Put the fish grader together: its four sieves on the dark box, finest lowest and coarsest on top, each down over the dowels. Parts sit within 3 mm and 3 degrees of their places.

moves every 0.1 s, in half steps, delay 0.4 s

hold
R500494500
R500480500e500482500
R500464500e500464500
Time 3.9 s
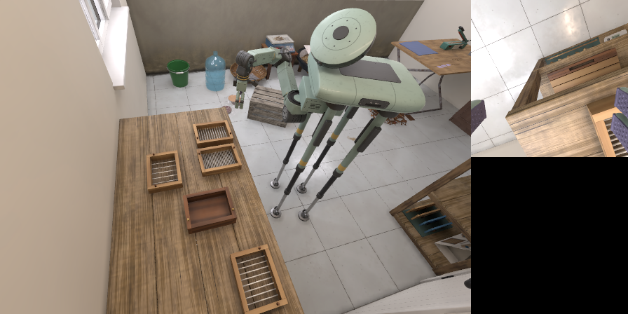C552 R517691506500600500489500401120e577655568

R500458500e500456500
R500468500e500464500
R500484500e500480500
hold
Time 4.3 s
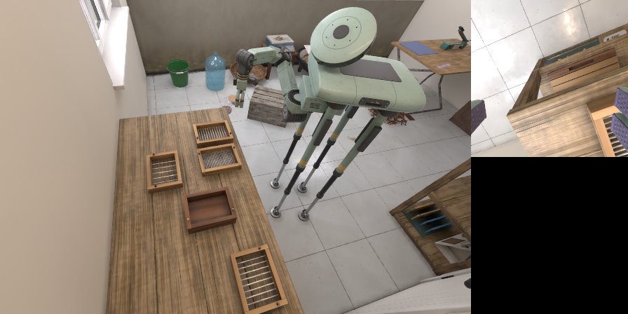C552 R517689506500600500489500401120e577654568

hold
hold
hold
B500501500
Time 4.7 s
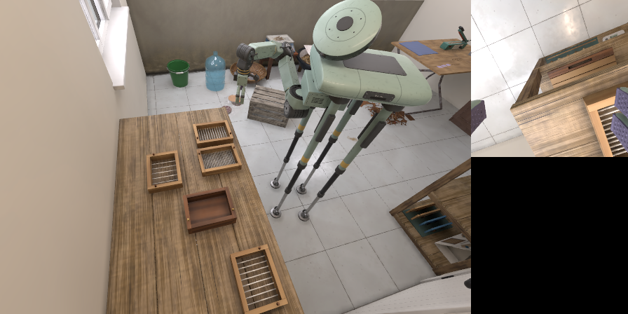C552 R517683506500600500489500401120e577647568

B500505500
B500512500
B500519500
B500526500
B500531500
B500535500
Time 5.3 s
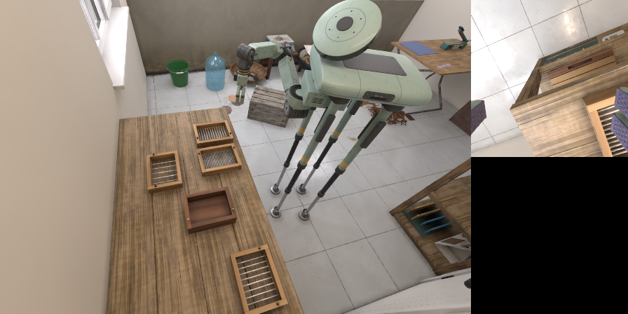C552 R517683505500600500489500401120e577647567

B500538500
B500541500
B500542500
B500542500
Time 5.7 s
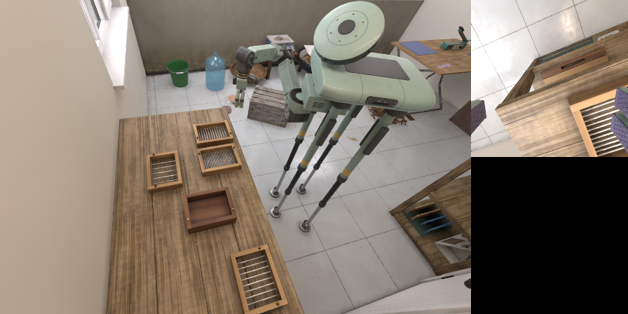C552 R516683496500600500489500401120e576647558

B500539500
B500537500
B500533500
B500528500
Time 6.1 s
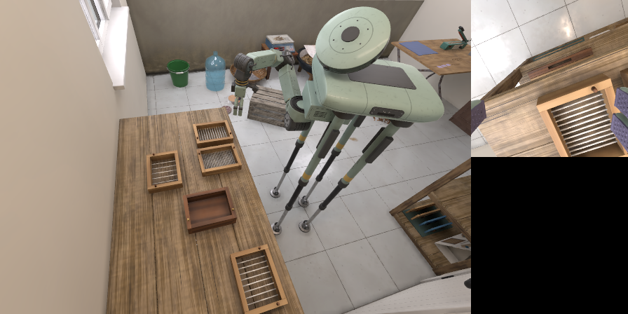C552 R514683479500600500489500401120e574647541

B500523500
B500516500
B500508500
hold
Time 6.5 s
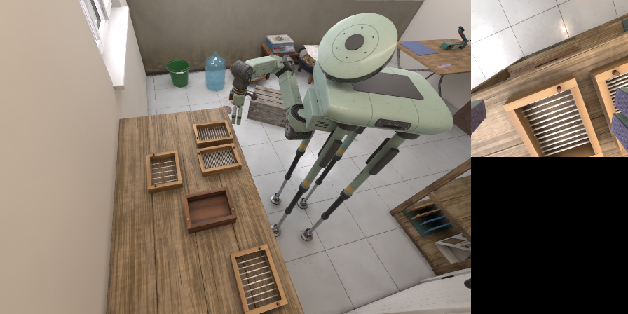C552 R512683463500600500489500401120e572647526

hold
R495504483500496500460
R490510463500492500460
R483516442500488500460
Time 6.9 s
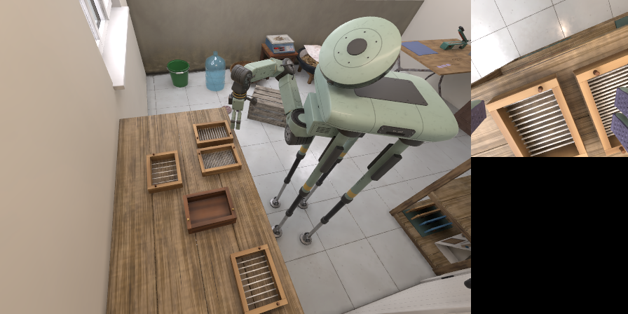C552 R511683456500600500489500401120e572647518

R481520430500484500460
R477524414500480500460e426482465
R474526406500480500460e416486458
R474526406499480501460e399516458
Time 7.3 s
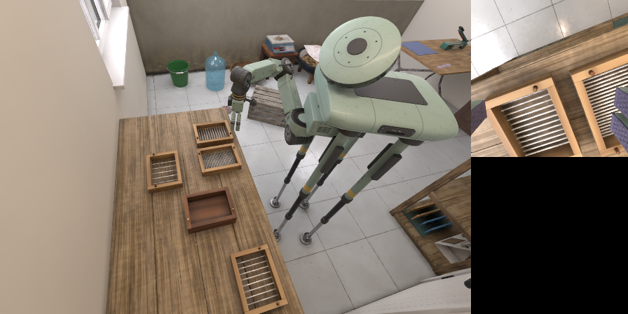C552 R510684453500600500491500400117e568646518

R473526404499478501460e398524453
R472528403497478500500
R473526404499478501500
R477524414499480501500
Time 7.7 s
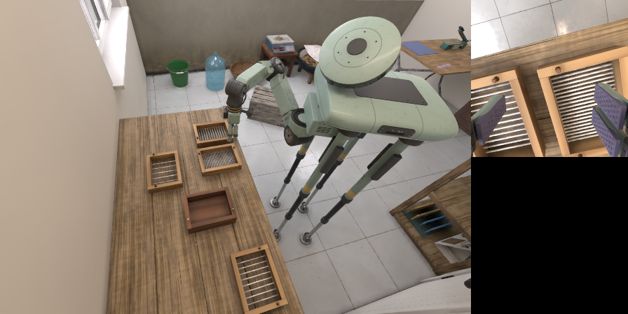C552 R505689436501600501504501400084e553643510

R479524426499484501500
R484526449499490501500e453522462
R490530466499492501500e458540476
R495528483e475536491
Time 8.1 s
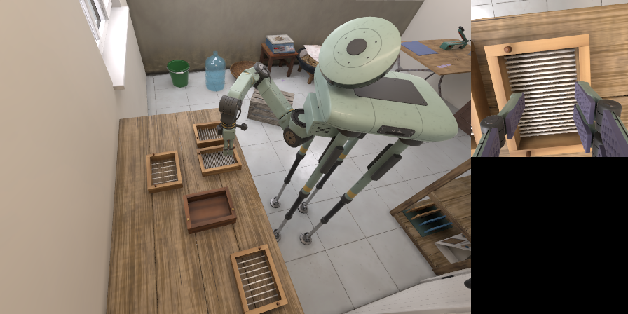C552 R500694416501600500519500402048e533646499

R497520494
R500510500
hold
hold
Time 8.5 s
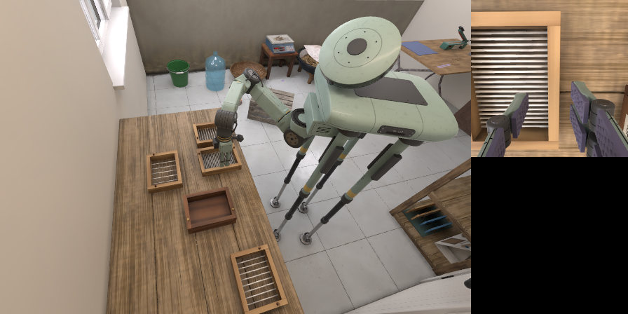C552 R496700404500600500528500404044e522650490

hold
R500522500
R499546499
R499558499
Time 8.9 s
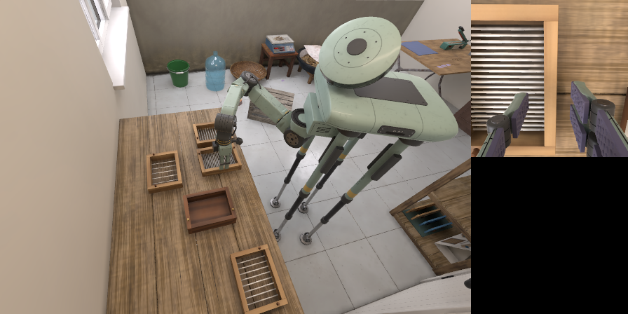C552 R496703403500600500529500404044e521653490

R500552500500500500460
R501536499500500500460
R500520500500500500460
R500508500499500501460
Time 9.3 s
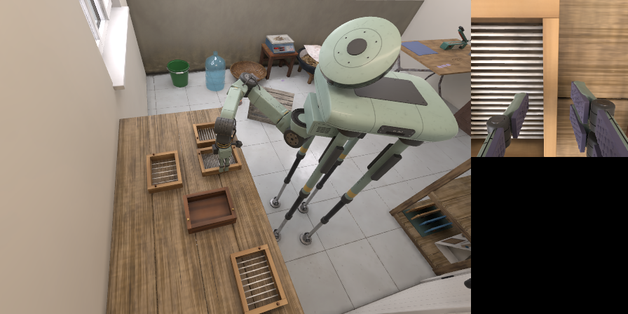C552 R496709403500600500529500404044e520655490

hold
hold
hold
hold
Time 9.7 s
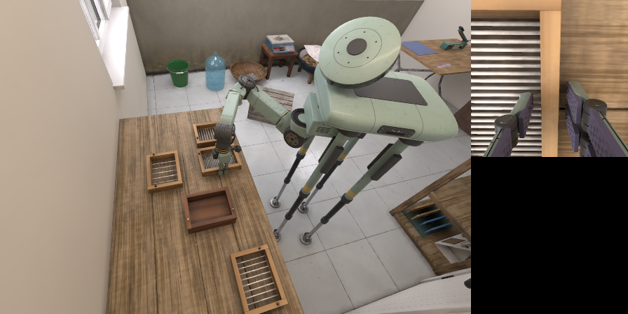C552 R496716403500600500529500404030e519658490

hold
R500480500
R500458500
R500432500
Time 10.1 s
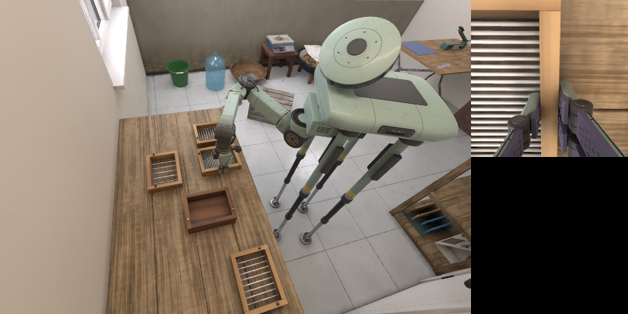C552 R496716403500600499529500404016e519659491

R500418500
R500428500
R500452500
R500478500
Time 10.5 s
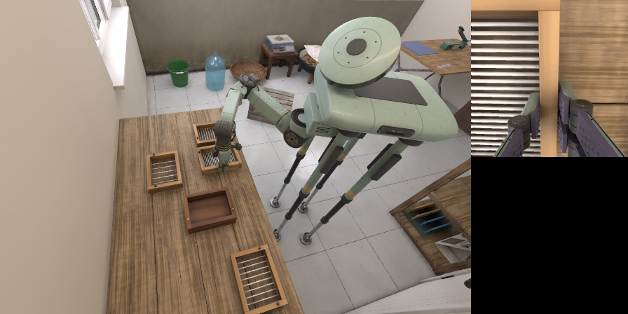C552 R496711403500600499529499404016e520657491

hold
hold
R500498500503500500500
R500496500
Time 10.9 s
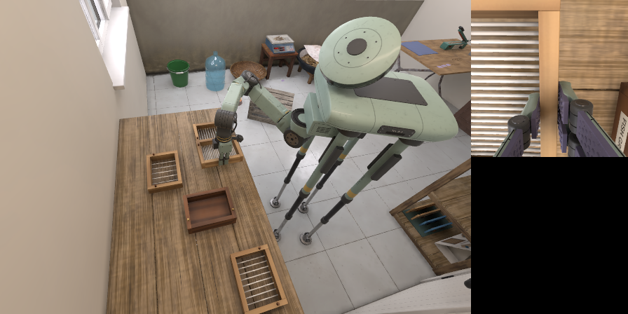C552 R496698403500600499529499404016e521652490

R499488499504506502500
R499480496504512502500
R497480491501522501500
R495488489501528501500
R492494486503534500500
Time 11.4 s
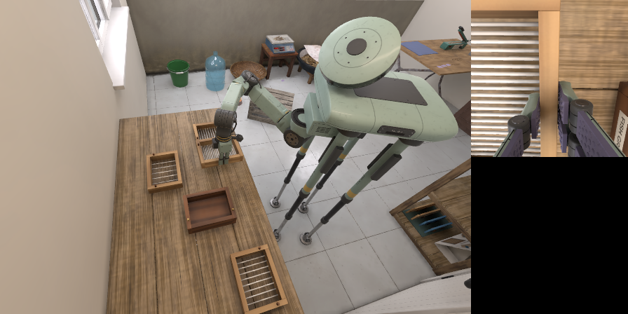C552 R496698403500600499529499404016e521651489

R492496483503536500500e491490481
R495496483501538501500e485508487
R493496484501538501500
R493494484503538500500
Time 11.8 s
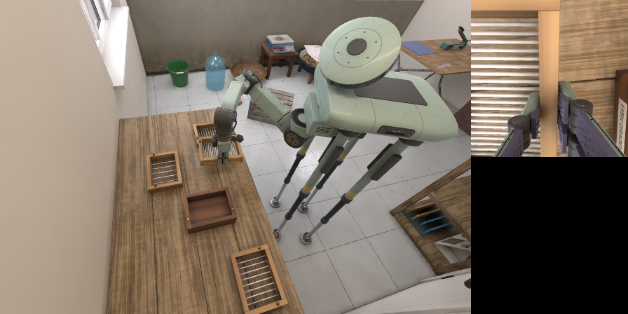C552 R495695401500600500515500401016e521648487

R493494484503538500500
R495494483501536501500e488506487
R495494483501536501500e482516484
R493496484501538499500e489502483
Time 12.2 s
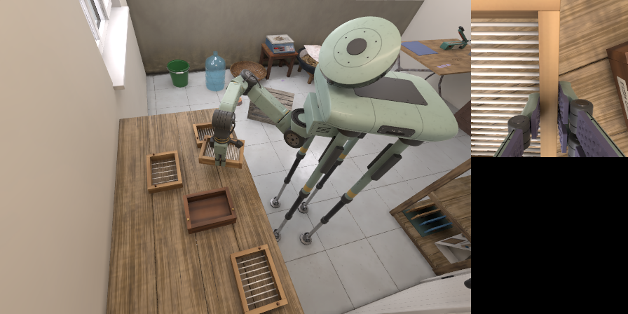C552 R494695398500600500487500401016e519647484

R493496484503540497500e496484482
R493494484501538499500e495488483
R495494483503536500500e486506483
R495496483503538500500e485510481
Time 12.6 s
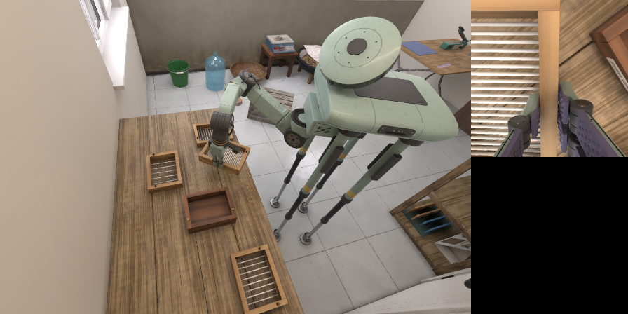C552 R492694394499600500460500408016e517647480

R493496484501538499500e493496481
R493494484501538499500
R493492484501538499500e492498483
R495494483501538499500e484514483
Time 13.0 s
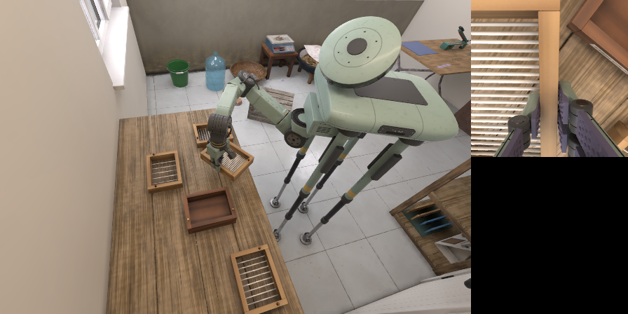C552 R491693391500600501436501424016e515646477

R495496483501538499500e486510483
R492496483501538499500e495494483
R493494484501538499500e500484483
R493494484500538497500e498492483
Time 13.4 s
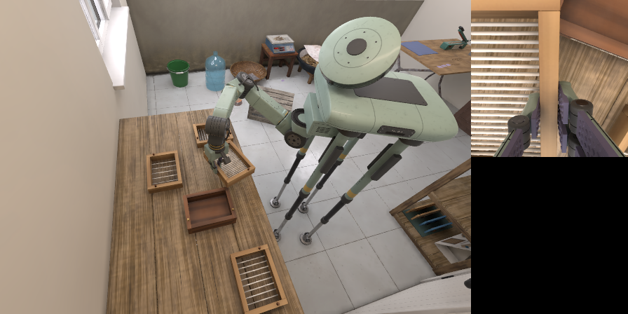C552 R489693388501600501416501445016e514645473

R493494484500540497500e488512484
R495494483500538497500e486514483
R495496483501538499500
R493494484501538499500
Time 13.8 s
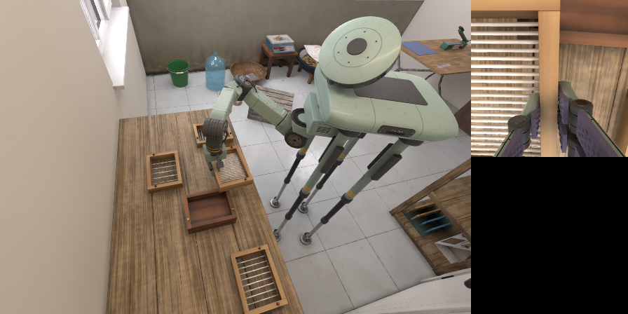C552 R488692384501600501405501470016e512645469

R495494483500538497500
R495494483499538499500e496498487
R493494484499538499500e488514484
R493494484500538497500e488514484
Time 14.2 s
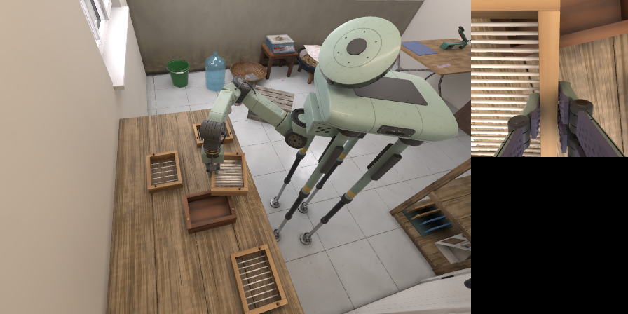C552 R487692381502600501400502499016e510646466

R492496483500538497500
R495496483499538499500
R495494483499538499500
R493494484499538499500e492512486
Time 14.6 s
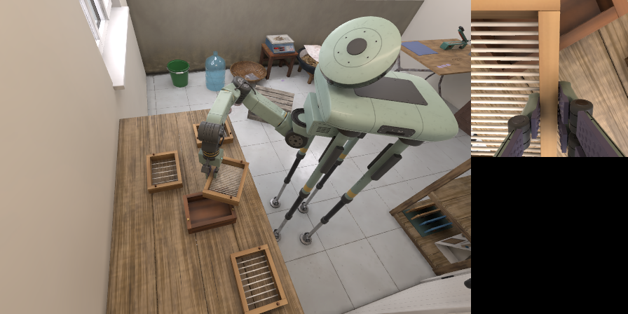C552 R485691377502600500404502527016e509645463

R493494484499538499500e488520484
R495496483499538499500e492508486
R495492483497538497500e499492484
R495494483497538497500e502490487
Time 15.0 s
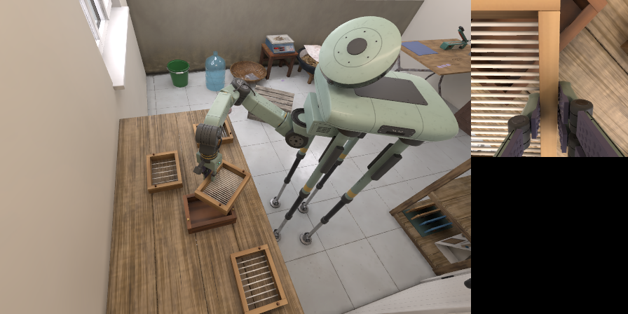C552 R484691374502600499415502553016e509644459

R492496483499538499500e503490486
R492494483499538499500e498498486
R493494484499536499500e490516487
R495502486497534500500e488520490
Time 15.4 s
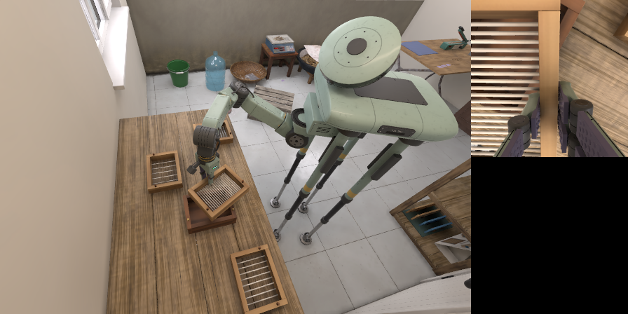C552 R482690370502600498434503575016e507645456

R496512487497528500500
R497522491497518500500
R499528496499510499500
R500524500
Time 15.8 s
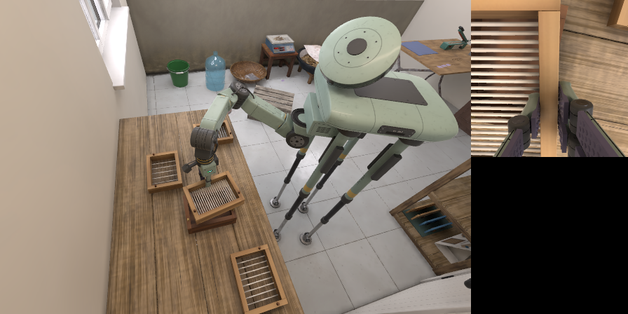C552 R481689367502600498457503590016e507645453

R500514500
R500502500497500500500
R500498500
hold
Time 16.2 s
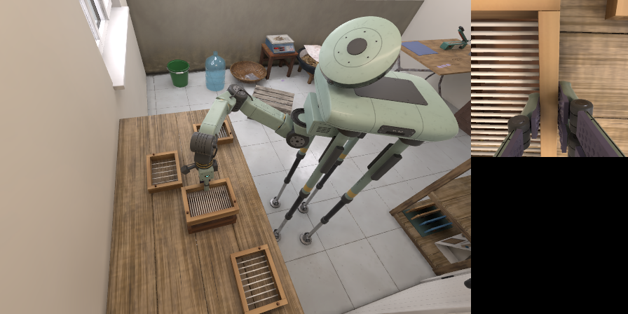C552 R480694365501600497472503596016e506648452

hold
R500498500
R500502500500502500500
R500506500
R500508500
R500508500
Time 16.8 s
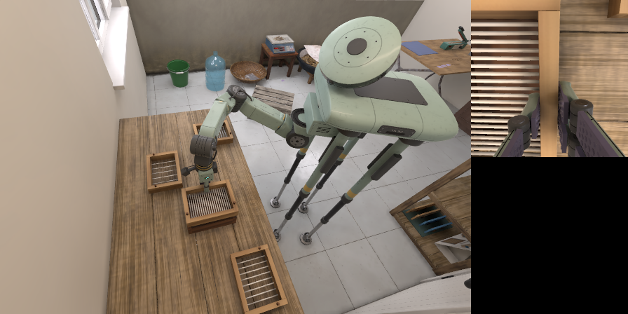C552 R480696365501600497472503596016e505649452

R500508500
R500508500
R500508500
R500508500
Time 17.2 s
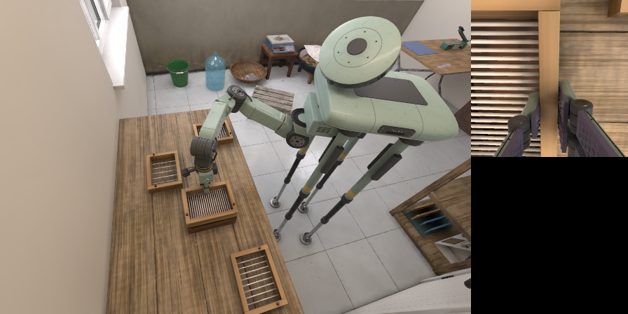C552 R480698365501600498473502596016e505649452

R500506500
hold
hold
R500502500500500500528
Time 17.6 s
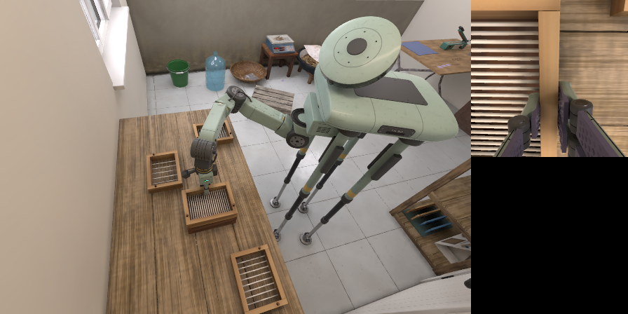C552 R480700365501600498473502596016e505650452

R500500500
hold
hold
hold
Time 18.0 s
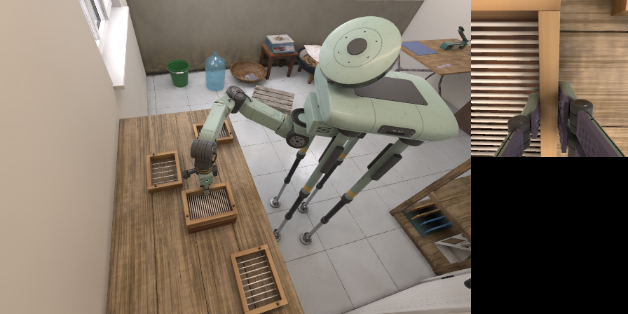C552 R480701365501600498473503596016e505650452

hold
hold
hold
R501480501
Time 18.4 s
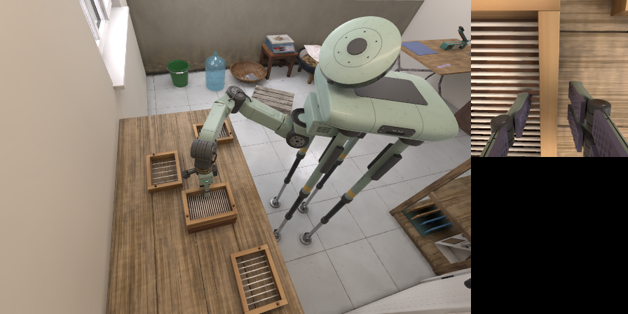C552 R480701365501600498473503596043e505650452

R501456501
R501434510
R501426524
R503438558
R505460589501500501500
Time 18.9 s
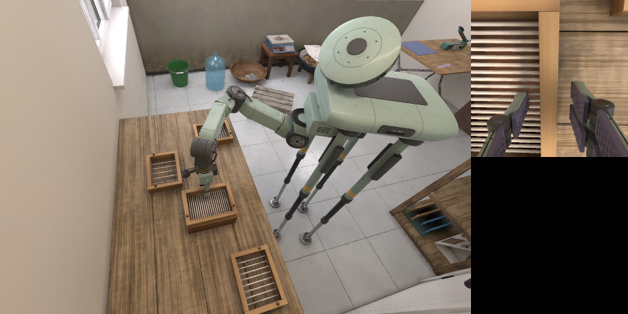C552 R480698365501600498473503596044e505650452

R506486608
R507506612
R507518612501500499500
R507524612e536526590
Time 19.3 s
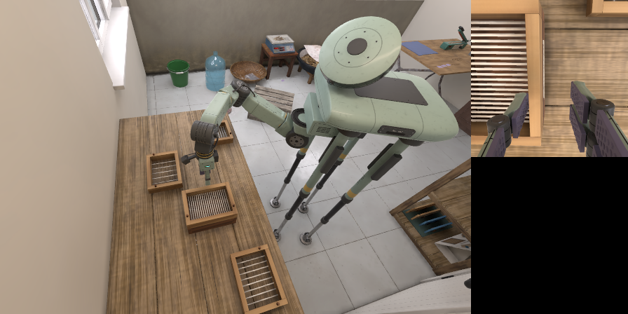C552 R480685373501600497473503596044e508644456

R507526612e540532589
R505526611501500499500
R507526612
R507526612503500500500
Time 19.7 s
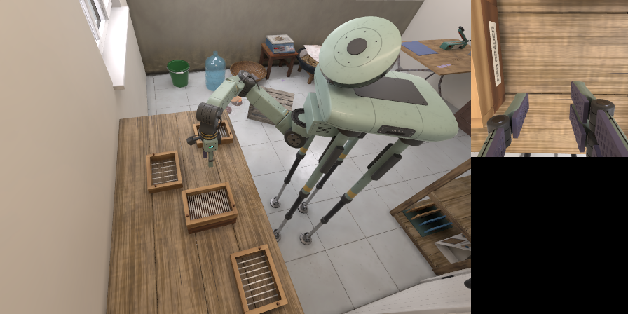C552 R482686396500600498473502596044e515644476

R507526612
R506524608
R504522598e566504553
R505522584e561492538
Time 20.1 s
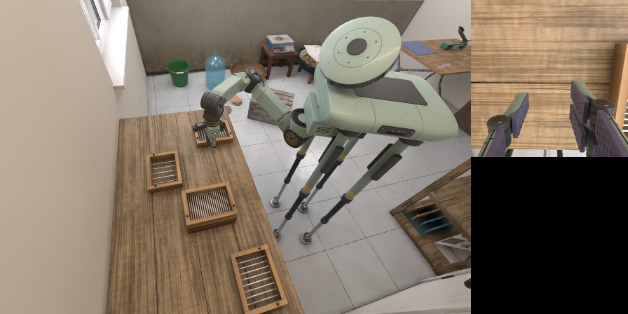C552 R483691419500600498473502596044e525651494

R505524564503500500500
R504530543
R501528521
R498522507
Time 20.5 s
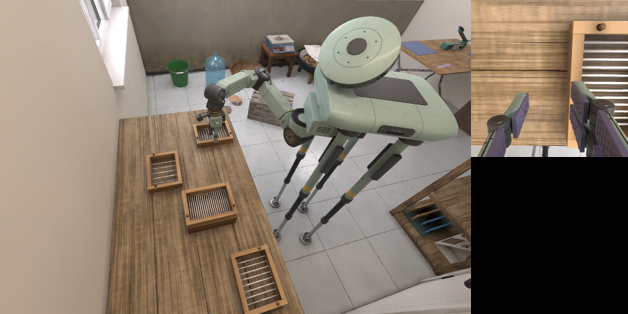C552 R484696440500600499473501596044e539655508

R500512500
hold
R500500500
hold
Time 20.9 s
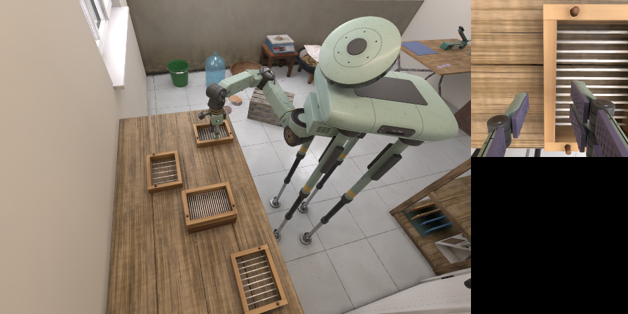C552 R485702448500600499473500596044e546657513

hold
hold
hold
R499500499
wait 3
R500524500
R500546500
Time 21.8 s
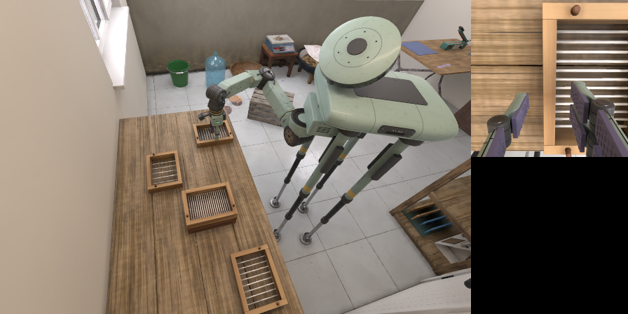C552 R485703448500600500473500596044e546658513

R500558500
R501552501500500500460
R503536500500500500460
R500520500500500500460
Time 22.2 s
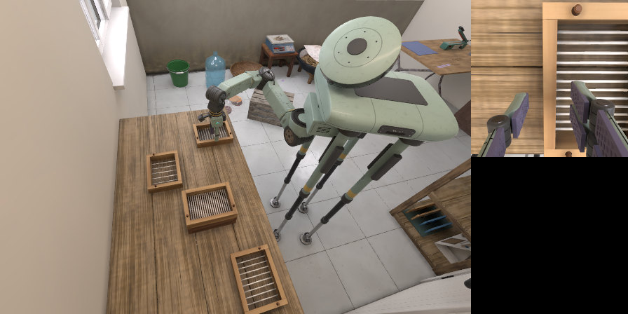C552 R485706448500600500473500596044e546658513

R500508500500500500461
hold
hold
hold
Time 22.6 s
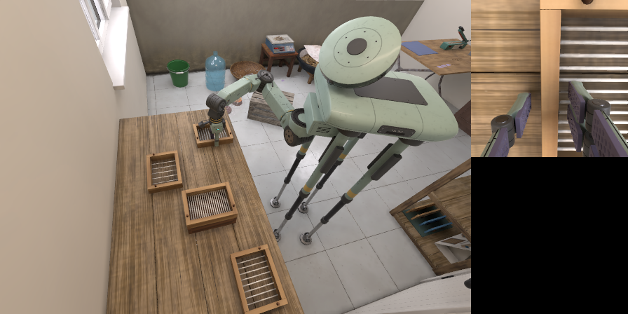C552 R485715448500600500473500596035e546663515

hold
hold
R500480500
R500458500
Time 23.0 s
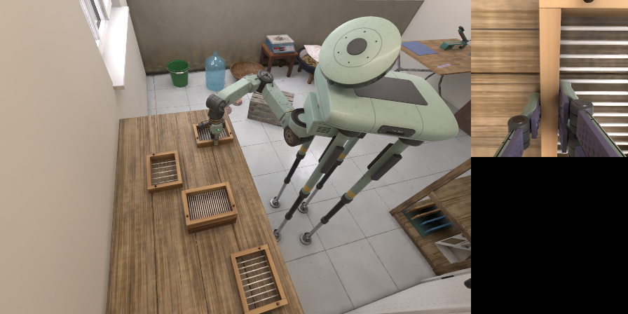C552 R485716448500600500473500596016e546664515

R500432500
R500418500
R500430500
R500450500
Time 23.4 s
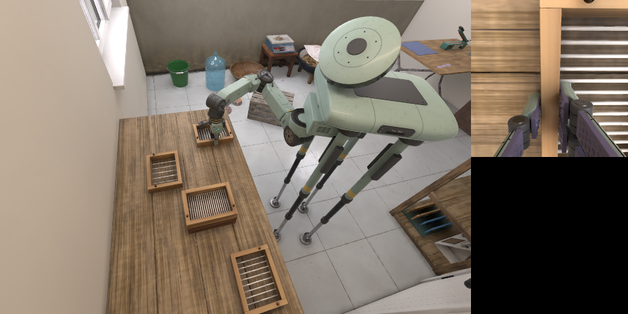C552 R485714448500600499473501596016e546663515

R500478500
hold
hold
R500486486
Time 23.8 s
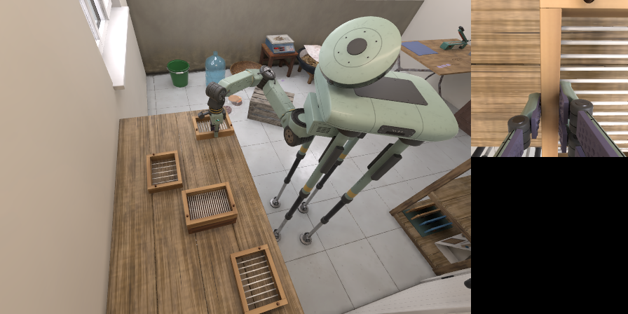C552 R485699448500600499473501596016e546656513

R501476466503500500500
R503474439
R504480419504500502500
R504482402
R504480394e439476439
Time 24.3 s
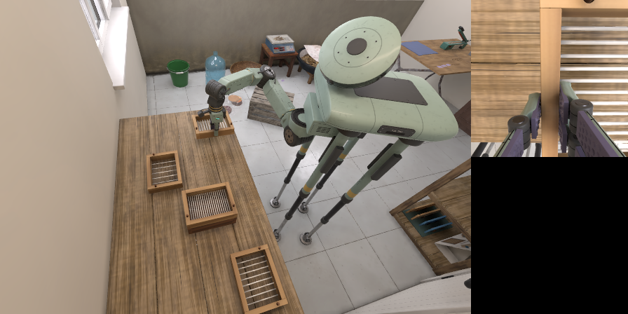C552 R485697447500600499473501596016e546655512

R504480388e438476432
R505480386
R503480390e440486422
R504480388501500501500e434502416
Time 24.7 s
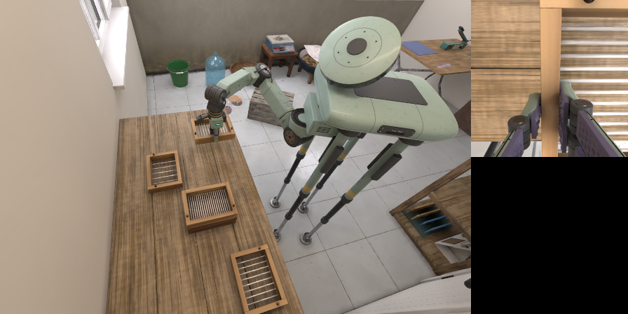C552 R486693432500600501473499596016e537648504

R504480388e442498409
R504480388e456482407
R506480387501498501500
R506480387
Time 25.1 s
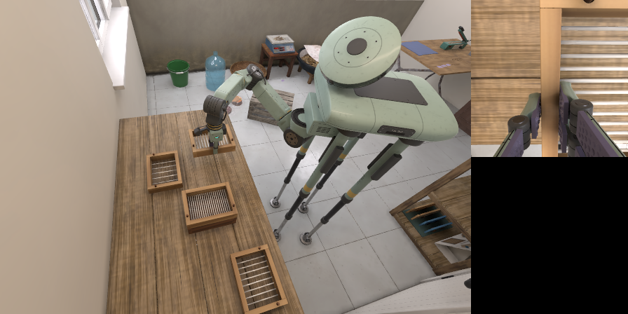C552 R486689408500600501473499596016e524644488

R504482391e463510397
R504480391e468516393
R504482388501500501500e480504389
R505480386
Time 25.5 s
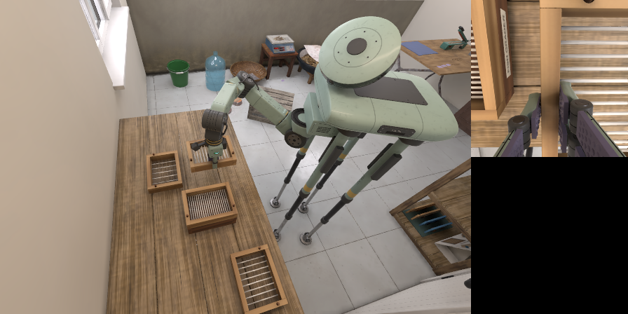C552 R487685385500600502473498596016e513642468

R505482386
R503488390
R503502404501500504500
R504514422
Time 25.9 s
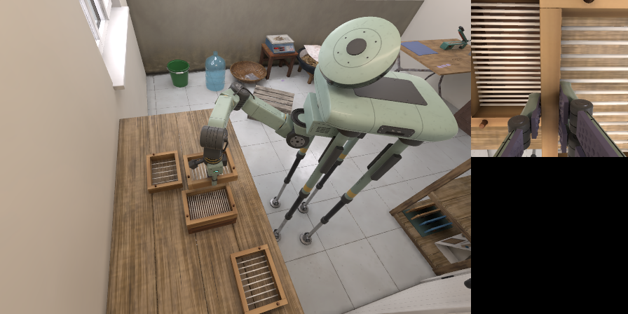C552 R488682362500600503472498596016e507643446

R503526453
R501530477
R497526494
R497514500
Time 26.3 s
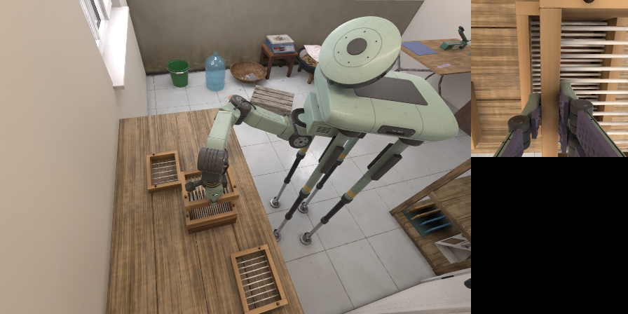C552 R489680339500600504472497596016e508642422

hold
hold
R501498501
hold
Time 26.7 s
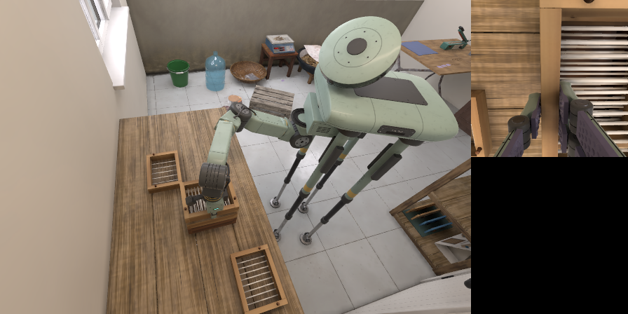C552 R489686332499600503473497596016e508645416

hold
R501500501501500499500
R501504501
R501508501
R501510501
R500510500
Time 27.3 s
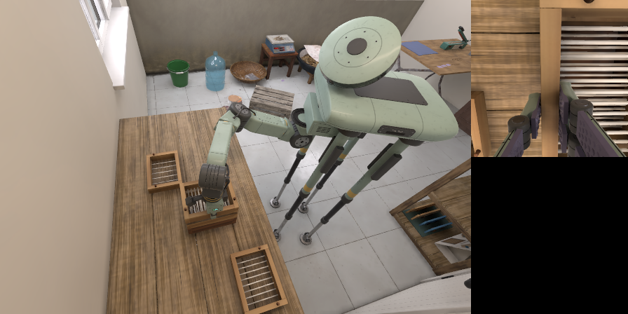C552 R489686332499600503473497596016e508645417

R500510500
R500510500
R500508500
R500506500
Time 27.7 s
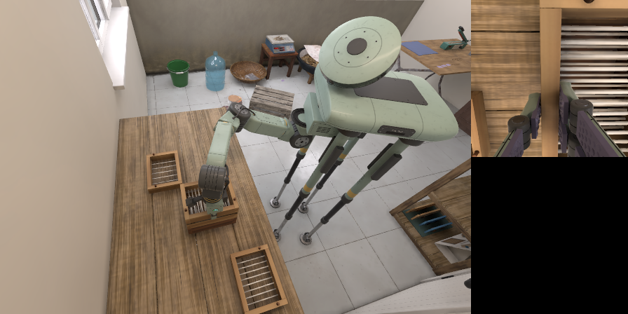C552 R489688332499600503472497596016e507646417

R501504501
R501502501
hold
hold
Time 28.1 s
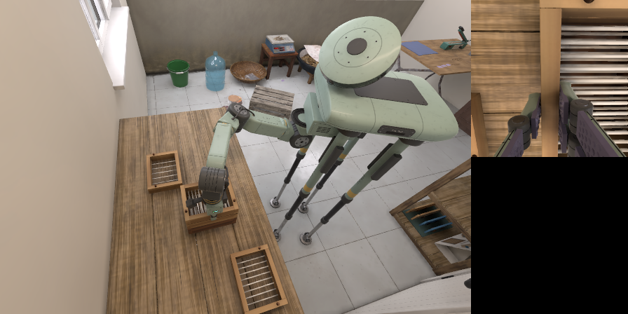C552 R489690332500600503473497596016e507647418

R500502500500500500528
R500500500
hold
hold
hold
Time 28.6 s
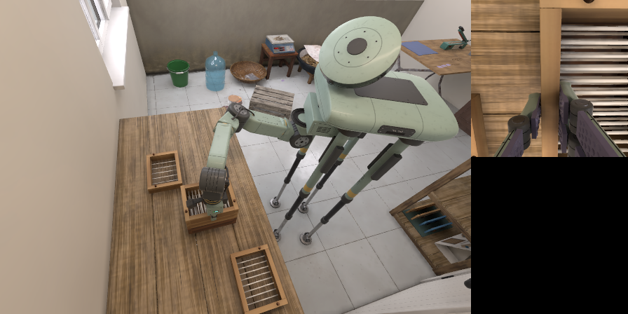C552 R489691332499600503473497596016e507647418

hold
hold
hold
R500480500
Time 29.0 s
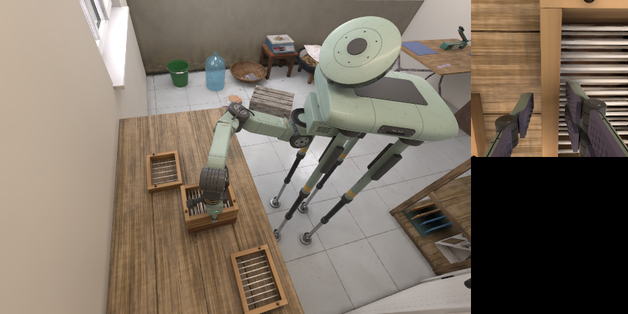C552 R489691332499600502473497596038e507647418

R500458500
R506434497500498500500
R513426490500492500500
R529434478500478500500
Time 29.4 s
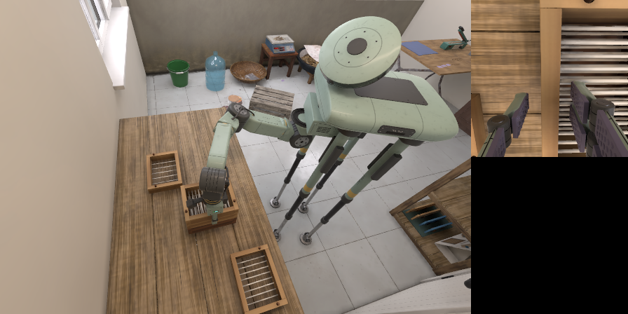C552 R489691332499600503473497596044e507647418

R542458469500468500500
R549488465500462500500
R551506463500462500500
R551518463500462500500
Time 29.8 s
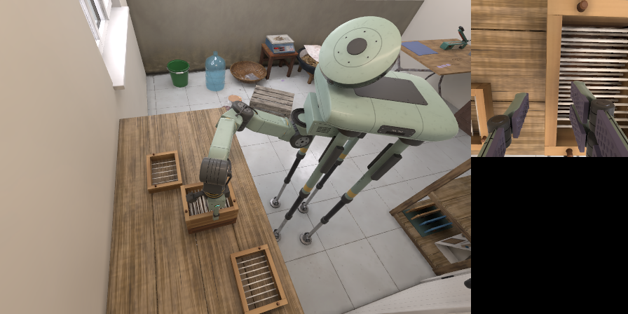C552 R491677331499600502469497595044e510642415

R549522462499462499500
R549526462499462499500
R549524465499462499500
R553524463500460500500
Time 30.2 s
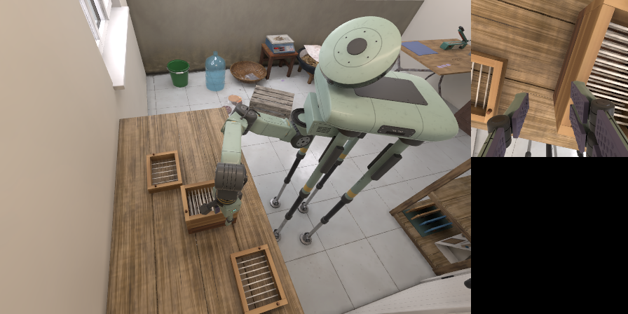C552 R501675324499600502445497583044e513641409

R552524462500462500500
R548524463499462499500
R549524465499462499500
R551524463499462499500
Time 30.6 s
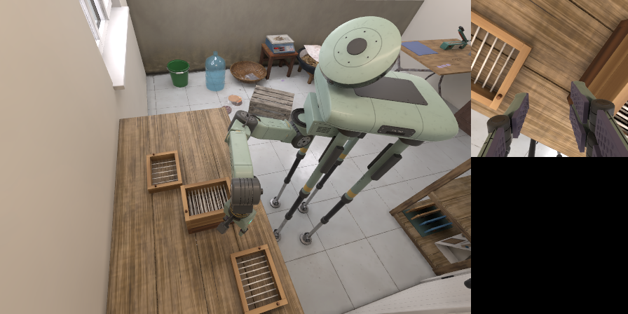C552 R512680316499600501424498565044e514644403

R551526463500462500500
R549524465500462500500
R551524463499462499500
R551524463499464499500
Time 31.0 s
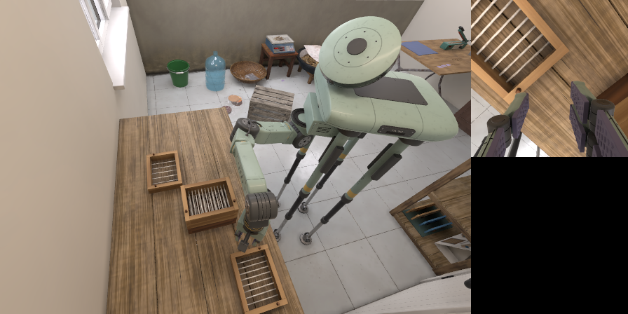C552 R522685308499600501409499542044e516647396

R551524463499462499500
R549522465500462500500
R549524465500462500500
R545522466499466499500
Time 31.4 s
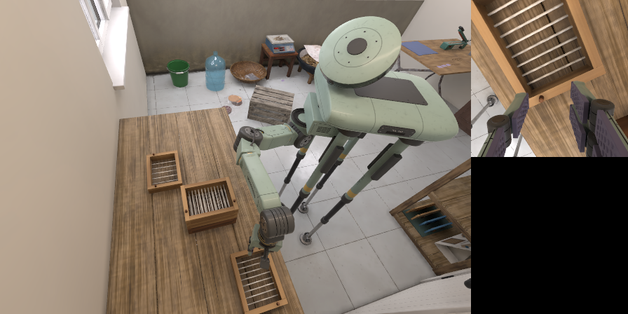C552 R533690301499600500401499515044e519650388

R539522471499470499500
R529526478500478500500
R522532485500484500500
R512530492
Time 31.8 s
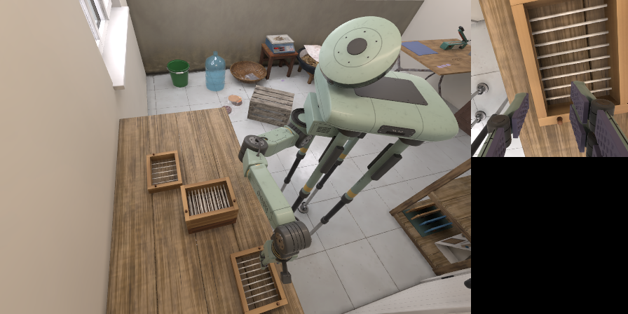C552 R543695293499600500401500488044e524653380

R504522496
R500512500
hold
hold
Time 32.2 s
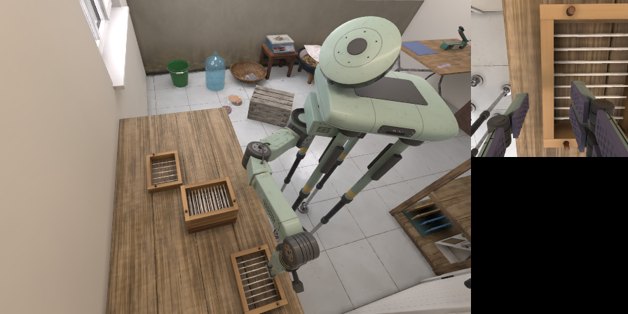C552 R548701289500600500404500473044e527656375

hold
R500522500
R500546500
R500558500
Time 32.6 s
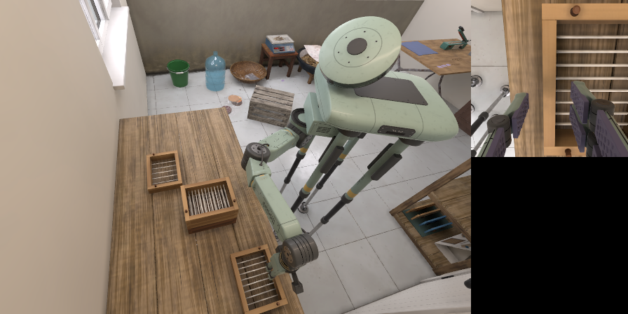C552 R549703289500600500404500473044e527658375

R500552500500500500460
R500536500500498500460
R499520499500500500460
R500508500500500500460
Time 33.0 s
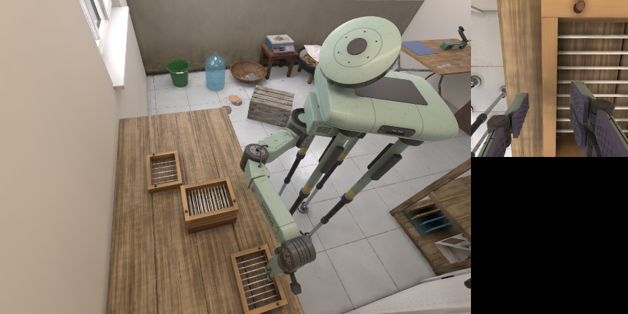C552 R549709289500600500404500473044e526660375

hold
hold
hold
hold
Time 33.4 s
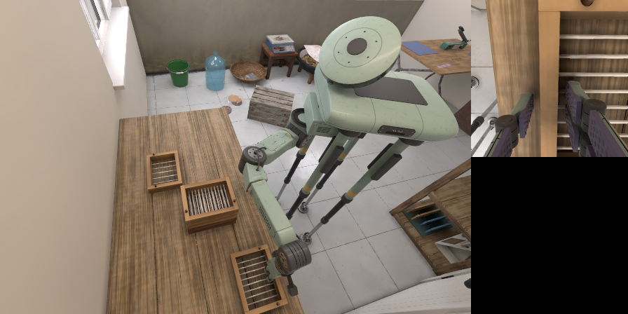C552 R549716289500600500404500473029e525664375

hold
R500480500
R500460500
R500432500
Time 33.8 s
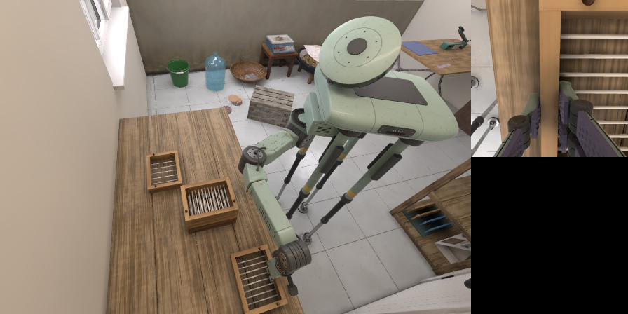C552 R549716289500600500404500473016e525664375

R500418500
R500428500
R500452500
R500476500
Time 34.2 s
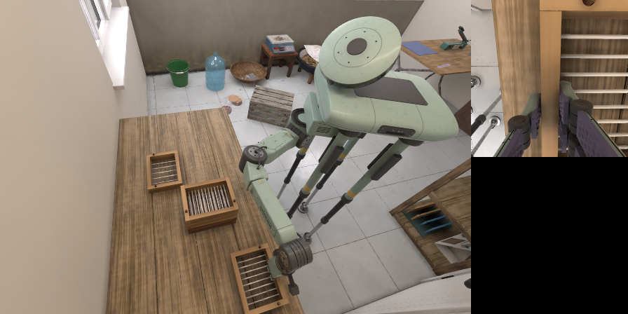C552 R549711289500600501404501473016e525662375

hold
hold
hold
R500478500
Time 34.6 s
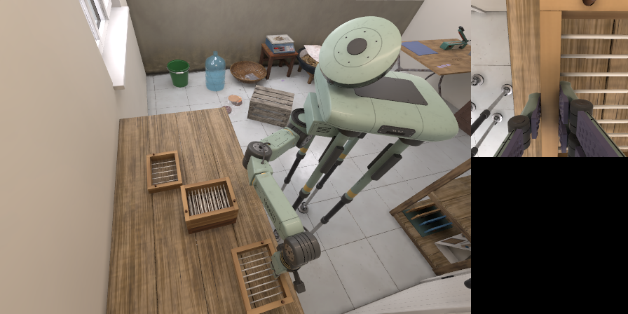C552 R549698289500600500404500473016e528656375

R500454500
R494430503499504501500
R488418508500510503500
R474410519500520503500
R464416529499528501500
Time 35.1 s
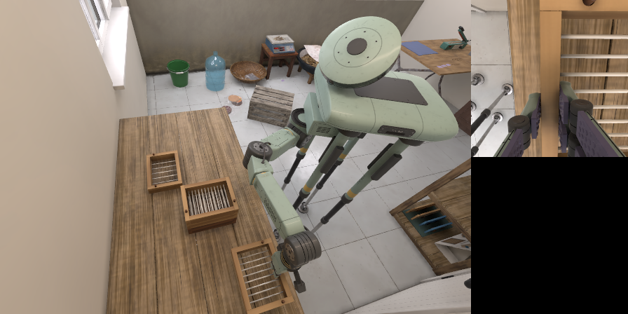C552 R548697289500600501404501473016e529655375

R451440535499536501500
R447468537500538503500
R447484537500538503500
R448490538501538501500
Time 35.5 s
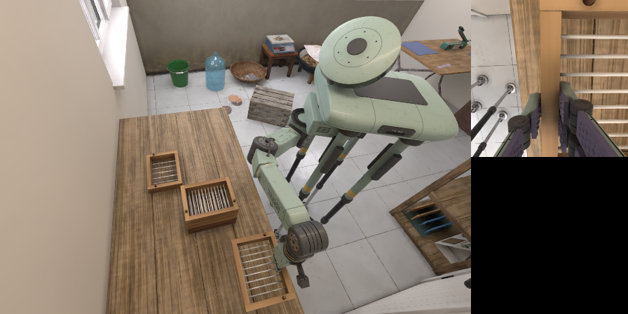C552 R546681291500600500402500480016e532647375

R448494538501538501500
R448496538501540501500
R449496537500538503500e475500535
R448494538500538503500
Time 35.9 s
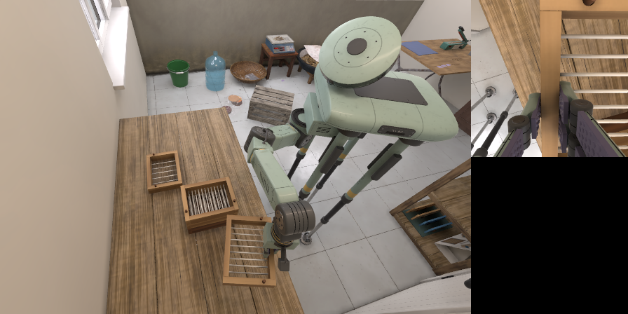C552 R535672298499600500400499507016e528642383

R448496538501538501500
R448494538501540501500
R448496538501540501500
R448496538501538501500
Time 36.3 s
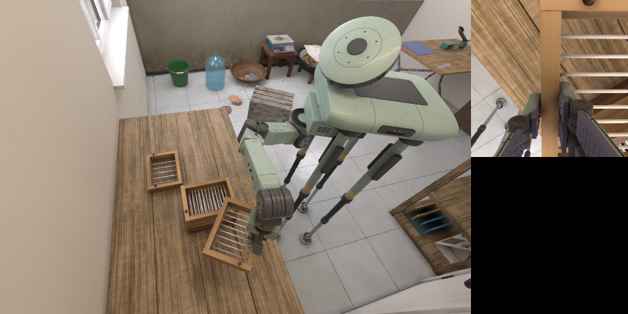C552 R525671306499600500406499535016e522641391

R448496538501538501500
R449494537501538501500
R448494538503538503500
R448494538503538503500
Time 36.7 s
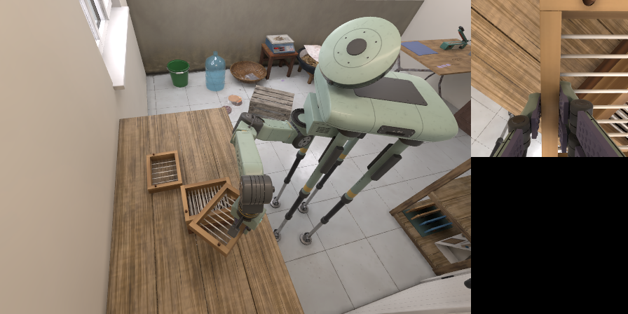C552 R514671314499600500420499560016e518641399

R449494537501538501500
R451496535503538500500
R452504534503534500500
R461512529503528500500
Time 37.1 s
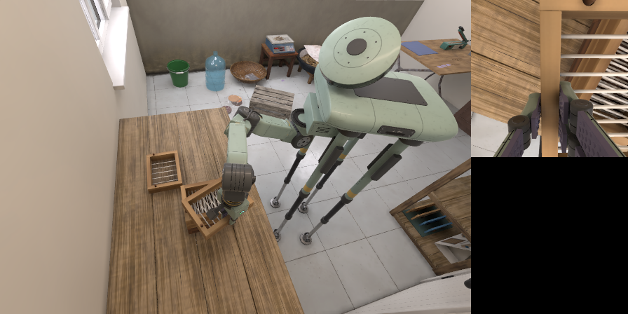C552 R503670322499600501440498580016e515640406

R477522519501518501500
R487528510501510501500
R496524504
R499514501
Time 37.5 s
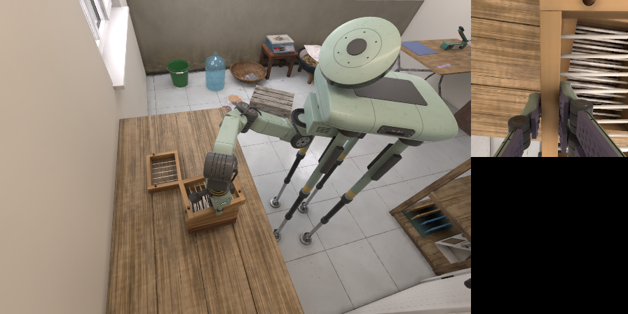C552 R493670330499600502464498593016e513639411

R500506500
hold
hold
hold
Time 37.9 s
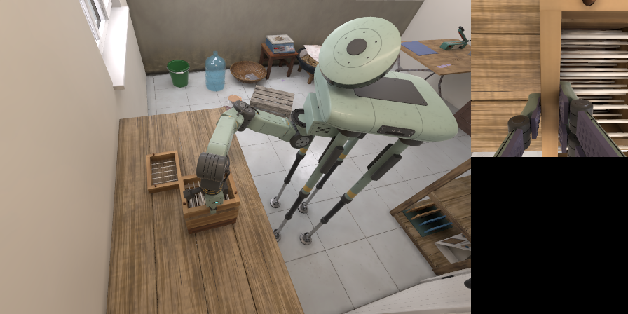C552 R489675332499600503472497596016e511641414

R501500501
R501502501
R500506500501502499500
R500508500
R500510500
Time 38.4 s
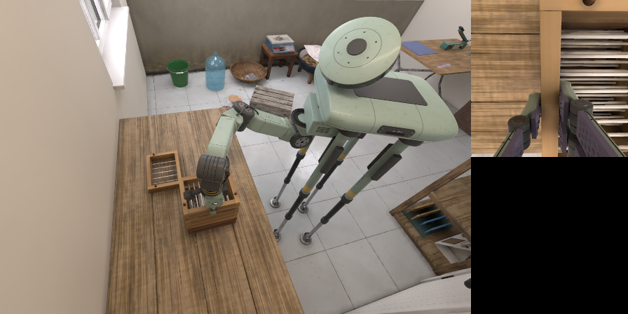C552 R489676332499600503472497596016e511641414

R501510501
R501510501
R500508500
R500506500
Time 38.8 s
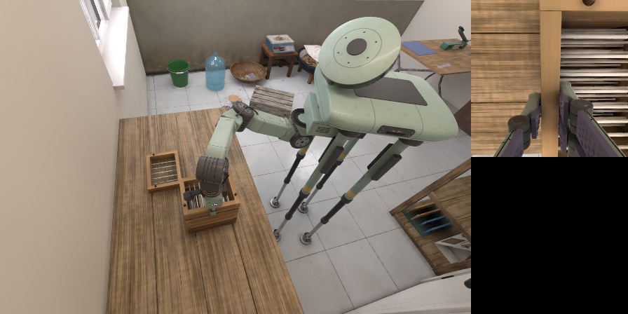C552 R489678332500600503473497596016e510642415

R500506500
R500504500
hold
hold
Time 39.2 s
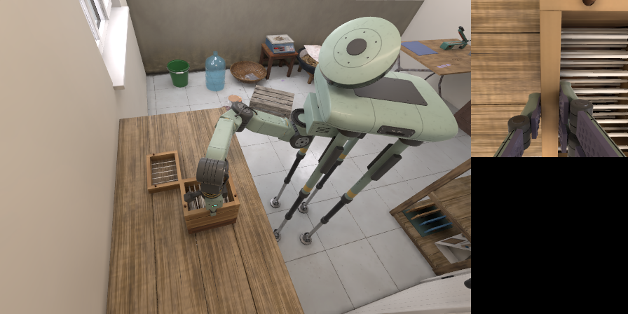C552 R489680332500600503473497596016e510643415

R500502500500500500528
R500500500
hold
hold
hold
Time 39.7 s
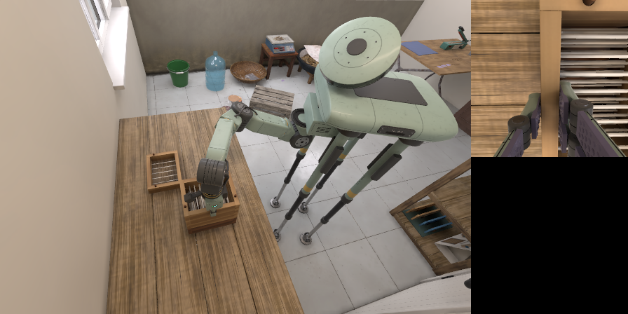C552 R489681332500600503473497596016e509643416

hold
hold
hold
R500478500
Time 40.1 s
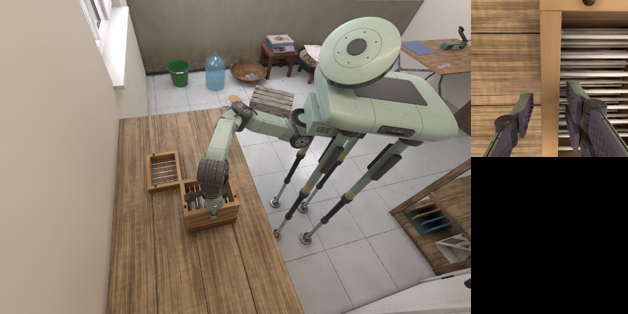C552 R489681332500600502473498596039e509643416

R500456500
R498430504500496500500
R493420513500492500500
R481424529500480500500
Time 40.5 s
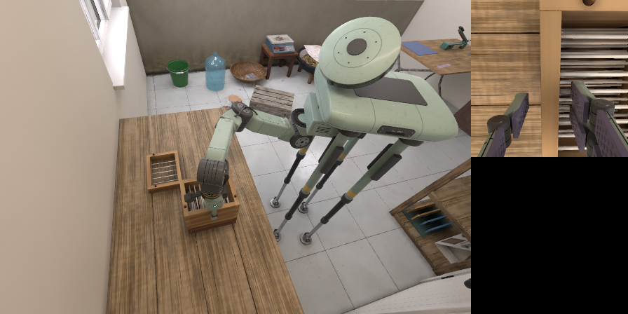C552 R489681332500600503473497596044e509643416

R469440546500470500500
R460466560500464500500
R459488561500460500500
R457504562500458500500
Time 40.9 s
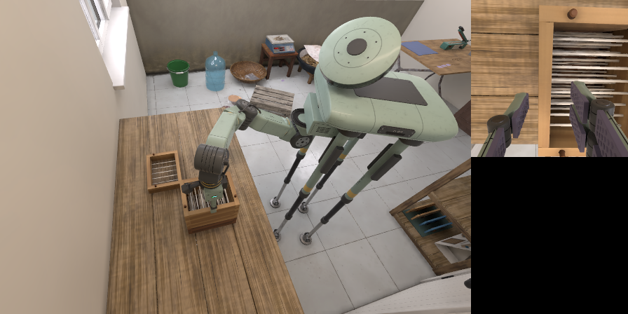C552 R488666334500600502469498595044e513638413

R459512561500460500500
R459516561500462500500
R460514560500462500500
R460514560500460500500
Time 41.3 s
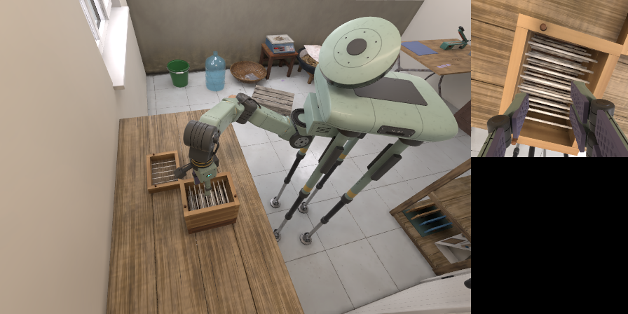C552 R480660346499600502445498583044e513636419

R459514561501460499500
R459514561500460497500
R459514561499460499500
R459516561500460500500
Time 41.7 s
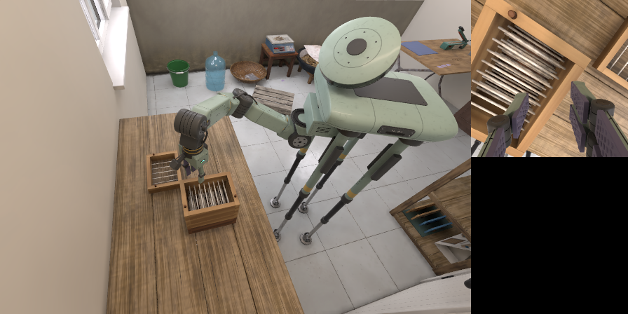C552 R472663359499600501424498564044e509638430

R460514560500462500500
R460514560500462500500
R457514562500460500500
R459516561500460500500
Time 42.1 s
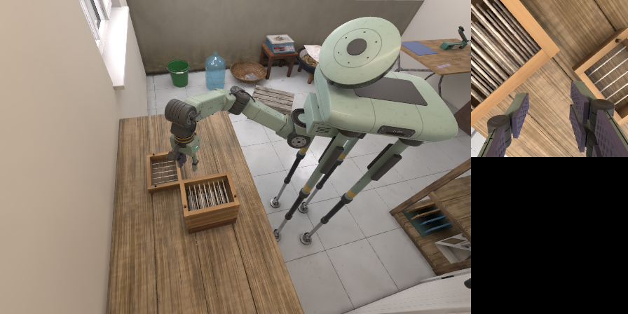C552 R463666372499600500408499540044e507642440

R459520561501460499500
R460530560501460499500
R460544560500460500500
R465570553500466500500e496532545
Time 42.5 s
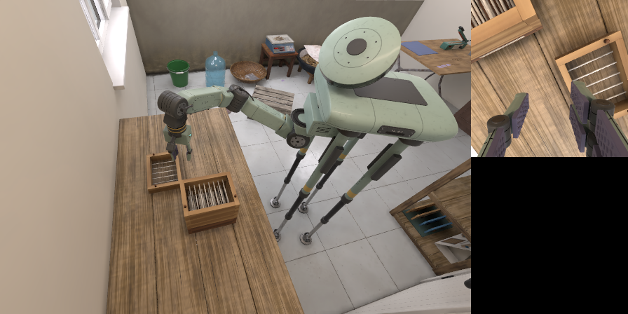C552 R454669384499600500401500512044e506645447

R470590544500472500500e499532548
R481594526500482500500
R491586514500490500500
R497572503
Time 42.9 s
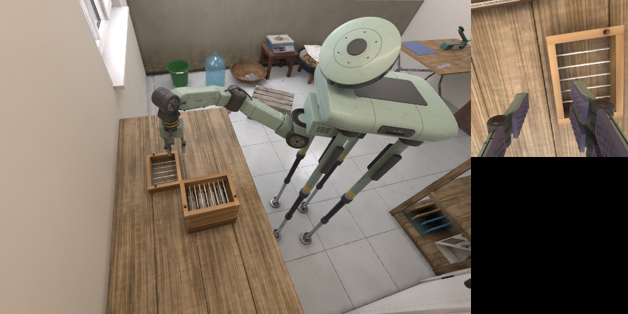C552 R446676397500600500401500484044e505650454

R500558503
R501538499
R500524500
R500512500
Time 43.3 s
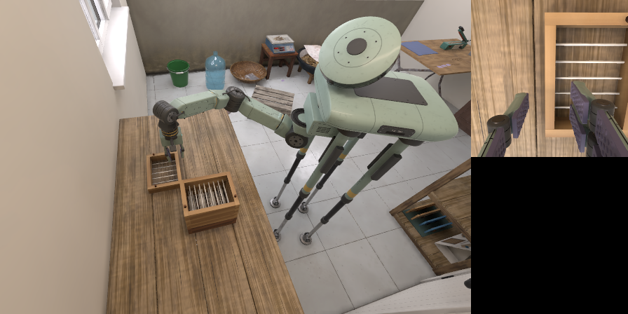C552 R443695402501600500404501472044e505657462

hold
hold
hold
R500522500
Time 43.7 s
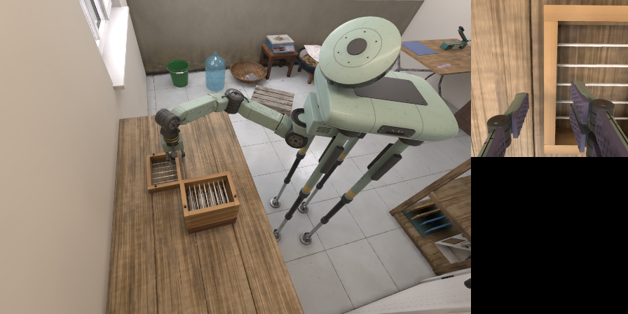C552 R443703402500600500404500472044e504662464

R500546500
R500558500
R499552499500500500460
R500536500500500500460
R500522500500500500460
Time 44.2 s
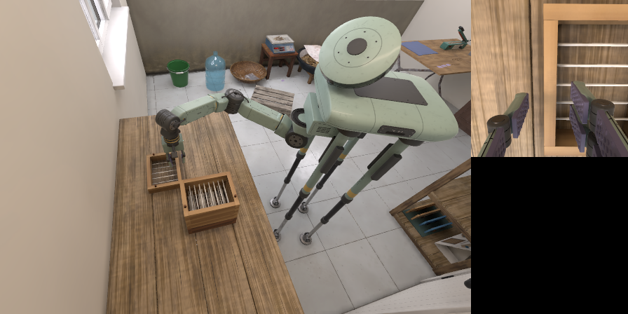C552 R443704402500600500404500473044e504663465

R500508500500500500463
hold
hold
hold
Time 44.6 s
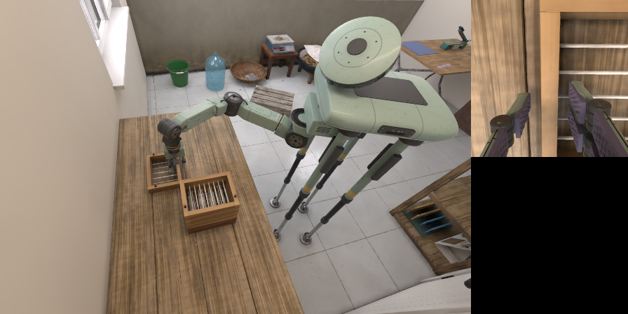C552 R443715402501600500404501473037e504668467

R500482500
R500460500
R500432500
R500418500500500503500
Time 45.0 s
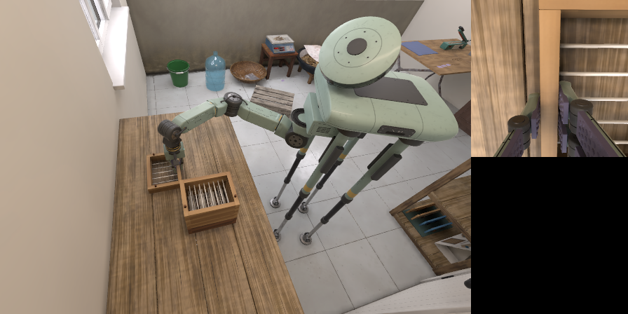C552 R443716402501600500404501473016e503668467

R500426500
R500450500
R500476500
hold
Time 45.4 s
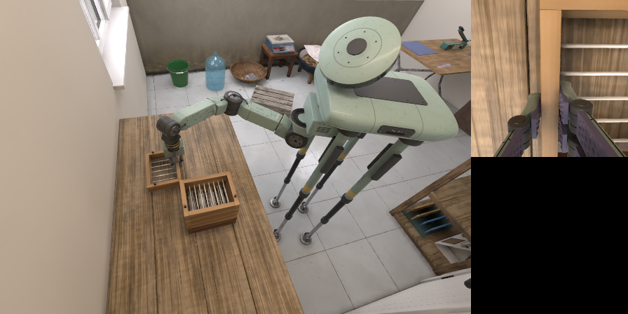C552 R443709402501600500404501473016e504665465

hold
hold
R500480500
R500456500
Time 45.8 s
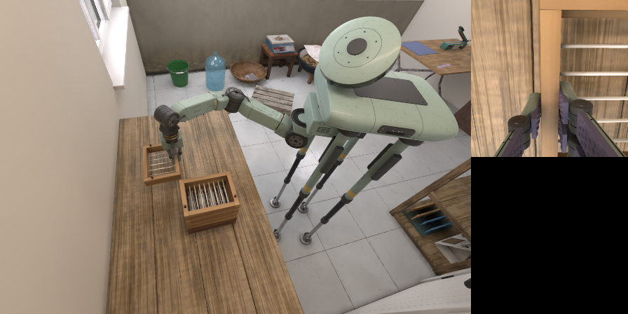C552 R443698402500600500404500473016e504659463

R501430499
R501414499500498503500
R504402496500494503500
R510394490499488501500
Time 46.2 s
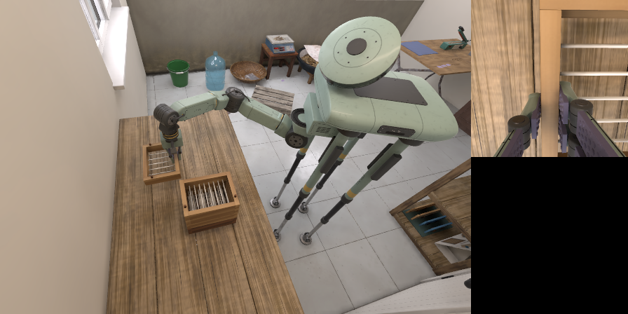C552 R443695402501600500404501473016e505659463

R518406481501480501500
R526420472500470503500
R531448468500464503500
R531470471499462501500
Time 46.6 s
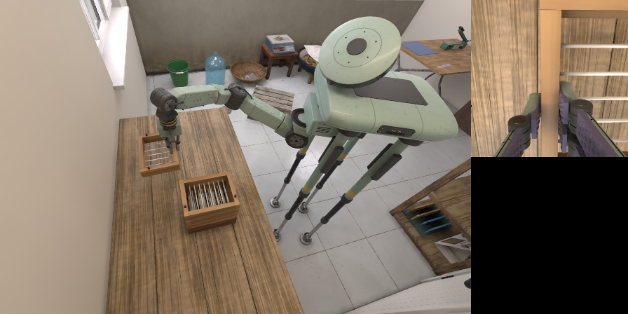C552 R443677401500600500405500470016e506650458

R532488470500462500500
R532494467500460500500
R532496467499460501500
R532494467499462501500
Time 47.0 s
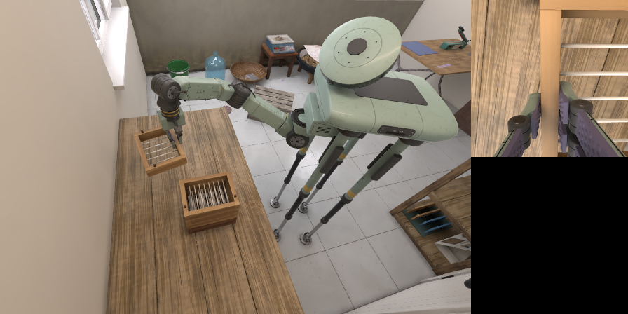C552 R449663396499600500414499450016e508642451

R532494470499464501500
R532496470499462501500
R532496470499462501500
R532496467499462501500
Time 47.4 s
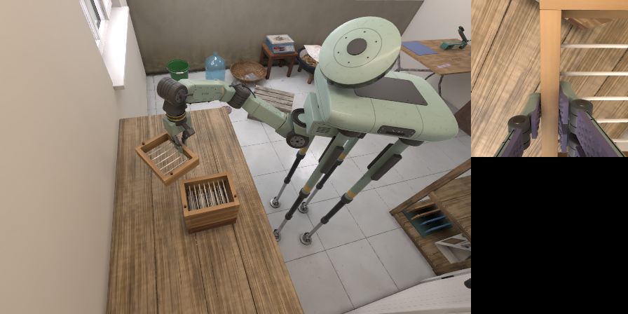C552 R456662389499600499432499427016e508642450

R532496467499462499500e502494490
R532494467499462499500
R533494468499462501500
R532494470499462501500
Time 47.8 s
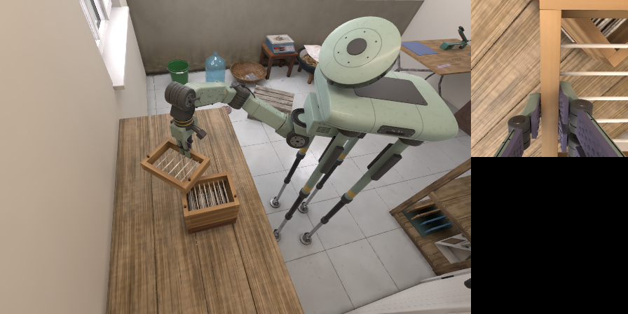C552 R462661382499600499454499411016e508642449

R532496470497462500500
R532496470497462500500
R532496467497462500500e502496487
R531496468499464499500
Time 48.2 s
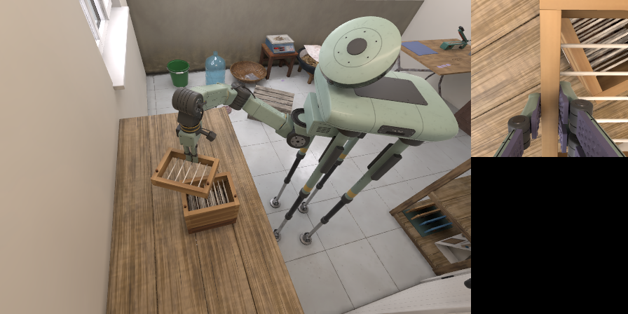C552 R469660376499600499481498402016e508641447

R529502473499466499500
R525512477499472499500
R515522486497482500500
R509528492497490500500
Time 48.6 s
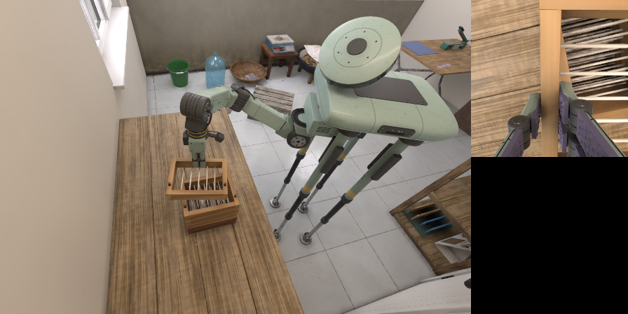C552 R476660369500600498509498400016e508641444

R503524497
R501514499
R500506500
hold
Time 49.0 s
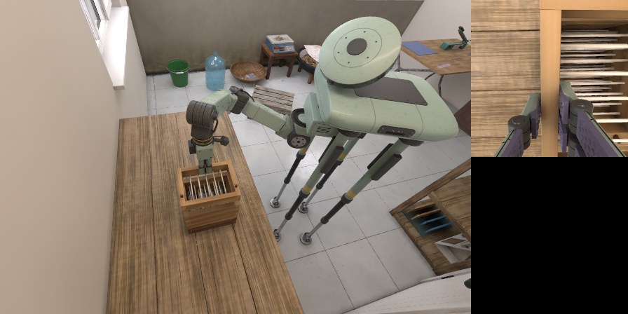C552 R480663365500600497526497404016e507643442

hold
hold
R500498500500500500500
R501502501
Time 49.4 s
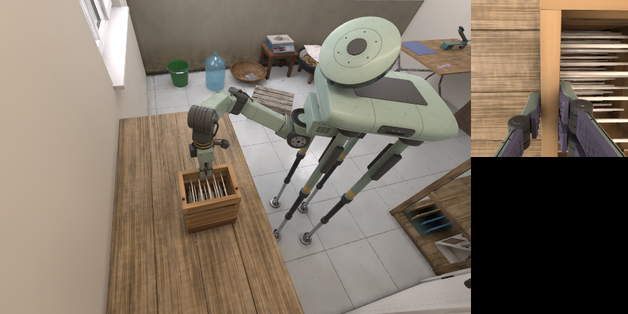C552 R480666365500600497527497404016e506645443

R501506501
R499508501500500500500
R499510501
R500510500
R500510500
R500510500
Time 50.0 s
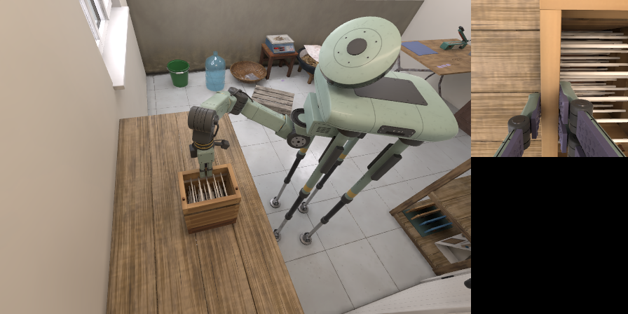C552 R480667365500600497527497404016e506645443

R500508500
R500506500
R500504500
hold
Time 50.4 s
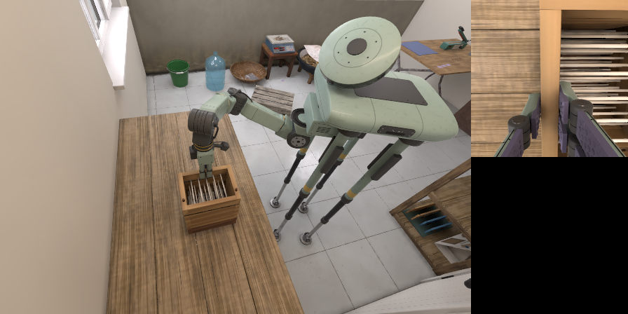C552 R480669365500600498527498404016e505647444

hold
R500502500500500500529
R500500500
hold
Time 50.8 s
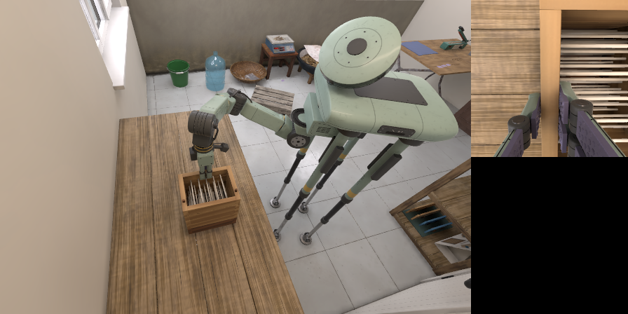C552 R480671365500600498527498404016e505647444

hold
hold
hold
hold
hold
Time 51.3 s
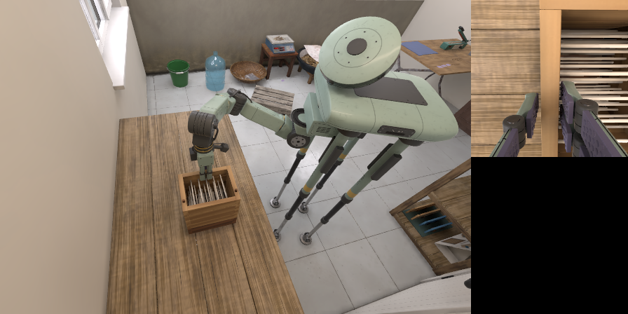C552 R480671365500600498527498404027e505647444

R500480500
R501458501500500500540
R507440513500500500540
R515436530500500500540e521460513
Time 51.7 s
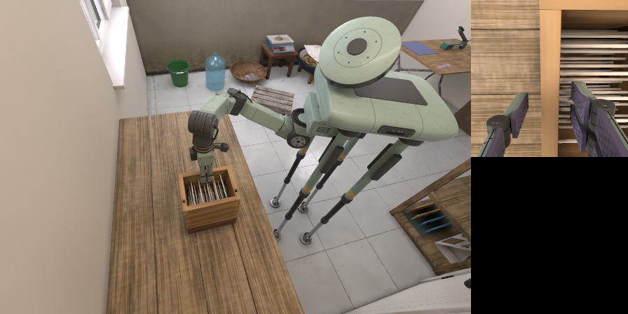C552 R480671365500600498527498404045e505647444

R524448560500500500537e525460550
R534466583e528472579
R536484587e526486588
R531494573e521496571
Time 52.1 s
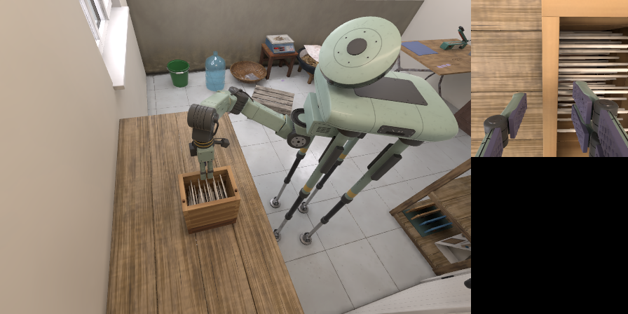C552 R481663366501600498527498404051e506644443

R524498554e517500556
R516500537e510502534
R507500519
hold
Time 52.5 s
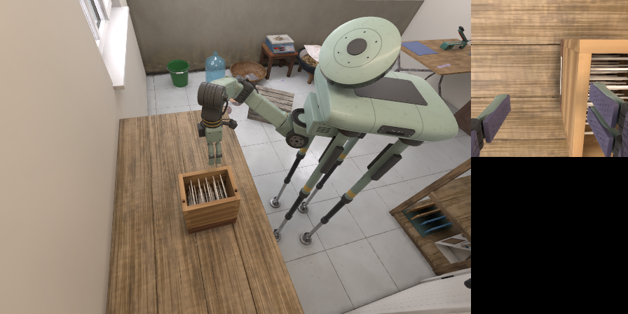C552 R487656380500600497527498404085e512638457

R500502500
hold
hold
hold
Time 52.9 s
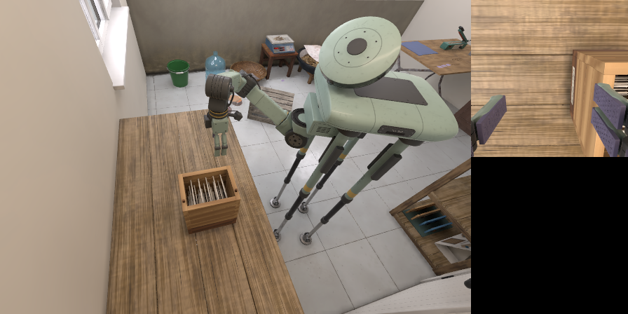C552 R490655389500600498527498404088e515638465

hold
hold
hold
hold
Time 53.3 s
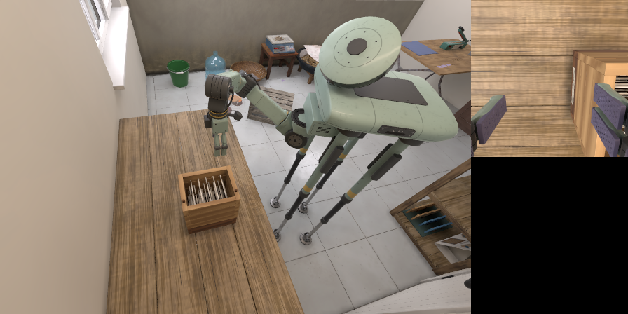C552 R490655389500600498527498404088e514638465

hold
hold
hold
hold
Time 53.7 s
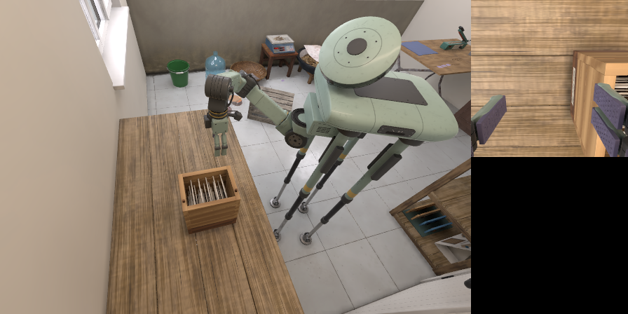C552 R490655389501600498527498404088e514638465

hold
hold
hold
hold
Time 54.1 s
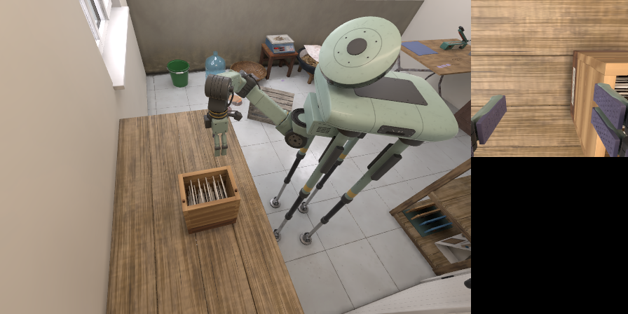C552 R490655389501600498527498404088e514638465

done
